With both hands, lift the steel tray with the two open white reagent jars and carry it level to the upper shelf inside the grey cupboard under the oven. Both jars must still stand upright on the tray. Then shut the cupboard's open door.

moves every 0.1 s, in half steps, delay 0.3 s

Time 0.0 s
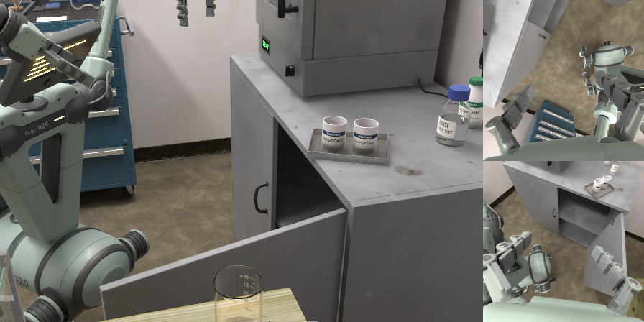C527 R413588530557565550556513418116e345615458 L466590640500600500449500414116e402568679

hold
R506502502 L504504501499500497500
R514504503500502500500 L508512501495502496500e507516522
R527508508498504499500 L516524504488504491500e506528539
R541512511498506499500 L523536507484504485500e500538551
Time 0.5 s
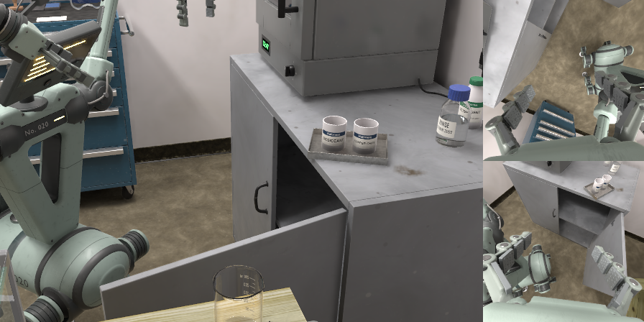C527 R413588530557565550556513418116e345615458 L466590640500600500449500414116e402568679

R554516516498508499500 L526546510481506482500
R564522518496510499500 L531554510476508478500
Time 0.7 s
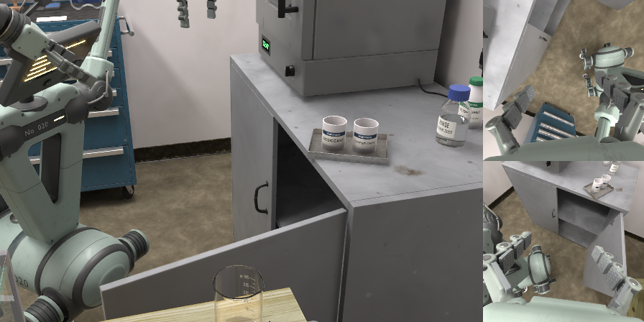C527 R415589530558565549555513418116e346615458 L467591640503600497448499414116e402570681

R571524521497512497500 L534562511473508477500
R576524520497512497490 L534566513473508477490
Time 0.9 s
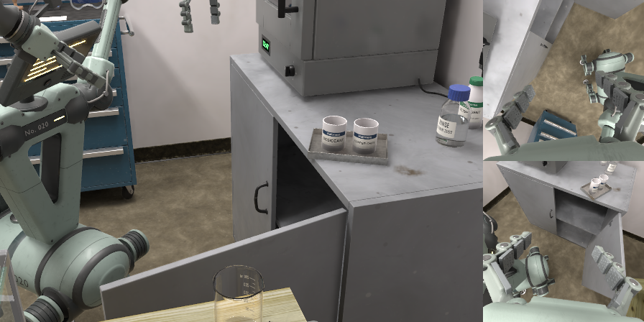C527 R420590532559566547553512416116e348614458 L470596641509599490447497416116e402574687

R578526519497514497500 L537566510473508477500e507606571
R581528523497514497472 L542566508473508477476e509612561
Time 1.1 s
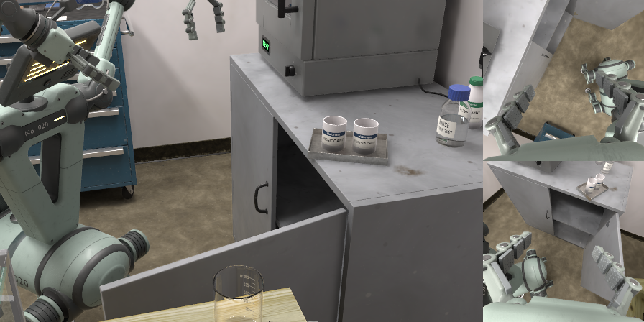C527 R427593534561566544550511414116e352613459 L473602642517597481443494418116e402581695

R584528526498514495500 L547566501474506477500e509610549
R591532526498516495460 L555566491474506477467e506596534
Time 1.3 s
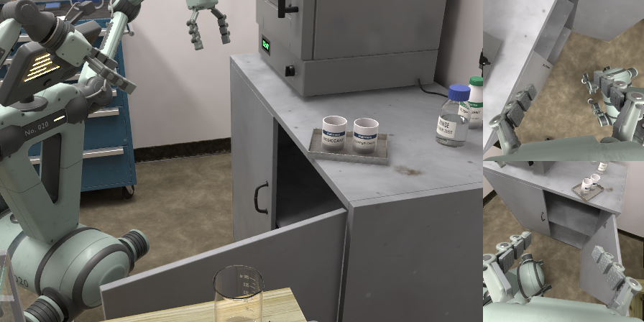C527 R436596536564566540546510412116e357612461 L477610643525592470440490420107e402593704

R595534526498516495464 L564562479474506477500e502572522
R597534526498516495460 L573560472476506480470e508550512
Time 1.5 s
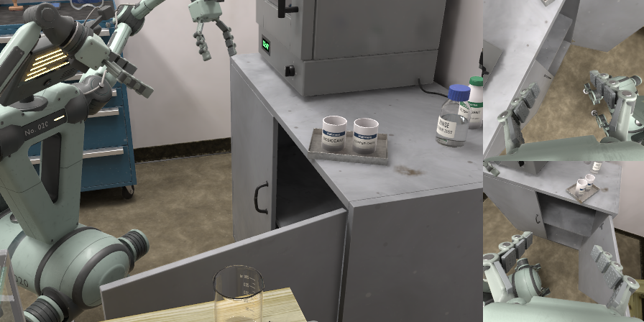C527 R445599539566566536541508409109e362611463 L482617644532586460437488424096e403605711

R597536526498516495473 L580554464477504482500
R594536528498516493469 L585546458480500484467
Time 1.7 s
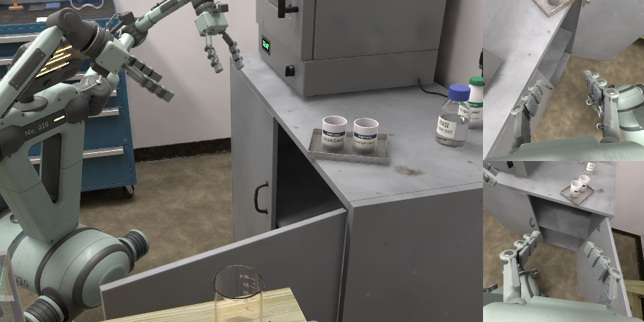C527 R455603542569565531536507407083e368610466 L488624642538578450434486427072e404616715

R592536527498518493500 L589536453484496485500
R591536524498518493477 L590528449486492486480
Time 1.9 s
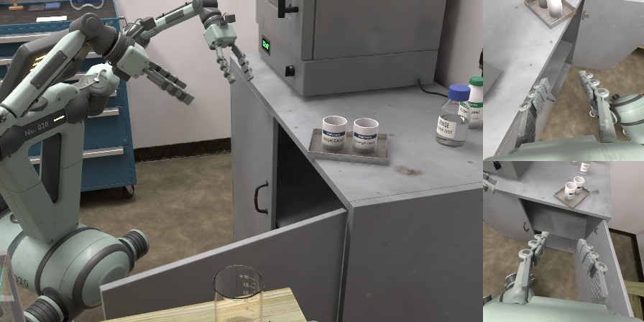C527 R466606545572564526530505405054e374609470 L497631638542570442431484430057e405622716

R591536526498518493500 L591520447489488489500
R585534524498516493500 L590512445495486492500
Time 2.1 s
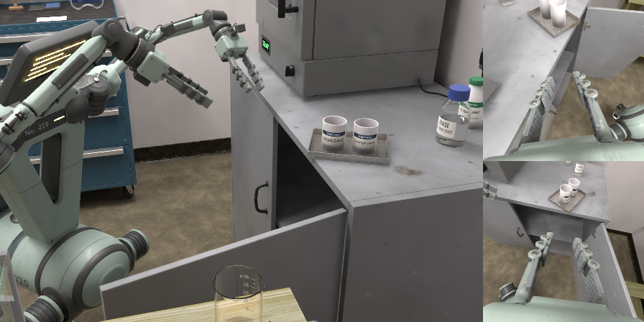C527 R476610548575563521525504403037e380609474 L506635633546563438430483431034e410626716

R579532522498516493500 L591504443498484495500
R575532518500516494500 L592496443501482498500
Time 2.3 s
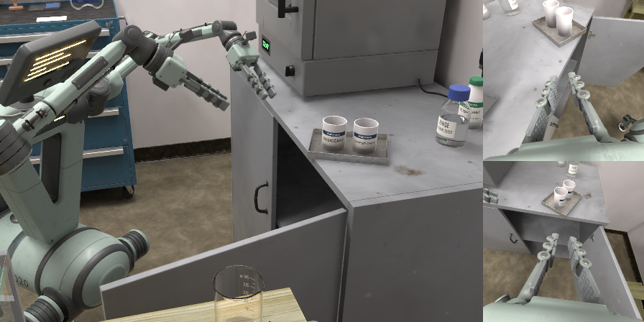C527 R486615551577562516518502402020e387609480 L516638627551558436431483430020e417629714

R570532518500514496500 L592492445504480501500e620578400
R565530514498514495500 L590490445507478503500e606548391
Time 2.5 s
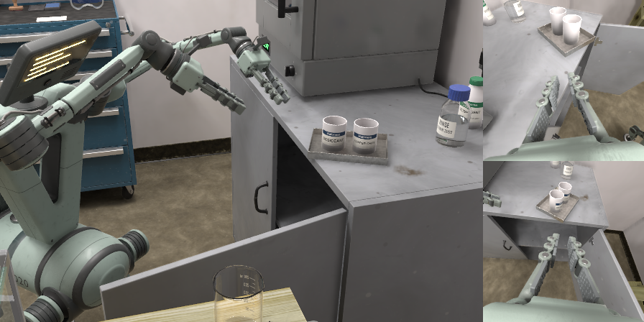C527 R495618554579560511512501401020e393609485 L526639620555555438434484427020e427634710

R563530514498516493500 L590488445509476505500
R563532514500516494500 L590488445510476508500
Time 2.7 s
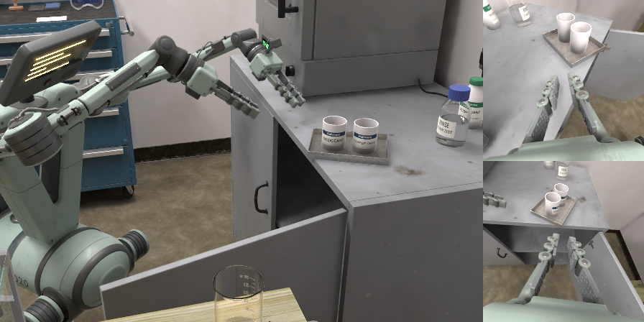C527 R503622557581559506507501400020e398610491 L536638614559556441438484423020e441644702

R564534512500516494500 L590490445512474509500
R565534510500516494500 L589492446515472510500
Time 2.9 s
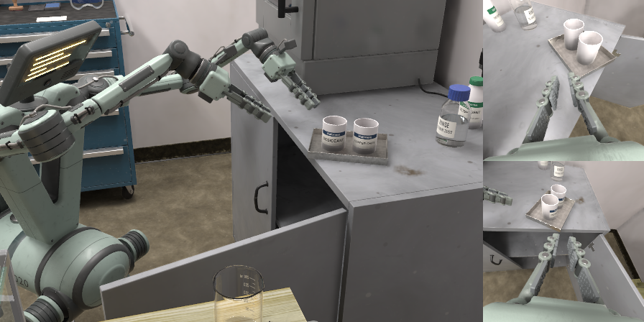C527 R510625558582557501501500400020e402611497 L546637607562558448444486418020e453649690

R560534506500516494500 L577498455517472513500
R553532501500516494500 L562508466515474512500
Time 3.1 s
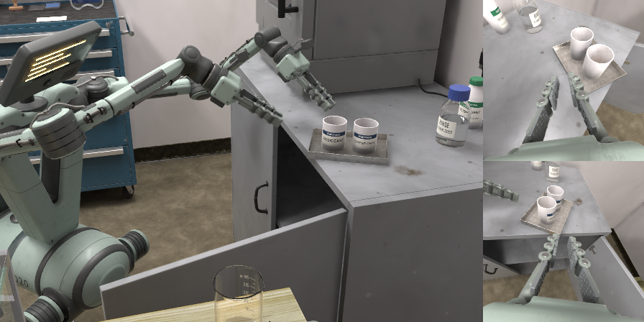C527 R517629560583556496495500400020e406612503 L555635600564562455451488414020e463649676

R543526499498514493500 L546514481514476509500
R535522498500510496500 L531516493512480509500
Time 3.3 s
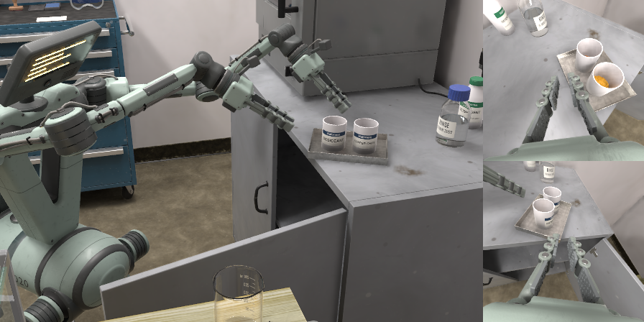C527 R524633561584554491490500401020e410614509 L565634594565568465460491409020e470645661

R525516497500508496500 L517514500508484507500
R514510497 L510512502507488505500
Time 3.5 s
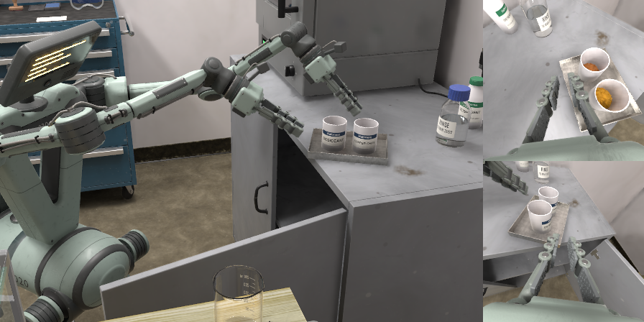C527 R530636561584552486484500401020e413616515 L571634590565572475468495405020e473639649

R507506498501502498500 L506508502
hold
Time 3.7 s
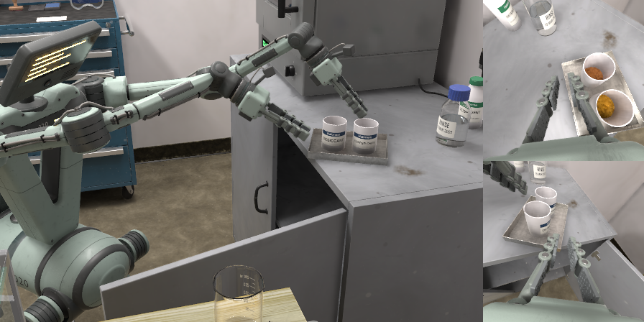C527 R533638561584551483480500402020e414618520 L574635589564575482475498403020e474635641

hold
hold
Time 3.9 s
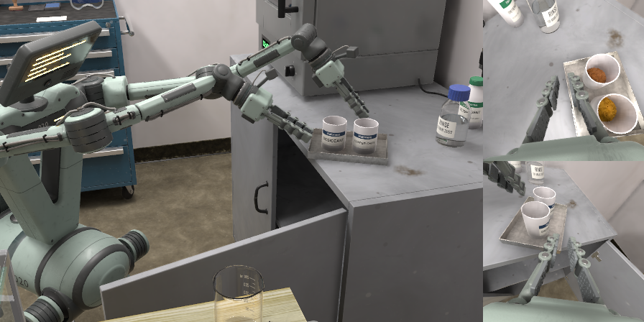C527 R535639561585550482479500402020e415619521 L575636589564576486478500402020e474634638

hold
hold
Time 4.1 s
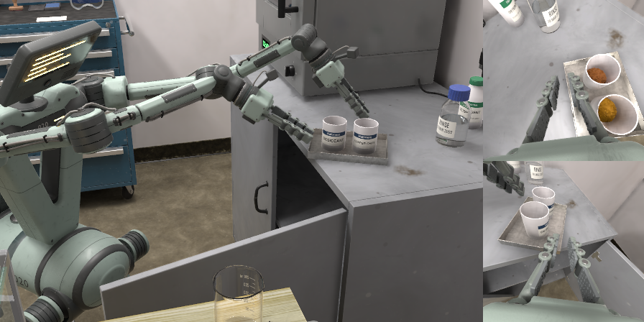C527 R535640561585550482479500402020e415619522 L575636589564576486478500402020e474634637

R504506500 L504508500
R512512496 L508516497
R519524495 L516528493
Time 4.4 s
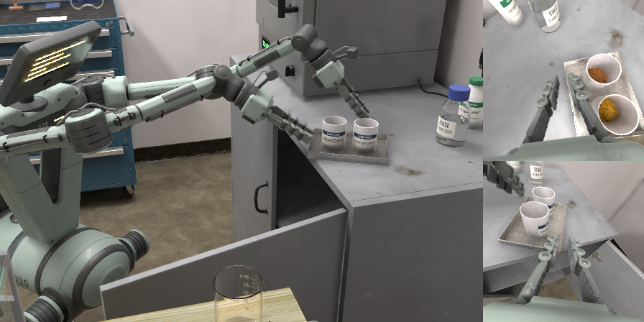C527 R535640561585550482479500402020e415619522 L575636589564576486478500402020e474634637

R524530494 L518536492
R524532494 L518538492
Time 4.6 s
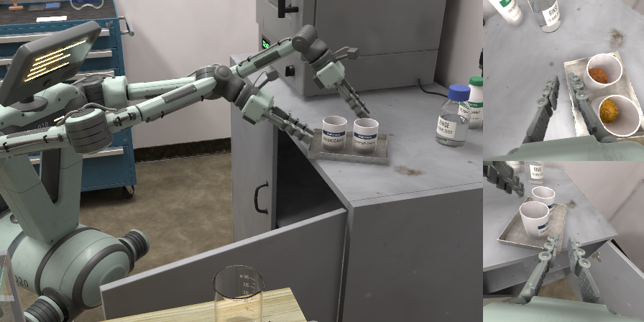C527 R535640561585550482479500402020e415620522 L575637589564576486478500402020e474634637

R522528493 L517534496
R517522496 L512526496
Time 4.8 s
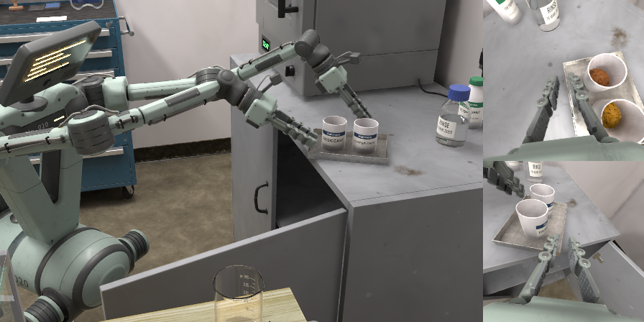C527 R538643560585550482479500402020e416621523 L577641588564576486478500402020e474635636

R512518496 L508520497
R507512498 L505514498
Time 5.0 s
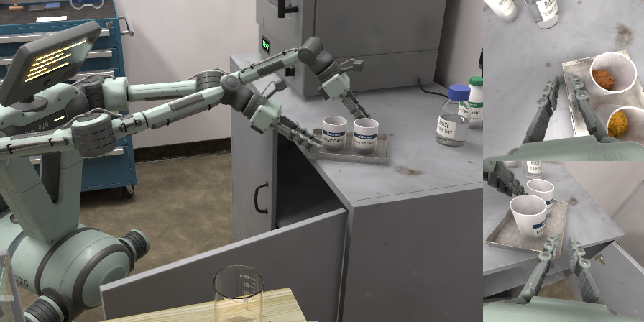C527 R540647559585550482479500402020e417624525 L579645588564576486478500402020e474636635

R504508500 L504510500
R503504499
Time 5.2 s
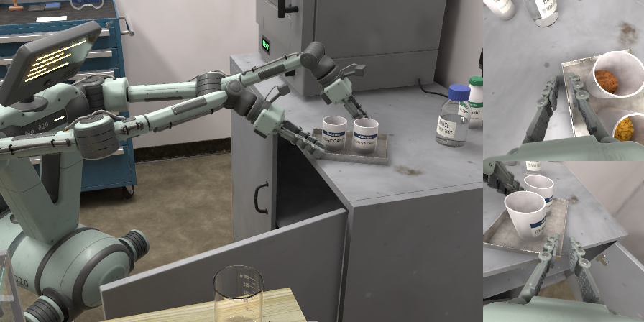C527 R542649559585550482479500402020e417625526 L580648587564576486478500402020e474637634

hold
hold
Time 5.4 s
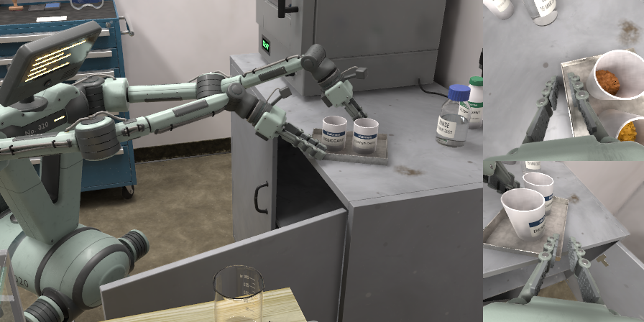C527 R543650559585550482479500402020e418626527 L581649587564576486478500402020e474638634

R500500500500500500480 L500500500500498500480
hold
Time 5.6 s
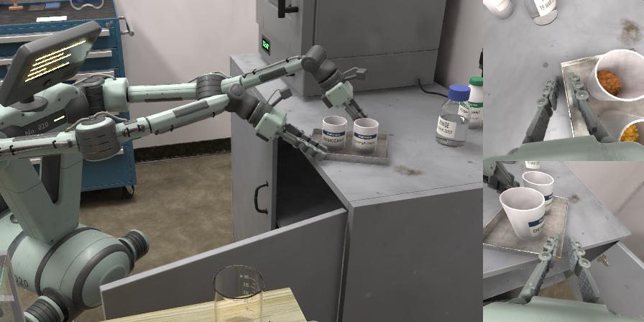C527 R543650559585550482479500402020e418627527 L581649587564576486478500402020e474638634

hold
hold
hold
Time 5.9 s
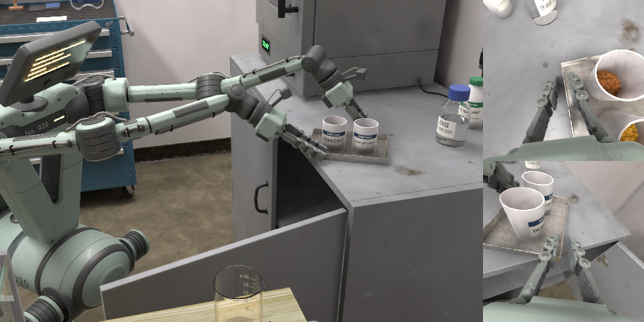C527 R543650559585550482479500402020e418627527 L581649587564576486479500402020e474638634

hold
hold
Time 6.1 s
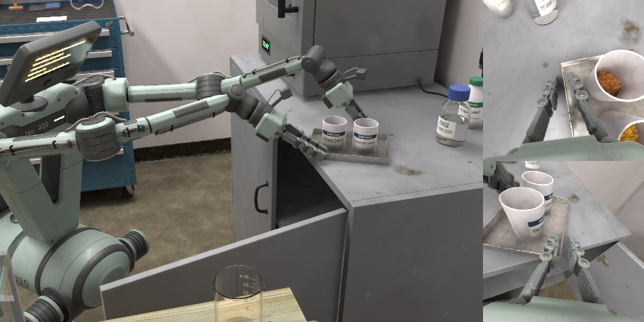C527 R543651559585550482479500402014e418627527 L581649587564576486479500402017e474638634

hold
R498498499
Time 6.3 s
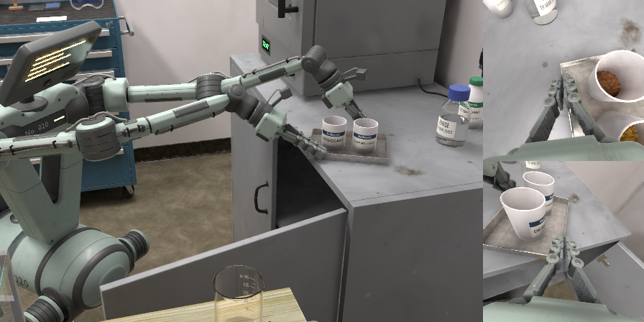C527 R543651559585550482479500402002e418627527 L581649587564576486479500402001e474638633

R498496499 L501496503
R498492499 L501492503
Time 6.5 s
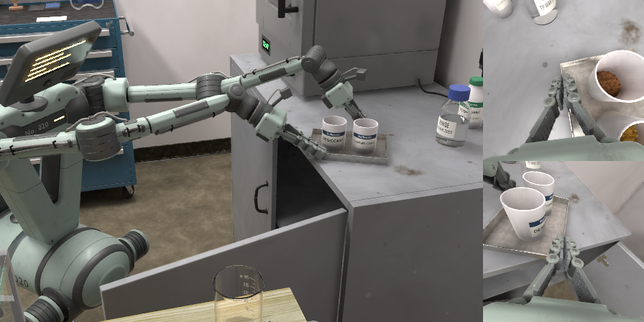C527 R543651559585550482479500402002e418627527 L581649587564576486479500402001e474638633

R499484497 L499484502500500500500
R499476497 L499476502
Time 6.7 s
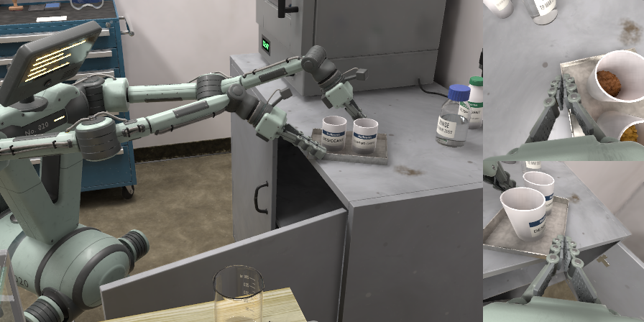C527 R543651559585550482479500402002e418627527 L581649587564576486479500402001e474638634

R498472499 L499472502
R498472499 L500472500
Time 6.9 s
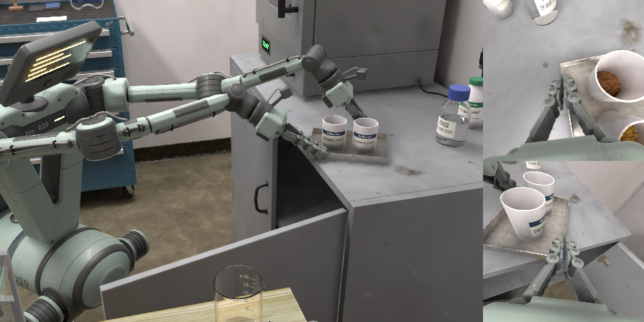C527 R543650559585550482479500402002e418627528 L581649587563576486479500402001e474638633

R499478497 L500478500
R499484497 L500484500
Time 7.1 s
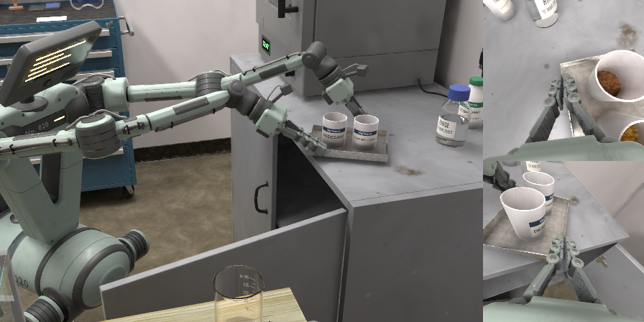C527 R543647559585550482479500402002e418626528 L581646587563576486479500402001e474636633

R498490499
hold
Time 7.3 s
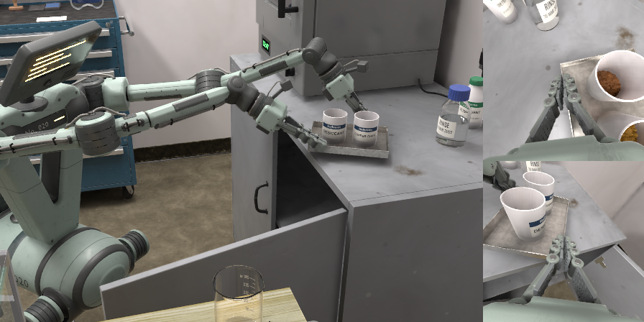C527 R543645559585550482479500402002e418624529 L581644587563576486479500402001e474635632

hold
hold
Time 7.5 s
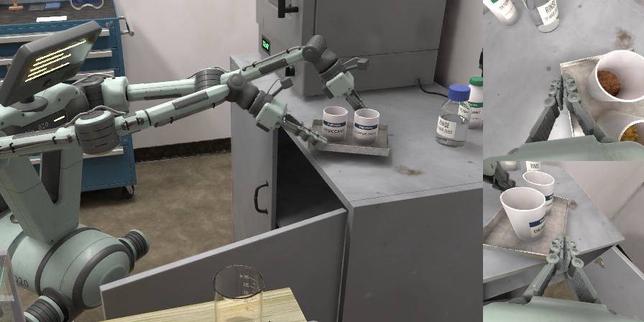C527 R543644559585550482479500402002e418624529 L581643587563576486479500402001e474633631

R491498495 L494498500
R483498494 L484498496e502506518
R471496487 L474496490e501508524
R459496484500502500500 L461496485500502500500
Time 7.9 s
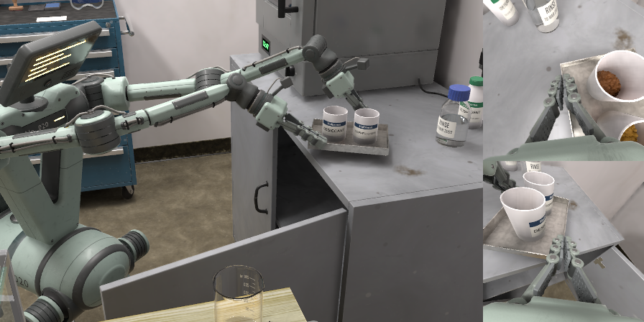C527 R543644559585550482479500402002e417624529 L581643587563576486479500402001e474633631

R444496479 L448496480
R435496475499502502500e472476429 L437498476
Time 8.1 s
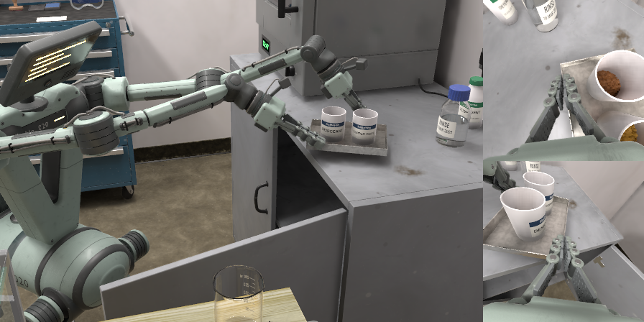C527 R542644558585550482479500402002e417623526 L579643586563576486479500402001e474634633

R426496469 L428498470500502500500
R422496470499502502500 L424498469
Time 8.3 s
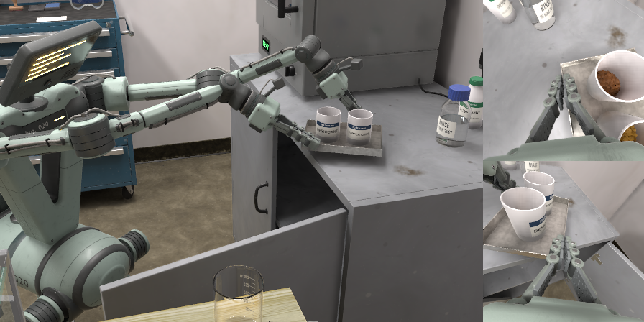C527 R538644557585550482479501402002e416622520 L575642585564576486478500402001e474636636

R420498469499504502500 L422498468500502500500
R420496469 L422496470500502500500
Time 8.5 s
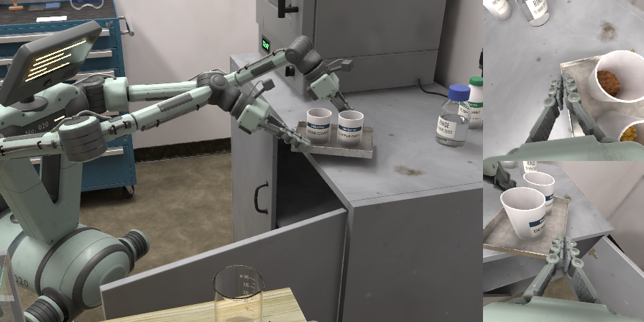C527 R531643554585550481478500402002e413620512 L569642582563576486478500402001e474639639

R418496468 L422496470500502500500
R418498468501502503500 L422498468
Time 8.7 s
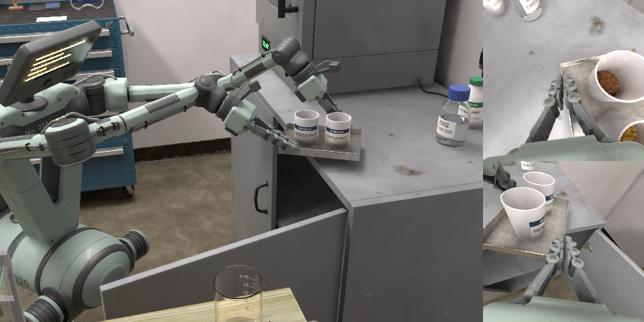C527 R522643551585549481478500403002e409618504 L560642578563576485477500403001e474641642

R420498469499504502500 L422498468500502500500
R420498469499504502500e454486452 L424498469e500502500
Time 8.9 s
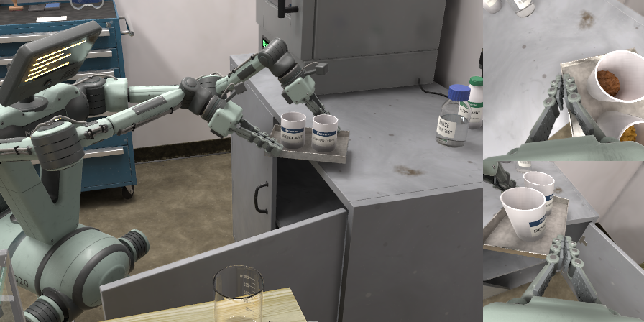C527 R514643548585549480477500403002e405617497 L552642575563576485477500403001e474643643

R423496471e454486457 L428498470500502500500
R431498473e456490459 L433496474
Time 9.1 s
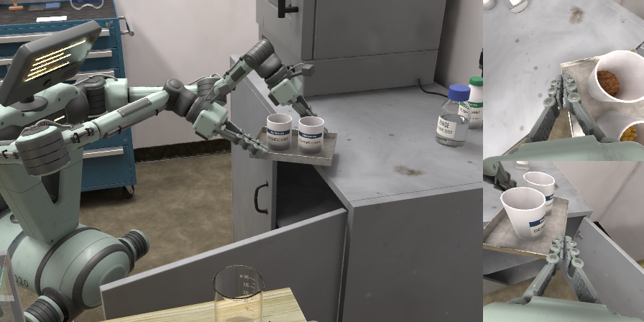C527 R505643544585549480477500403002e400616490 L543642571563576485476500403001e474644643

R442498478499502502500 L444498479
R453498484 L455500483500502500500
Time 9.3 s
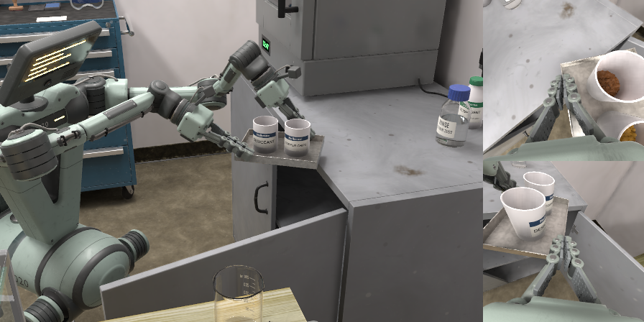C527 R496643541584549479475500403002e395615485 L535642567563576484475500403001e474645643

R468498490499502502500 L470500489
R479498492 L481498495
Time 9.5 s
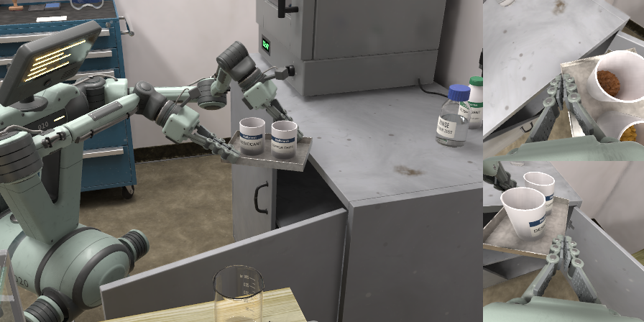C527 R488643538584549479475500403002e390614480 L527641564563576484475500403001e474645642

L491498496
R496498499
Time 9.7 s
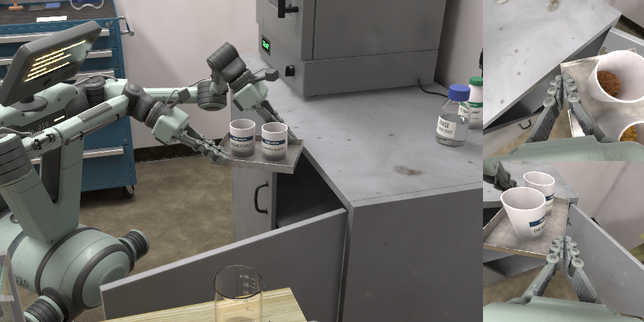C527 R483643536584549478475500403002e387614477 L522641562563576483474500403001e474645641

hold
hold
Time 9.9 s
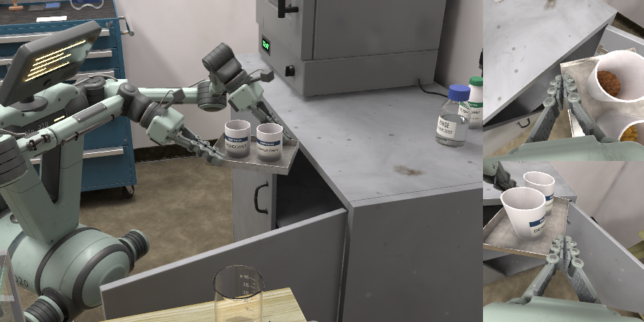C527 R481642535584550478474500403002e385614476 L520642561563576483474500404001e474645640

R498500499 L499500502
R498506499 L499504502
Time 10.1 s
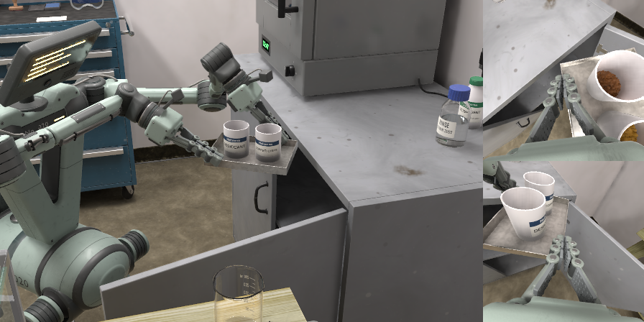C527 R481642535584550478474500403002e385614476 L520641561563576483474500404001e474645640

R498516499e500514500 L500514500e500516500
R498526499e499528502 L500526500e501528498
R500538500e499538502 L502538501e500540500
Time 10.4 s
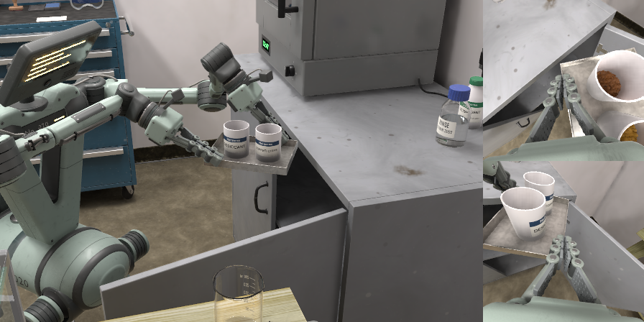C527 R481642535584550478474500403002e385614476 L520642561563576483474500404001e474645640

R500544500e502544501 L501544503e499544502
R498550499e503546499 L499550502e499546504
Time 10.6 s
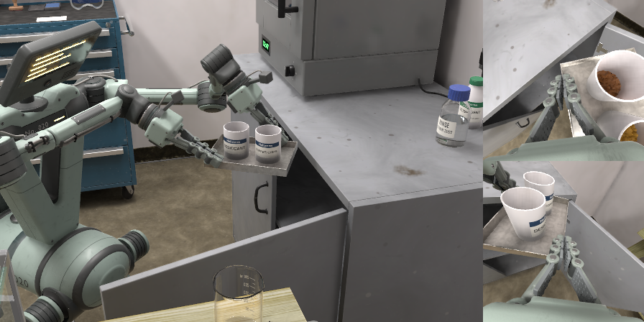C527 R481644535584550478474500403002e385615476 L520643561563576483474500404001e474647640

R498542499e500540500 L500542500e499540502
R498540499e499538502 L500540500e500540500
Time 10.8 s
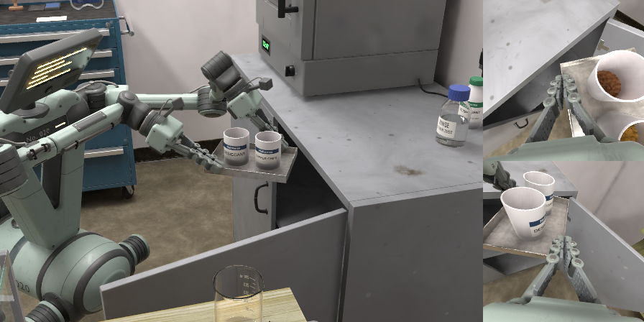C527 R481649535584550478474500403002e385619476 L520648561562576483474500404001e474651640

R497540501e499540502 L499540502e500542500
R498540499e500542500 L500540500e500542500
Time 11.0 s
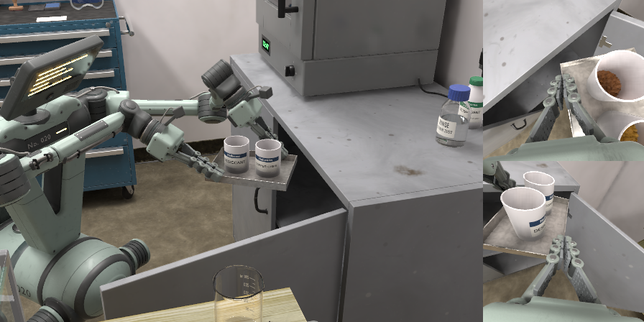C527 R481654535584550478474500403002e385625476 L520653561563576483474500403001e474656641

R498538499e500540500 L500538500e500540500
R498536499e500538500 L500536500e500538500
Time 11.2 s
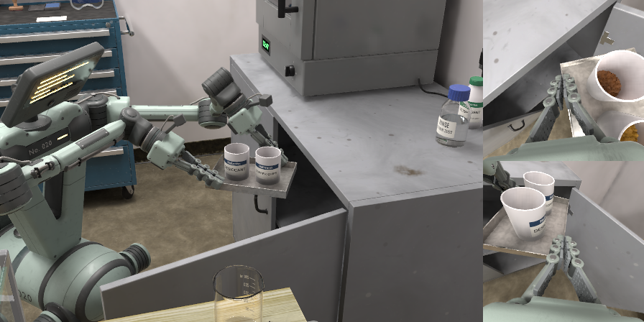C527 R481659535584550478474500403002e385629476 L520658561562576483474500403001e474661641

R500538500e500538500 L499538502e500538500
R498536499e499536502 L500536500e500538500
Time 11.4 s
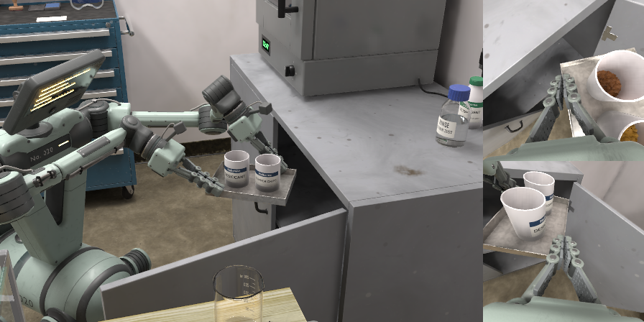C527 R481664535584550478474500403002e385634476 L520663561563576483474500403001e474665641

R497538501e499538502 L500538500e500540500
R497540501e500542500 L500540500e500542500
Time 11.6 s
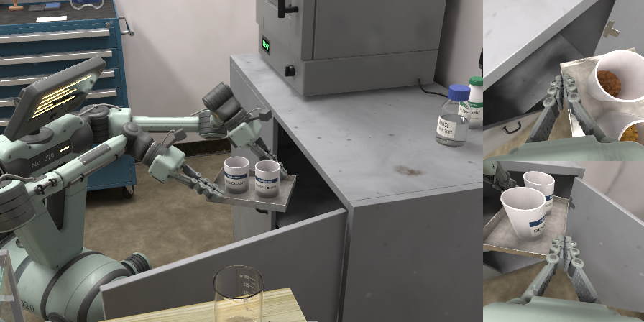C527 R481668535584550478474500403002e385638476 L520667561563576483474500403001e474670641

R500540500e500542500 L502540501e500542500
R500538500e500540500 L500538500e500540500
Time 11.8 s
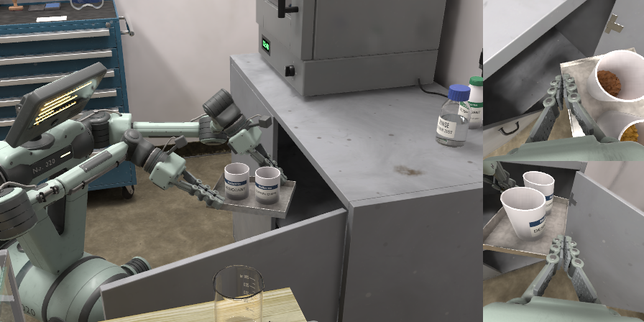C527 R481672535584550478474500403002e385642476 L520671561563576483474500403001e474674641

R498538499e500538500 L499536502e500540500
R498534499e500536500 L499534502e500536500
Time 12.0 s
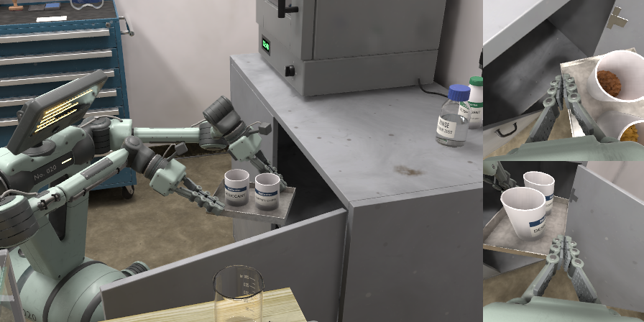C527 R481677535584550477474500403002e385647476 L520676561563576483474500404001e474679641

R498528499e497532501 L500528500e501532498
R498518499e497524503 L500518500e501522496
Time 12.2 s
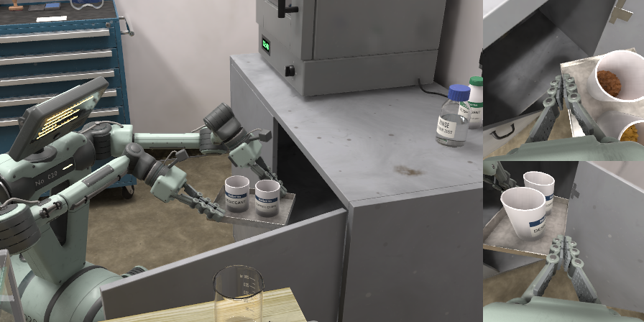C527 R481682535584550477474500403002e385652476 L520681561563576483474500403001e474683641

hold
hold
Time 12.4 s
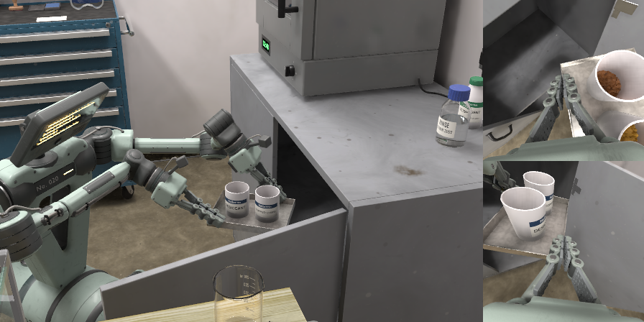C527 R481686535584550478474500403002e385656476 L520684561563576483474500403001e474688641

hold
hold
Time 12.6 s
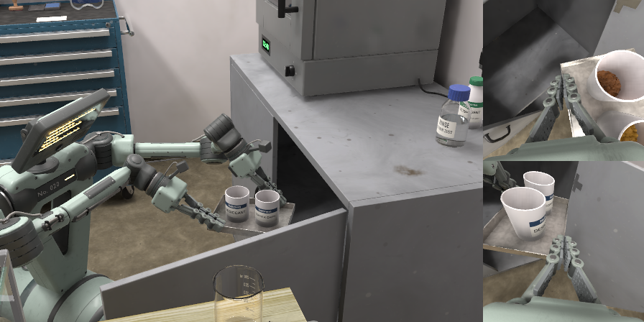C527 R481688535584550478474500403002e385659476 L520687561563576483474500404001e474690640

hold
R505504504 L504504506500498500500
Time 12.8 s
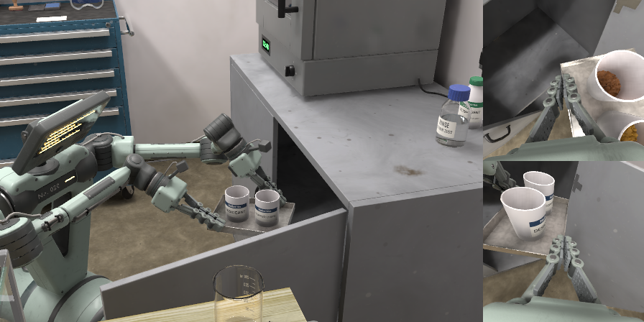C527 R481688535584550478474500403002e385659476 L520686561563576483474500404001e474690640

R512510507500498500500 L511510511
R521518512500496500500 L519518518500496500500
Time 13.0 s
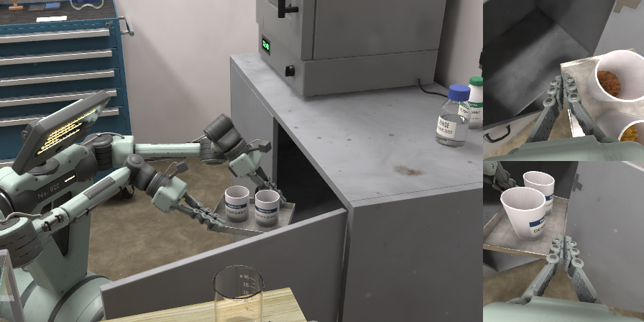C527 R481688535584550477474500403002e385659476 L520687561563576483474500403001e474690640

R530524516500494500500 L527524525500494500500
R541534522500492500500 L536534533500492500500
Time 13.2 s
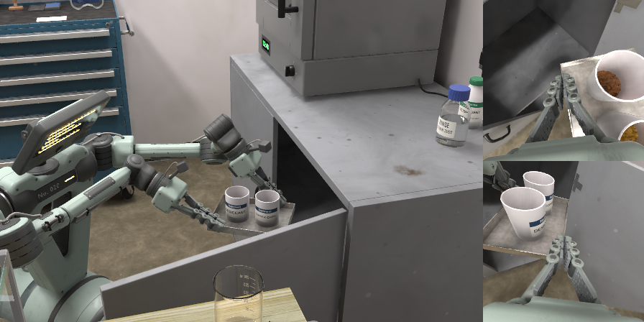C527 R481688535584550478474500403002e385659476 L520687562563576483474500403001e474691641

R550544526500490500500 L543544540501490498500
R557550530500490500500 L547548544501488498500
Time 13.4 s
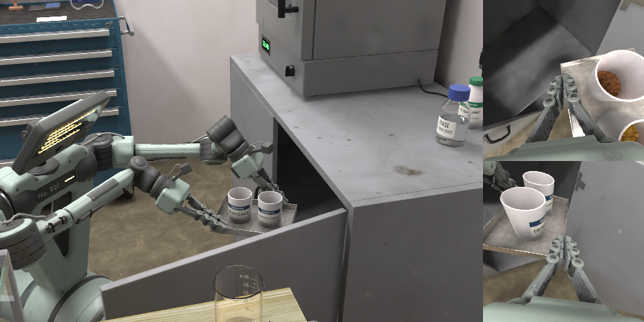C527 R483690536584550479476500403002e387661477 L522689563563576484475500403001e474692642

R559550531500490500500e537528527 L549550546501488498500
R559552531500488500500e534528528 L549552546501488498500
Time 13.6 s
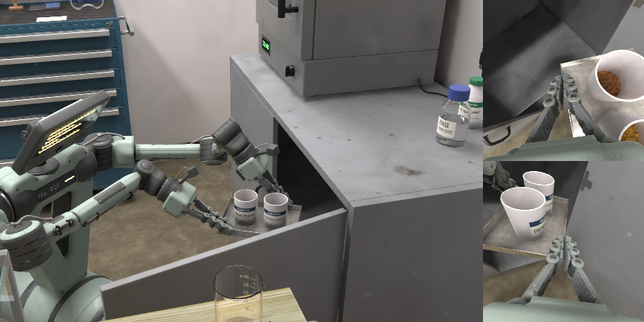C527 R488694539584550482479500402002e390663478 L526693567563576486478500402001e473694645

R561552532498488499500e532532527 L548552548501488498500
R561552532498490499500e535536533 L549552546501488498500
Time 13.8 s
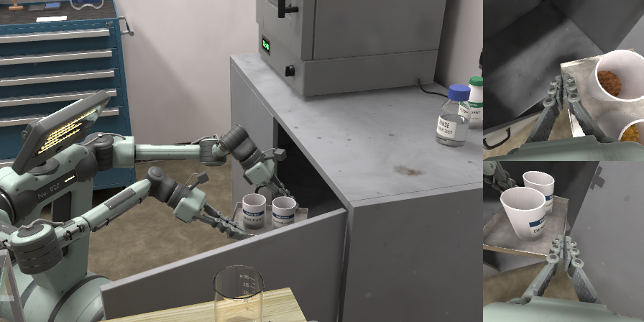C527 R494699542585550485482500402002e394667481 L531698571564576488482500402001e473696649

R560550534501490498500e535534537 L549548546501488498500
R559550531501488498500 L549550546500488500500
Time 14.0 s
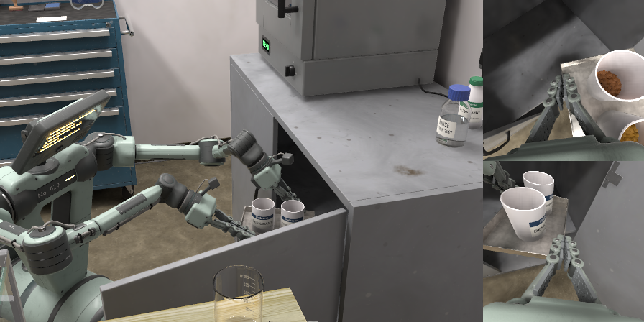C527 R501705545586550489487500401002e398670484 L536704577564576491486500401001e471699652

R561550532500488500500 L549552546500488500500
R559550531498490499500 L547550546503488499500
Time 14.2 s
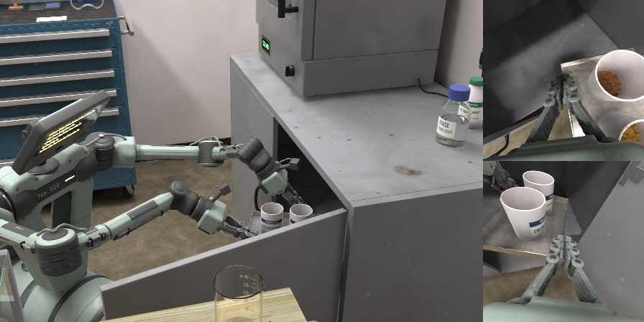C527 R508711549586550492491500400002e402674488 L542710582565576494491500400001e470701655

R559550531499490497500 L547548546503488499500
R558548529501490498500 L544546542501488498500
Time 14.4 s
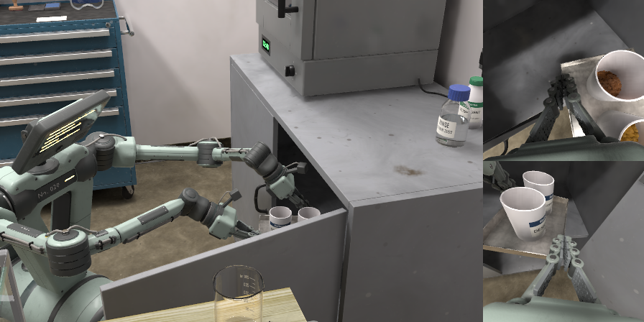C527 R515717553586550496496500400002e405678492 L547716587565576496495499400001e469703658

R554544527501490498500 L542544542500490500500
R550540526501492498500e520524548 L539540538500490500500
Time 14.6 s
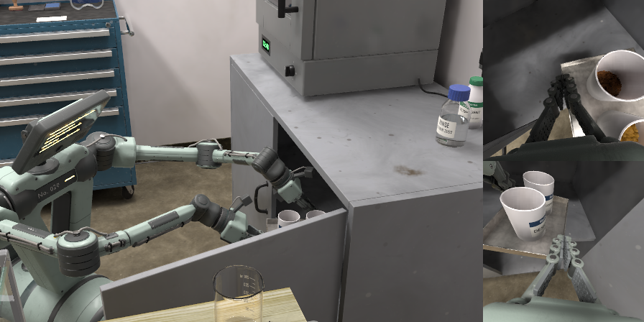C527 R521723556586551500500500400002e409682497 L552722592565576499499500400001e469704659

R548538525499492497500 L538538536503490499500
R542538520498494499500 L533538532503492499500
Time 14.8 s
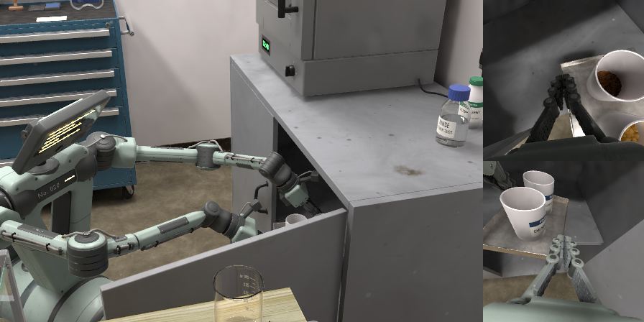C527 R528728560586551504504500400002e411686502 L557727596565576502504500400001e468706660

R536540518500494500500 L528540528500494500500
R529536513 L524536522501494498500
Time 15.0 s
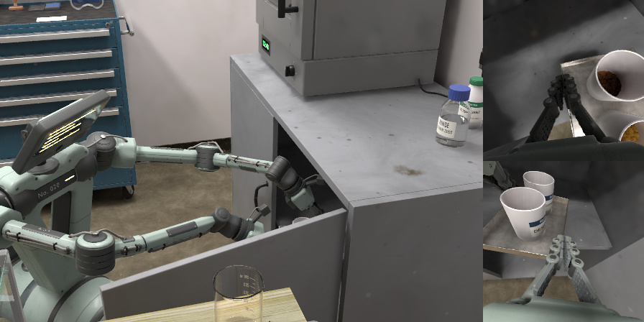C527 R534733563586551507508501400002e414689508 L562732601565576504507499400001e468707660

R522538509499498497500 L517536517503494499500
R516538504498498499500 L510538512
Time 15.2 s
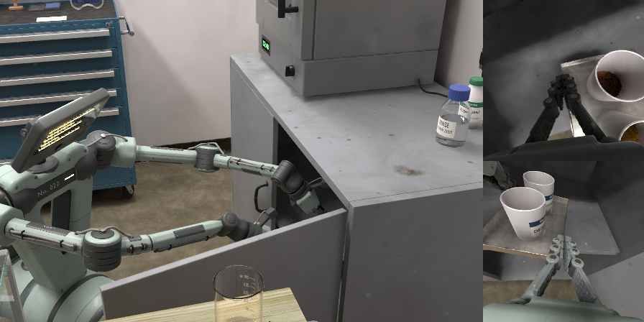C527 R539738566586551509511500401002e416691514 L565737604564576507510500401001e467708659

R510534502 L508534507500498500500
R504530500 L505530504
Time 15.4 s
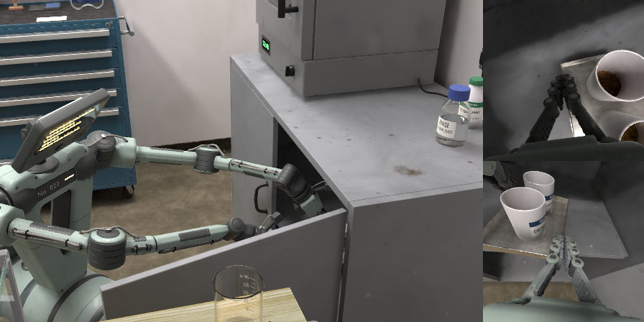C527 R542742568586551511513500401002e417694519 L568741606564576507512500401001e467709659

R501526498501500498500 L501526503
R501522496 L499520502
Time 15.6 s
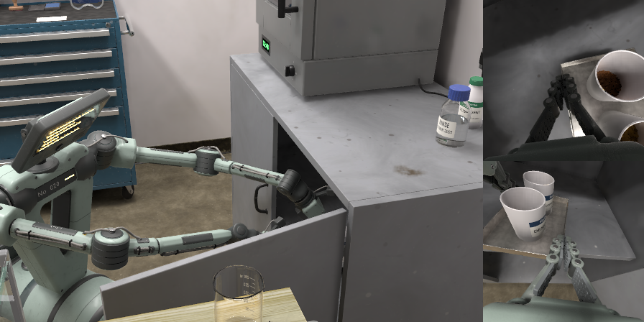C527 R544746569585550512514500401002e418697523 L570745608564576509514500401001e467711659

R501516496 L499516502
R500510496 L500510500
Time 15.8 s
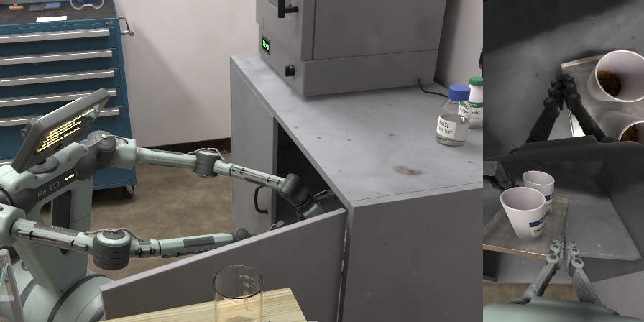C527 R545750569585551512514500401002e418700525 L570749608564576509514500401001e467712658

R500506496 L500506500
R500504496
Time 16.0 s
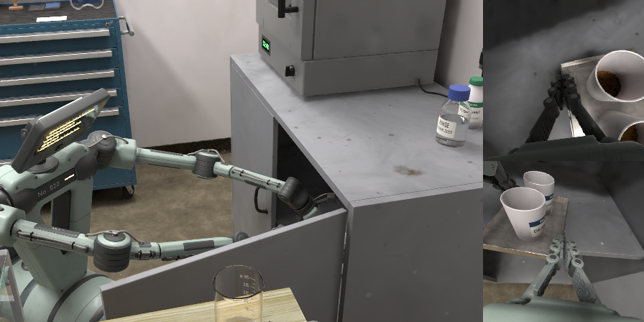C527 R545753569586550513515500401002e417702526 L570751608564576509514500401001e466713658

hold
hold
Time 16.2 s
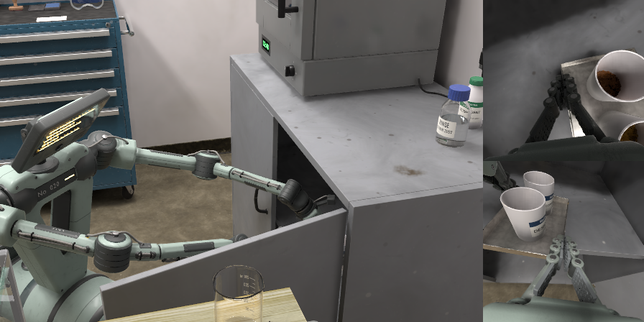C527 R545754569586550513515500401002e417702526 L570753608564576509514500401001e466714658

hold
L499498502
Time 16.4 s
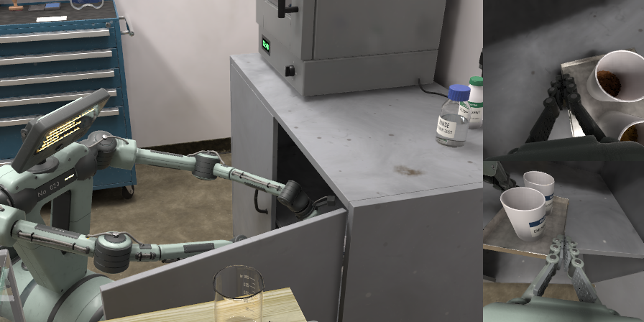C527 R545755569586550513515500401002e417703527 L570754608564576509514500401001e466714658

R501498496498500499514
hold
R500498496 L500498500
hold
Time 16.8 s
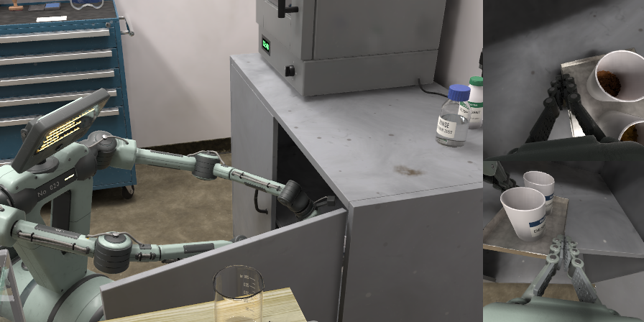C527 R545755569586550513515500401002e417703527 L570754608564576509514500401001e466714658

hold
hold
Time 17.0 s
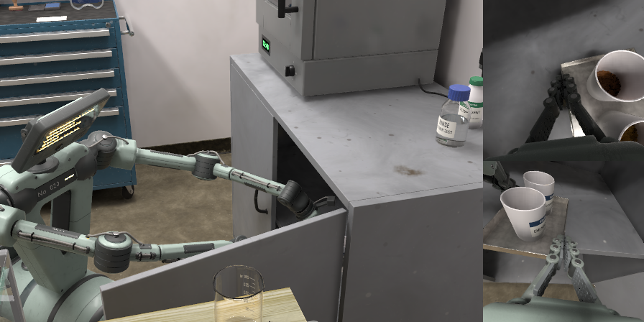C527 R545755569585550513515500401002e417703527 L570754608564576509514500401001e466714658

hold
hold
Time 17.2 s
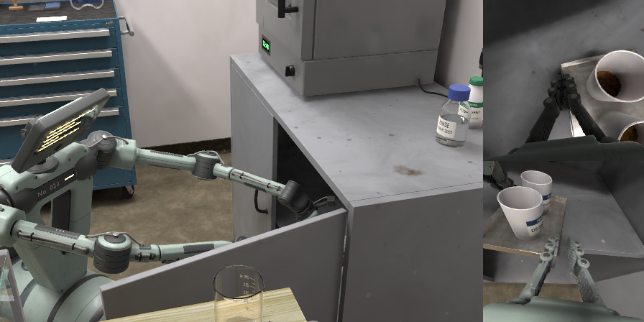C527 R545755568586550512515500401020e417703526 L570754609564576509514500401001e466714658

R497496501
R492488499 L503498503e503496503
R486478497e498482471 L509498505e506492502
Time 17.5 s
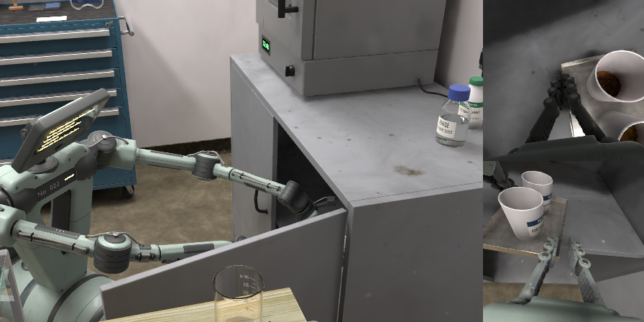C527 R545755568586550512515500401020e417703526 L570754609564576509514500401001e466714658

R480468497 L519496512
R475458497 L526496516
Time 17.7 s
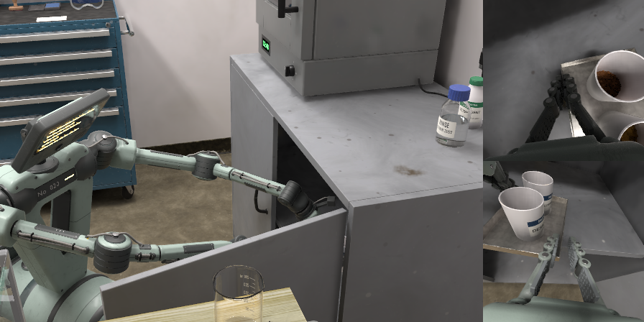C527 R544755569586550513515500401020e417703526 L570754608564576509514500401001e466714658

R475462497 L533496521
R479468498 L534498522
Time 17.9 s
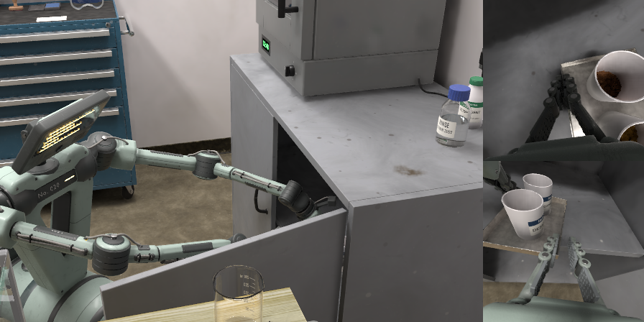C527 R543753568586550512514500401020e417701523 L571754609564576509514500401001e467713658

R488478498 L533498521
R496490499 L528498517
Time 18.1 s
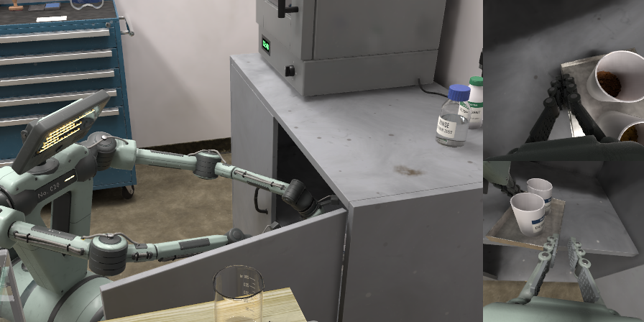C527 R540748568586550512514500401020e416698518 L574754611564576509514500401001e467712657

L521498512
R499500502 L512498507
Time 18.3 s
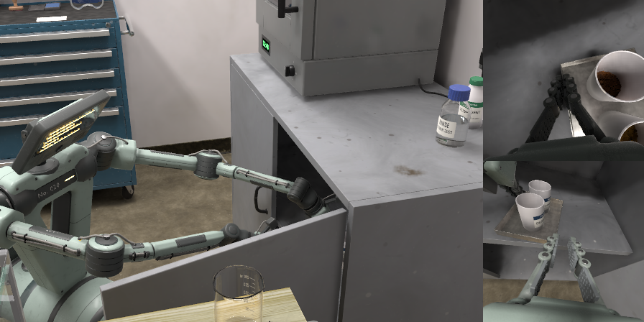C527 R538744568586550512514500401020e416696514 L578754613564576509514500401001e468712655

hold
hold
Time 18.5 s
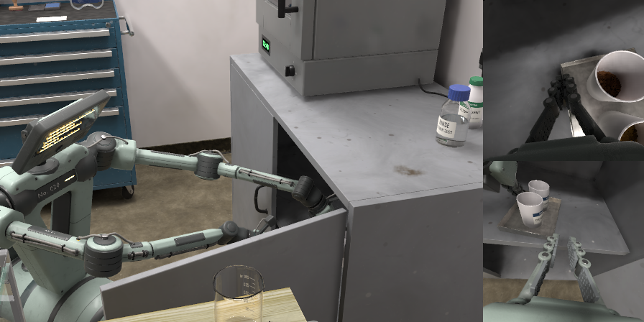C527 R537743567586550512514500401020e415695513 L581754616564576509514500401001e469711653

hold
L500498500500500500514
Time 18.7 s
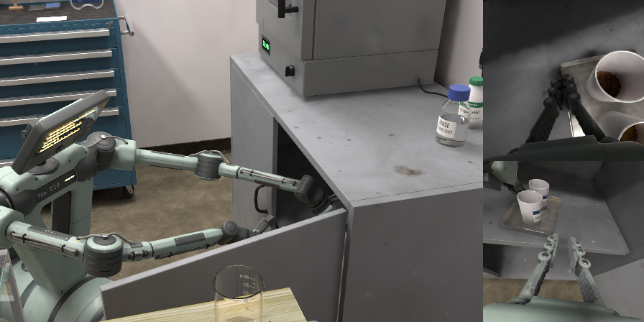C527 R537743568586550512515500401020e415695513 L583754616564576509514500401001e469711652

hold
hold
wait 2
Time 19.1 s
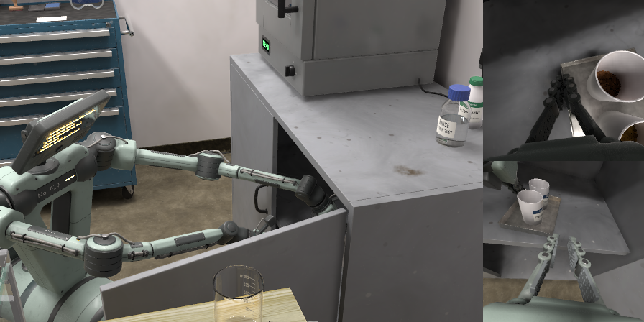C527 R537743568586550512515500401020e415695513 L583754616564576509514500401001e469711652

hold
hold
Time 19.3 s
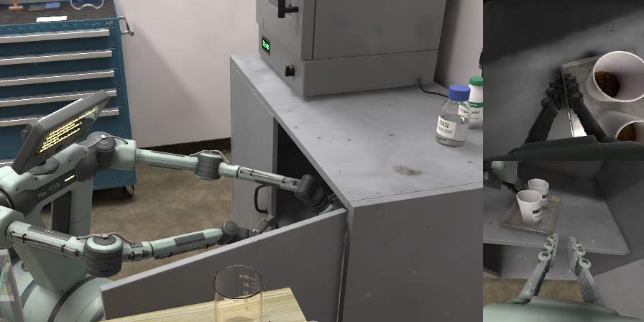C527 R537743568586550512515500401020e415695513 L583753616564576509514500401013e469711652

L500500500
L496492500
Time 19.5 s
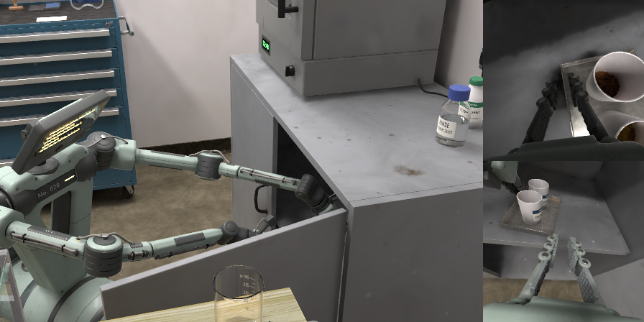C527 R537743568586550512515500401020e415695513 L583753616564576509514500401020e469711652

L492480499
L487468499
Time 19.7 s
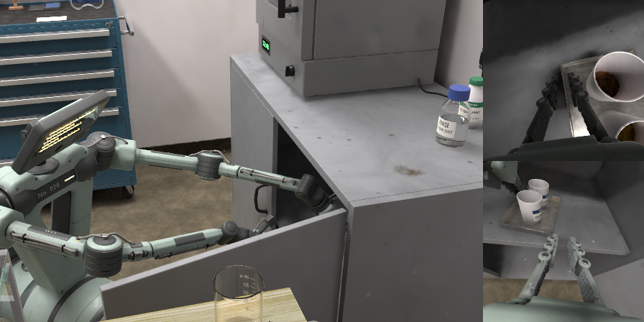C527 R537743568586550512515500401020e415695513 L583753616564576509514500401020e469711652

L484456496
R500492496 L475452499
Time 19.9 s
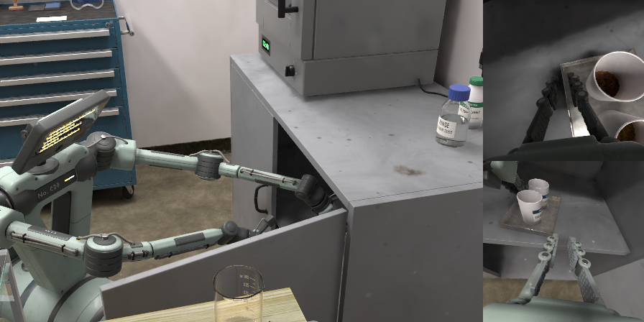C527 R537743568586550512515500401020e415695513 L583753616564576509514500401020e469711652

R498482489502502501500 L466456506499498502500
R495468479502504501500 L453470512500498504500
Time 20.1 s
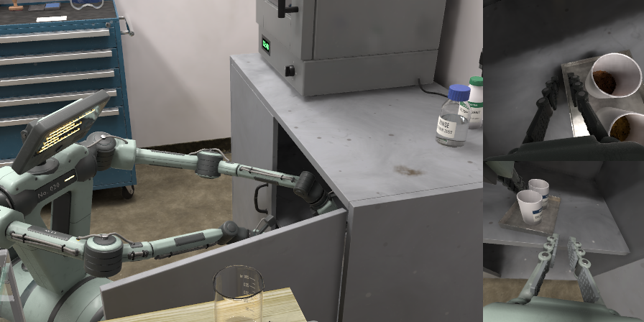C527 R537743568586550512515500401020e415695513 L581750616564576509514500401020e469710654

R492452471501506503500e494462476 L439484519500498506500
R487436461503506503500 L423496522499496508500
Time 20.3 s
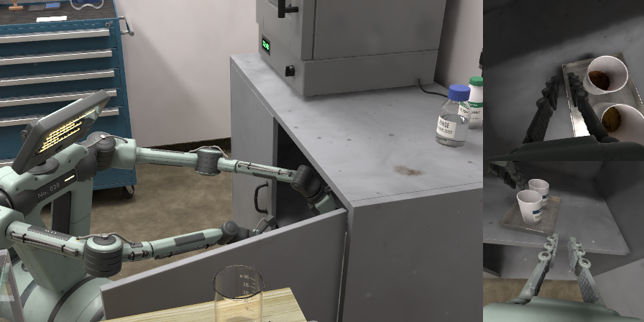C527 R537742567586550512515500401020e415695513 L579744616564576509514500401020e468709657

R484422453503506503500 L407504520500496511500e472492567
R480414445502508505500 L399510513501498513500
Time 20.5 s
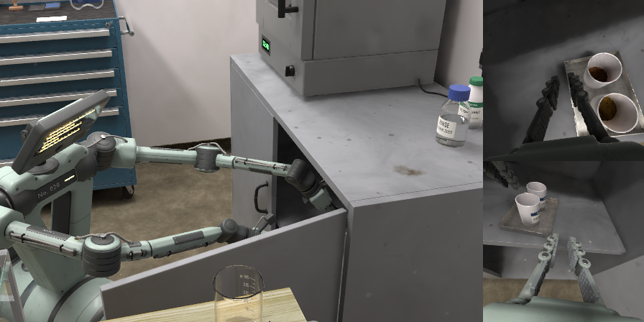C527 R537739565586550512513500401020e415693511 L574740617563577510515500401020e467708661

R478410446502510505500 L395514505499498513500
R477410444503510503500e474442462 L396518497498498512508
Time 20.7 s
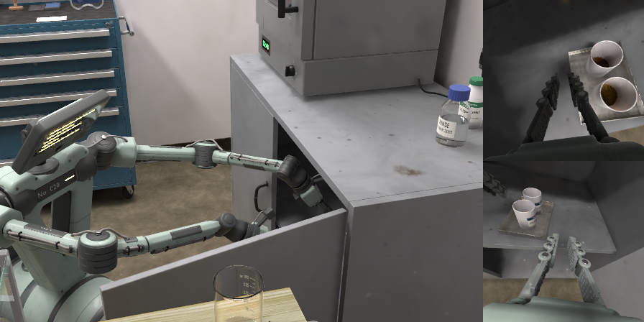C527 R535732561585551510511502401020e414688507 L565739620561578510516500401020e464708668

R475412441503508503500e473444464 L400522494498498512500
R475410441503508503497e467448464 L404522493499500513524
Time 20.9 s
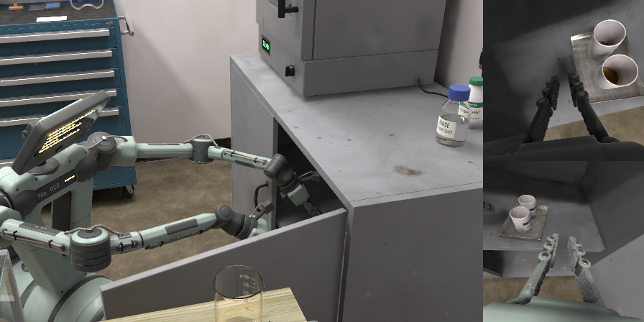C527 R533723555585552508508502400020e411682502 L554740621558581511517501401020e461707675

R474414441503510503500 L405524496499500513500
R472414440502510501495 L409526502499500513527
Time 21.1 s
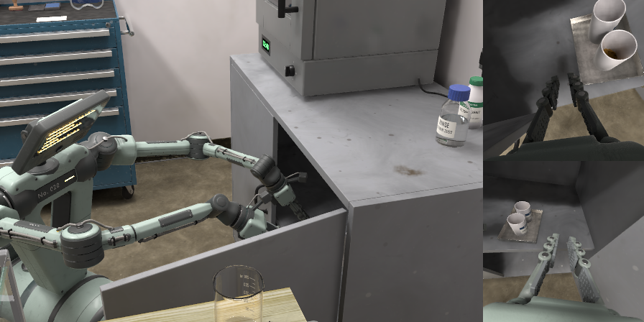C527 R531713549584553505504504400020e409676498 L543742621555583510517501402020e458706681

R470416439502508501500 L415526508499498513500
R468418438503508503497 L420526514500498511524
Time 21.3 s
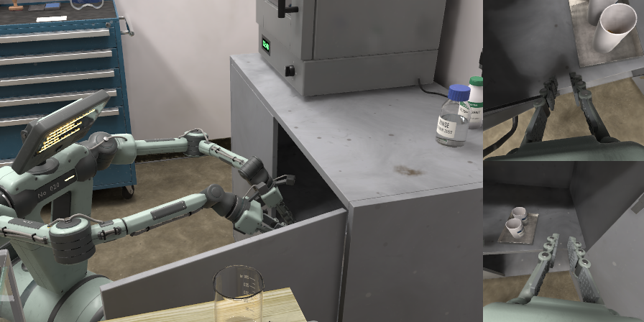C527 R528703543584554504501505400020e405670494 L532744620552585510517501402033e455705685

R469418437503510503500 L426524521500500511500
R468420434503510503497 L432524527502500511524
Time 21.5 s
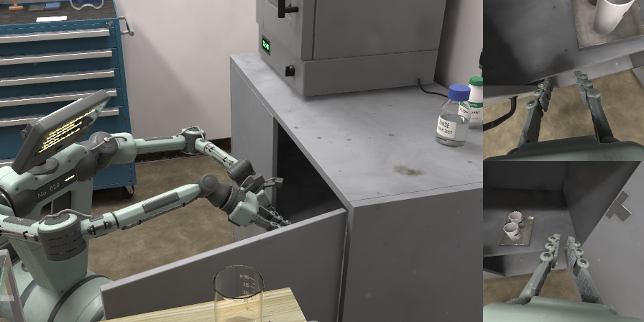C527 R525694536584555501497506400015e401666490 L522746620549586510517502402050e452704689

R464424433503510503500 L436524533502498511500
R463426430504510501500 L442524540503496510524
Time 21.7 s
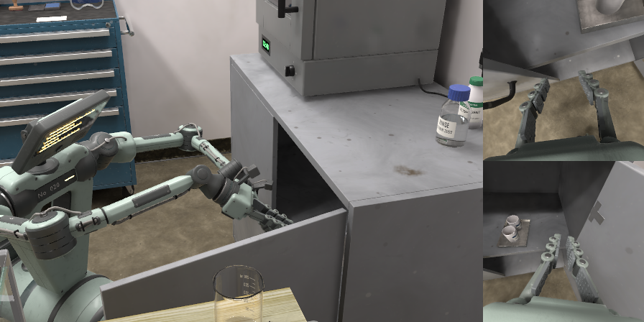C527 R521685529583555499494507400012e397662487 L514749622546588510518502402066e449703692

R461430427504510501500e461472479 L449522545503498510500
R461436423503510503500e462472481 L452520548505498510520
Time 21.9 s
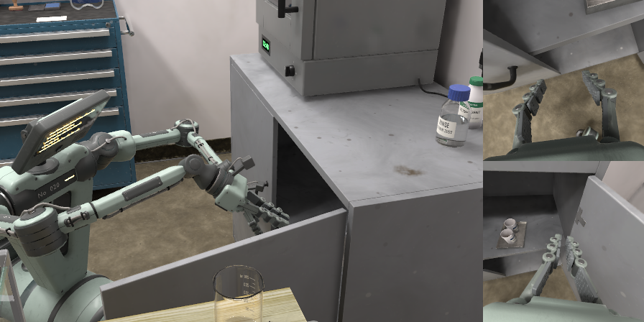C527 R518676522582556497490508401009e394658484 L506751624543590511518503402080e446700696

R460440420505510504500e464476482 L455520551505496508500
R459450416505510504503 L458520553505496508500
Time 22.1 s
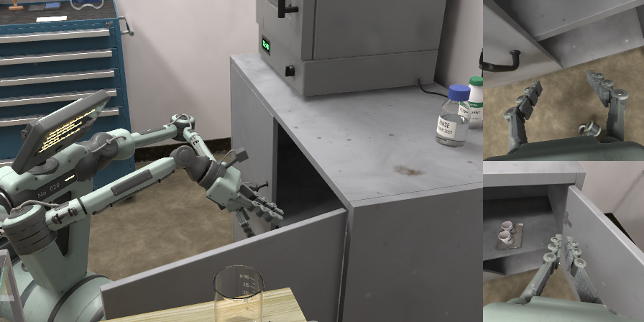C527 R513667514582557494487509401008e389655482 L499754629540591512519505402096e442696700

R457458411505510504503 L462518554505498508500
R457472404504510506503 L465516553505498508500
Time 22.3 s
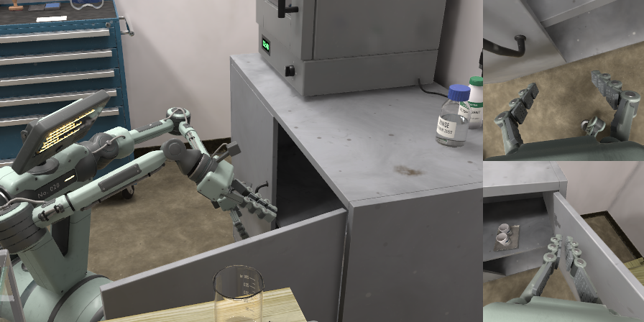C527 R509660506581558492483510402008e385652479 L494756634537592514519507402109e438692704

R456486402504510506503 L468514550505498508500
R456504402505512508496 L469514546505498508500
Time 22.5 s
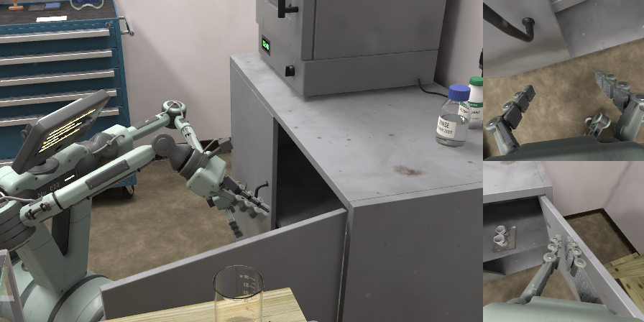C527 R505654496580559490479512403008e381650477 L489759640534593516520509403116e434686706

R453518405505512508500 L473512543504498506500e472470511
R450532412505510510500 L477510536502498505500
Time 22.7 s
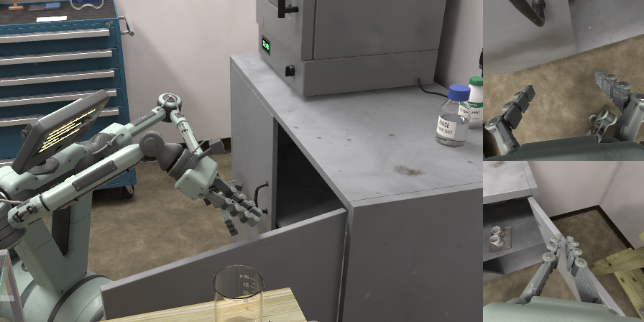C527 R500651486578561489475514404011e377650474 L485760645531593518521511403116e430681709

R447544420506508511500 L483506528503498503500
R449550438508508512500 L488504519503498503500
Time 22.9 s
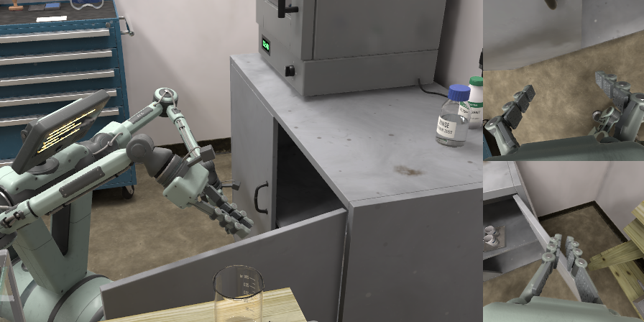C527 R495651475576564487471515405011e374651472 L482762651528594520521514403116e427676710

R450552464506506513500 L494502510
R460542487505504510500
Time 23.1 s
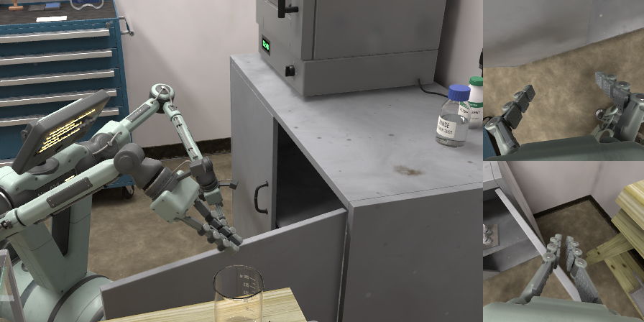C527 R490654465573567485467515407007e370653468 L479763655527594521521515403116e424674711

R473530498503502508500
R484518502502500505500
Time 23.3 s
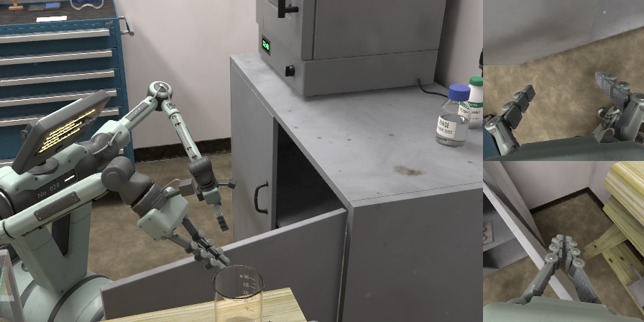C527 R484660458570570485464517408004e365656465 L478764657526594522522516404116e423672711

hold
hold
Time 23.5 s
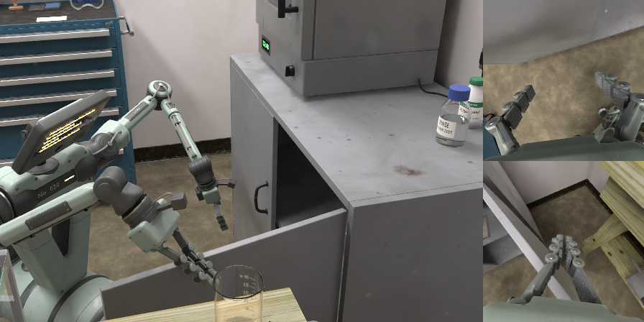C527 R479664456567573485462517409004e362658463 L478764657525594522522517404116e423672711

hold
R493508506501500503500
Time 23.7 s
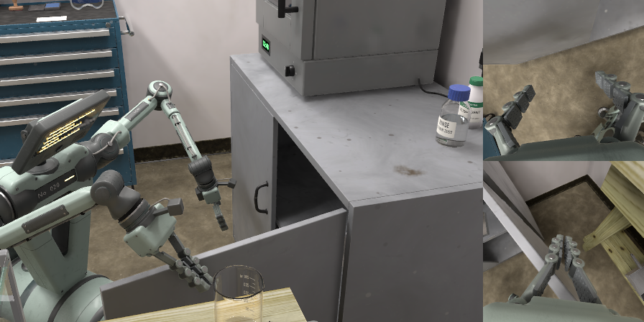C527 R477667456566574486461517409004e361658462 L478764657525594522522517404116e423672711

R484514513503500503500
R477518521503500503500
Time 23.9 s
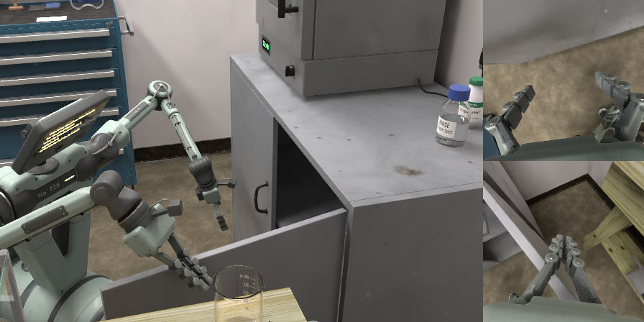C527 R477667456565574486461517409004e360658462 L478764657525594522522517404116e423672711

R476516529503498503500e479498494
R472516539504498506500
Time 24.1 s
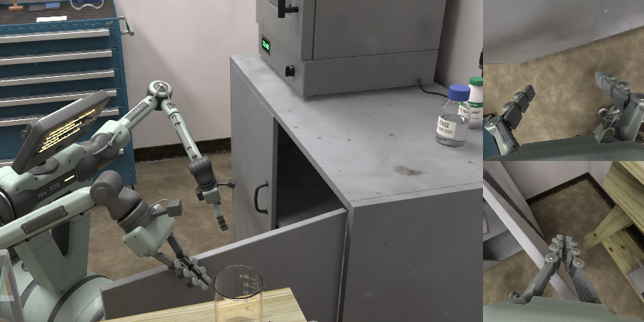C527 R476668457564575487461517410004e360658462 L478764657525594522522517404116e423672711

R471520542504498506500
R470524555504498506500
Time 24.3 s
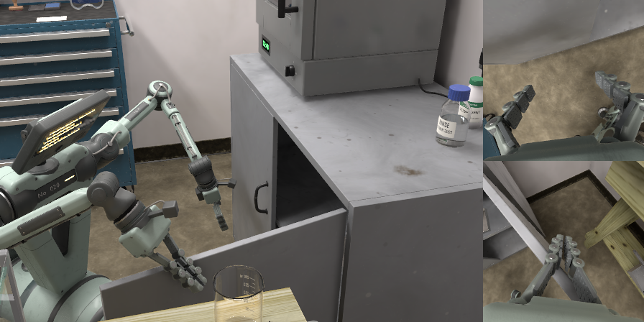C527 R473669460564576488461518410005e358659461 L478764657525594522522517404116e423672711

R469526565504496506500
R468530578505494504500
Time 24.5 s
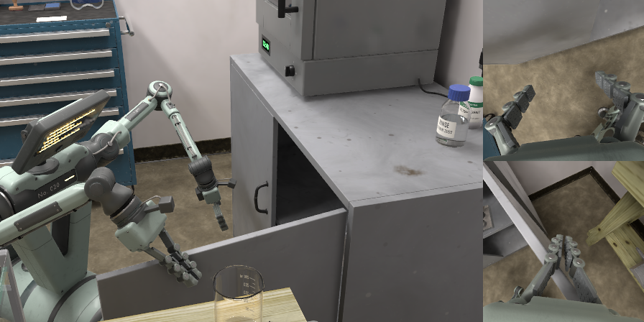C527 R471669465563577489461519410006e356658461 L478764657525594522522516404116e423672711

R469532587505494504500
R470536594507494505500
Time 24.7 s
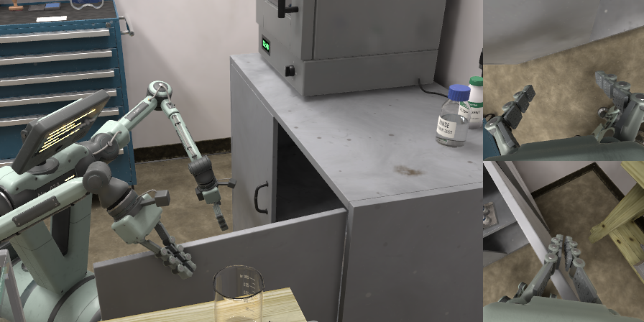C527 R467670472562578491462520410006e354658460 L478764657525594522522516404116e423672711

R476538596505492504500
R481540595505490504500e507496503
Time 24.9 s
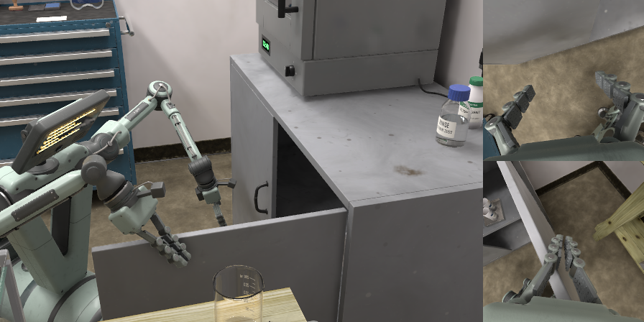C527 R464670481562578494463522410006e353658460 L478764657525594522522516404116e423672711

R490512599505492498500e514486509
R494500600505492498500e525482514
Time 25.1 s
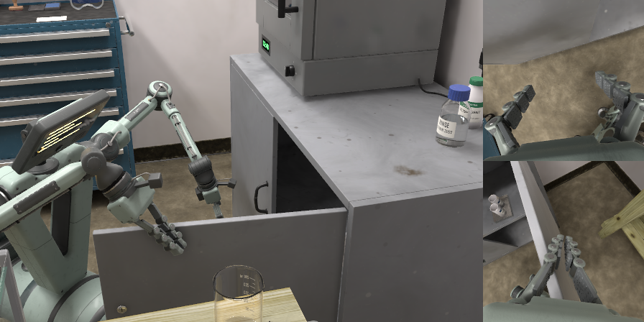C527 R461671492560580497464524410006e353657460 L478764657525594522522516404116e423672711

R501506597506492500500e535486515
R507506595508492501500e540484520
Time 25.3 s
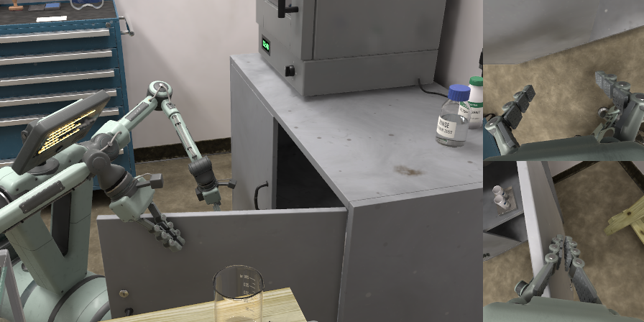C527 R459675502560580500467525409004e354657461 L478764657525594522522517404116e423672711

R510508592508492501500
R515508589506494500500
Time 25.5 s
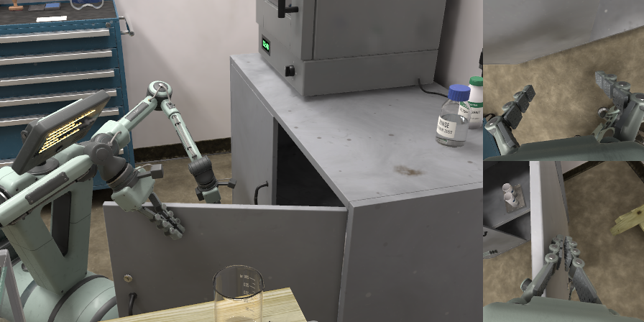C527 R459676513560580503469527409004e356655462 L478764657525594522522517404116e423672711

R519506589506494500500
R524506588508494501500
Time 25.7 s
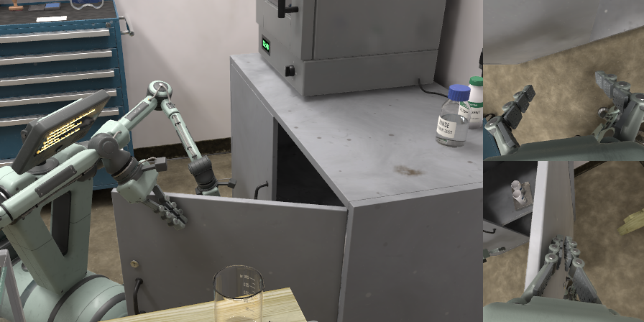C527 R459676523559580507472529409004e361653464 L478764657525594522522517404116e423672711

R529506586508494501500
R536508585508494501500
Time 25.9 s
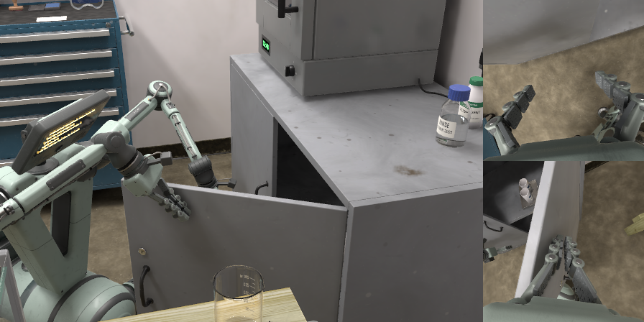C527 R461677533559580510473531409004e366651467 L478764657525594522522517404116e423672711

R539508582508494501500
R545508579508496501500e554492549
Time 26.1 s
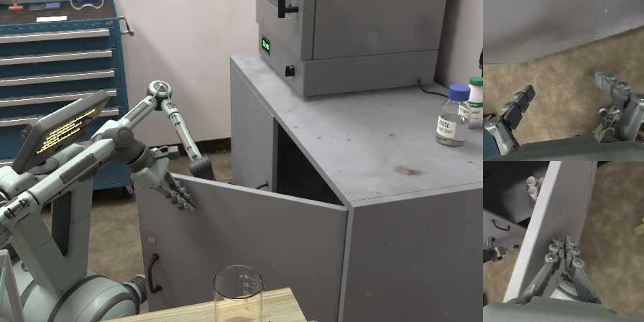C527 R464678543558580514475533409004e372650471 L478764657525594522522517404116e423672711

R548506576506496500500
R551506573507496498500
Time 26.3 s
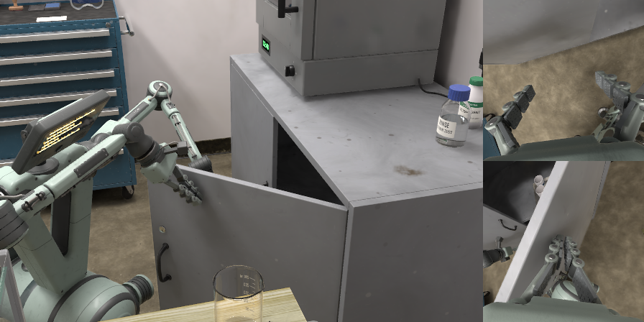C527 R468679552557580517477536410004e379649476 L478764657525594522522517404116e423672711

R556508571507498498500
R560508566507498498500
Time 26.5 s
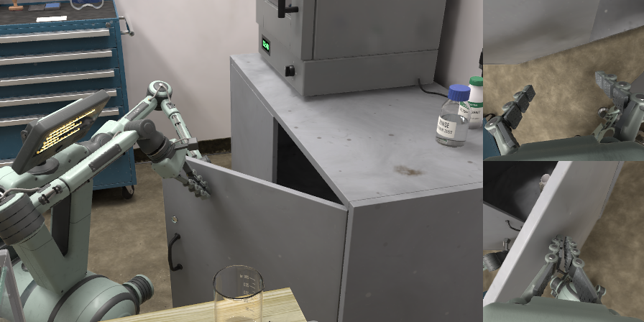C527 R473679561556580520478538410004e385649482 L478764657525594522522517404116e423672711

R564508563507498498500
R567508556508500497500
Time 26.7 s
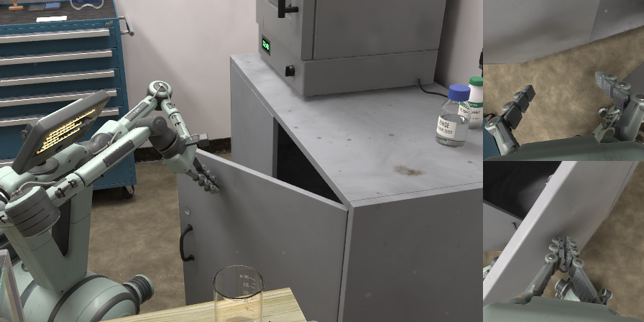C527 R479680569556580523479540411004e391648488 L478764657525594522522517404116e423672711

R569508554508500495500
R568508547508500495500
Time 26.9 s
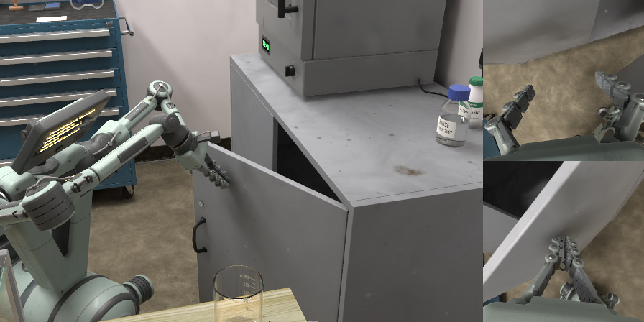C527 R485681576556579525479542412004e397649495 L478764657525594522522517404116e423672711

R566508540507500494500
R562506533507500494500
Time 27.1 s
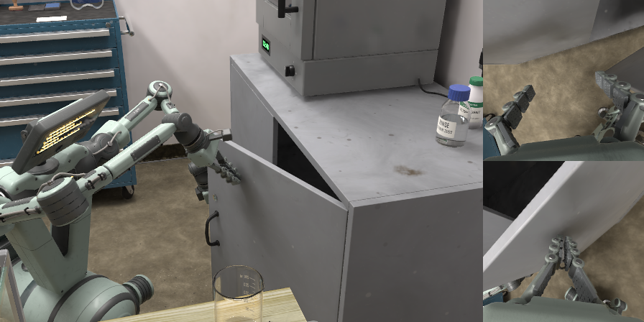C527 R493682583556578527480545413004e402651501 L478764657525594522522517404116e423672711

R559506529507502494500
R555504525505502491500
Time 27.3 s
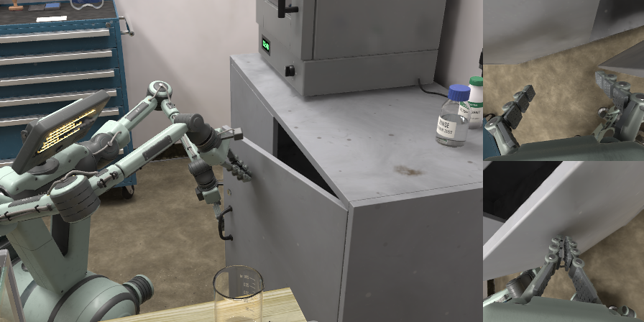C527 R500683588557577530480548414004e407653508 L478764657525594522522517404116e423672711

R552504522505502491500
R547504518505502493500
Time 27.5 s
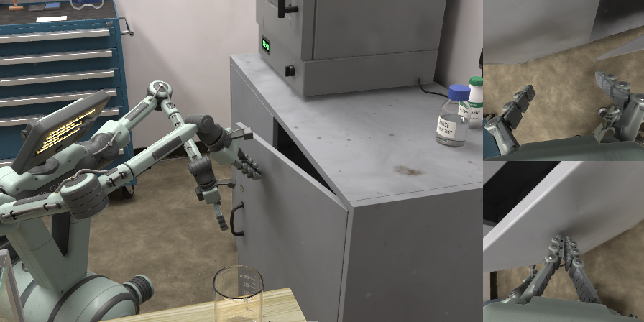C527 R507684592558575532481550416004e410655514 L478764657525594522522517404116e423672711

R541502516505500493500
R536502512505500493500
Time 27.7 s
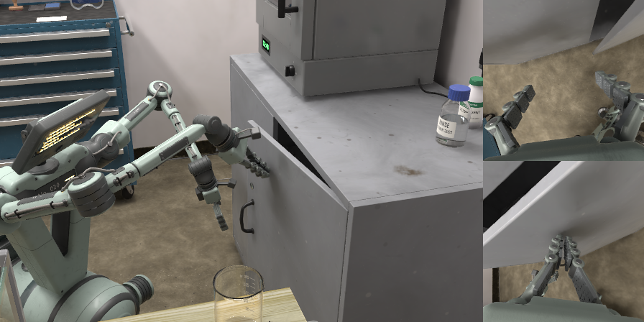C527 R512684595560573533482552417004e412657519 L478764657525594522522517404116e423672711

R533504508505502493500
R525502507504502495500
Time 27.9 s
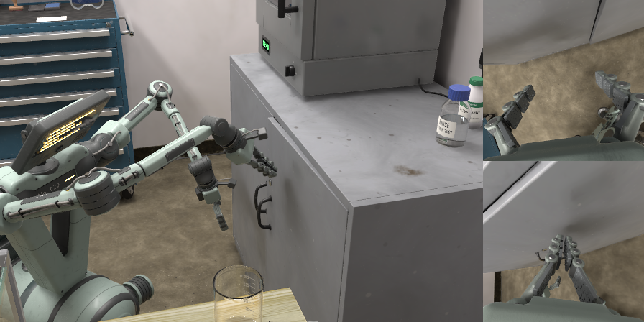C527 R517685597562571534483554418004e414659524 L478764657525594522522517404116e423672711

R519502505
R516502504501502496500
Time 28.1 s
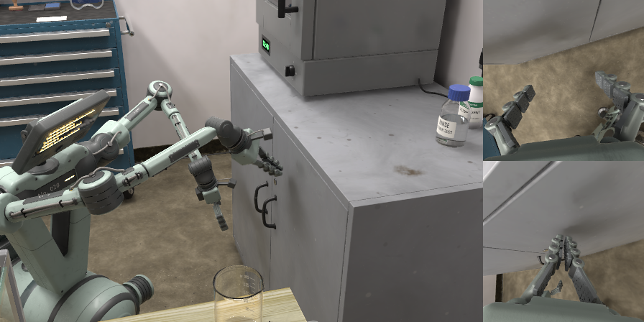C527 R521685599563569535484556419004e415661527 L478764657525594522522517404116e423672711

R511500504
R506500502501500498500
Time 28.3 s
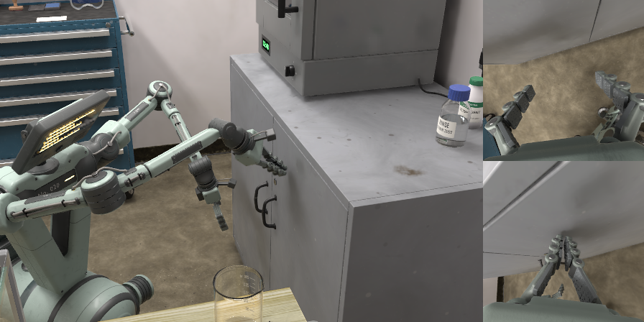C527 R524685599564568536484557420004e416662530 L478764657525594522522517404116e423672711

hold
hold
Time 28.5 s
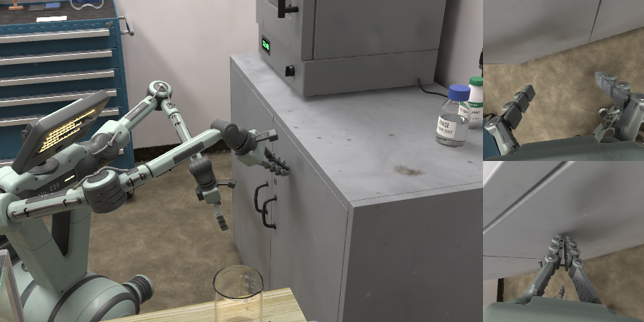C527 R525685600565567536484558420004e416663531 L478764657525594522522517404116e423672711

R495500496
R486498492500500500540
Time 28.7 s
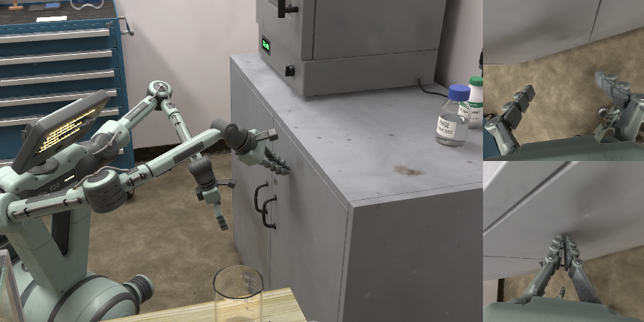C527 R525685600565567536485558420004e416663532 L478764657525594522522517404116e423672711

R471492491500500500540
R457490490500500500540
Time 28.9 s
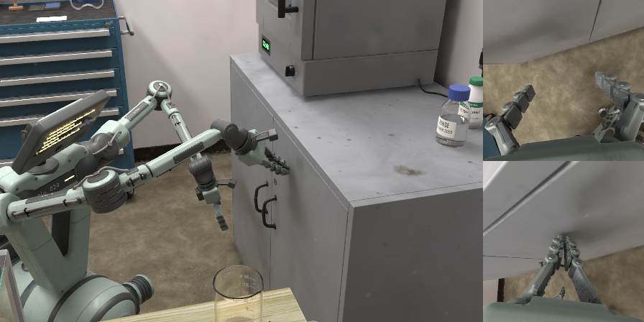C527 R525685600565566536485558420004e416663532 L478764657525594522522517404116e423672711

R443486487500500500540
R436486484499500502540
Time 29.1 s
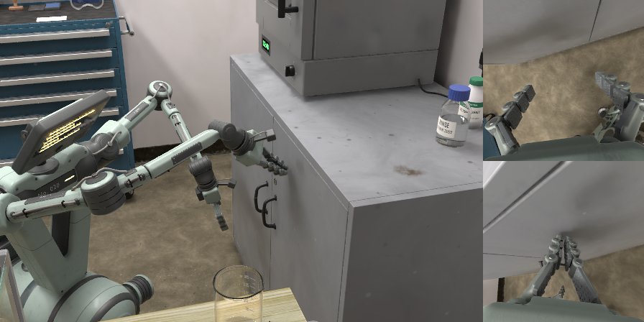C527 R523685599566566536485558420004e416663529 L478764657525594522522517404116e423672711

R440486483499500502540
R451488488499500502540
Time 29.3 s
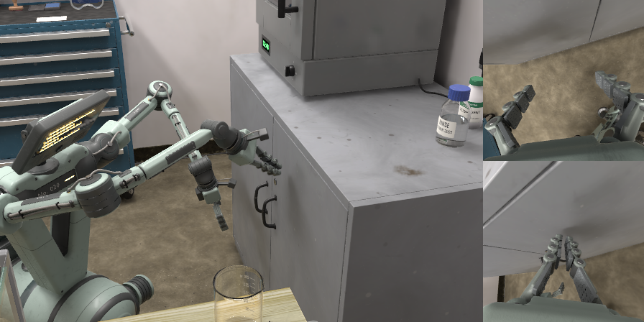C527 R518684598566566536485558420013e414661523 L478764657525594522522517404116e423672711

R467492492501500503540
R478496496502498501540
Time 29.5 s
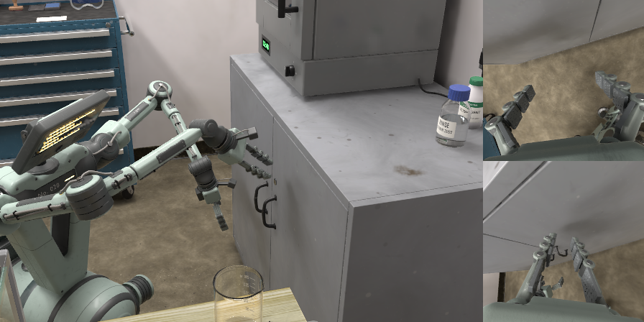C527 R510682596566566536485558420039e412658517 L478764657525594522522517404116e423672711

R488498498500498500540
R496500500499500502528
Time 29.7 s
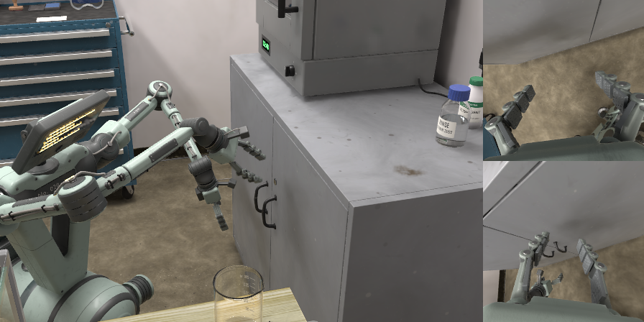C527 R506681595566566535485558420067e409656512 L478764657525594522522517404116e423672711

hold
R503500499500500500500
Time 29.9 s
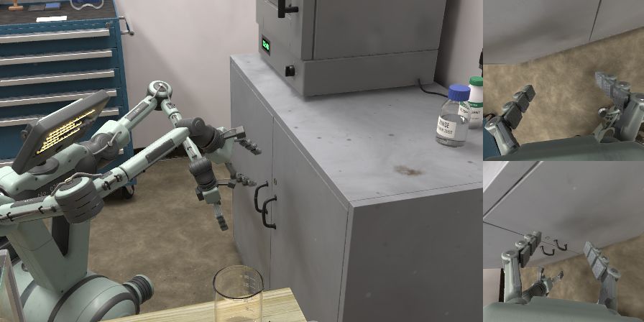C527 R504681594566566536485559420095e408655510 L478764657525594522522517404116e423672711

hold
R500500500
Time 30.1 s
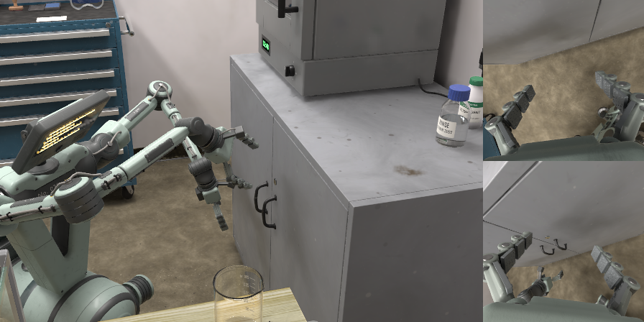C527 R504680594565567536484558420116e408655509 L478764657525594522522517404116e423672711

hold
hold
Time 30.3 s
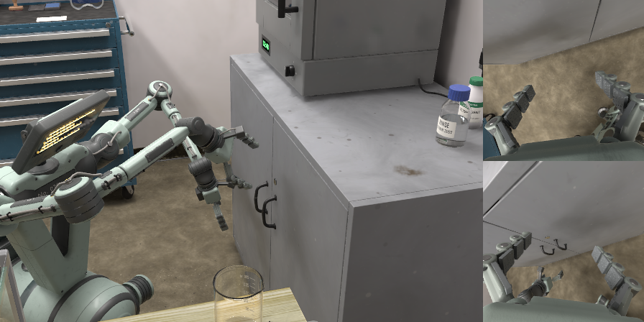C527 R504680594565566536485558420116e408655510 L478764657525594522522517404116e423672711

hold
hold
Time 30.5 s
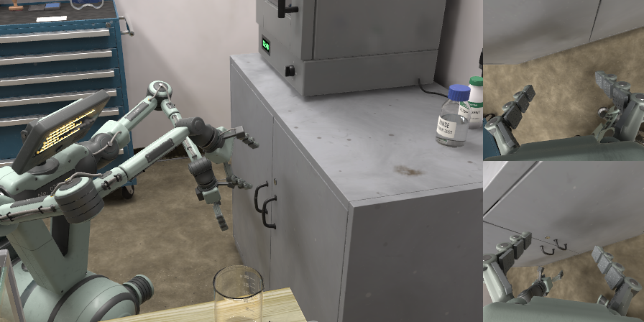C527 R504680594565566536485558420116e408655510 L478764657525594522522517404116e423672711

hold
hold
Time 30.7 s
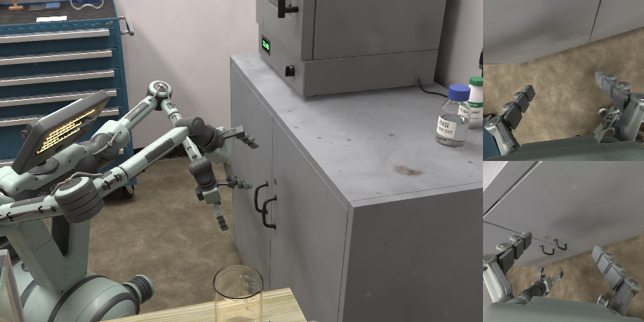C527 R504680594565566536485558420116e408655510 L478764657525594522522517404116e423672711

hold
hold
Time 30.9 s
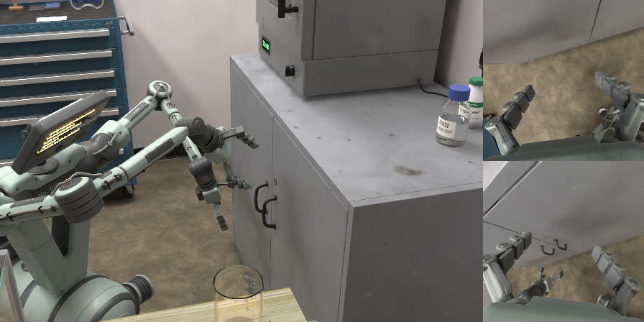C527 R504680594565566536485558420116e408655510 L478764657525594522522517404116e423672711

hold
hold
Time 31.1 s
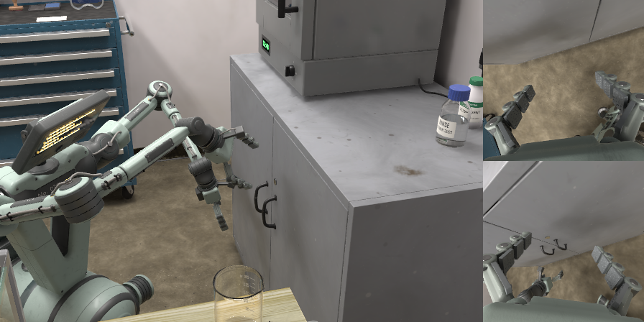C527 R504680594565566536485558420116e408655510 L478764657525594522522517404116e423672711

done
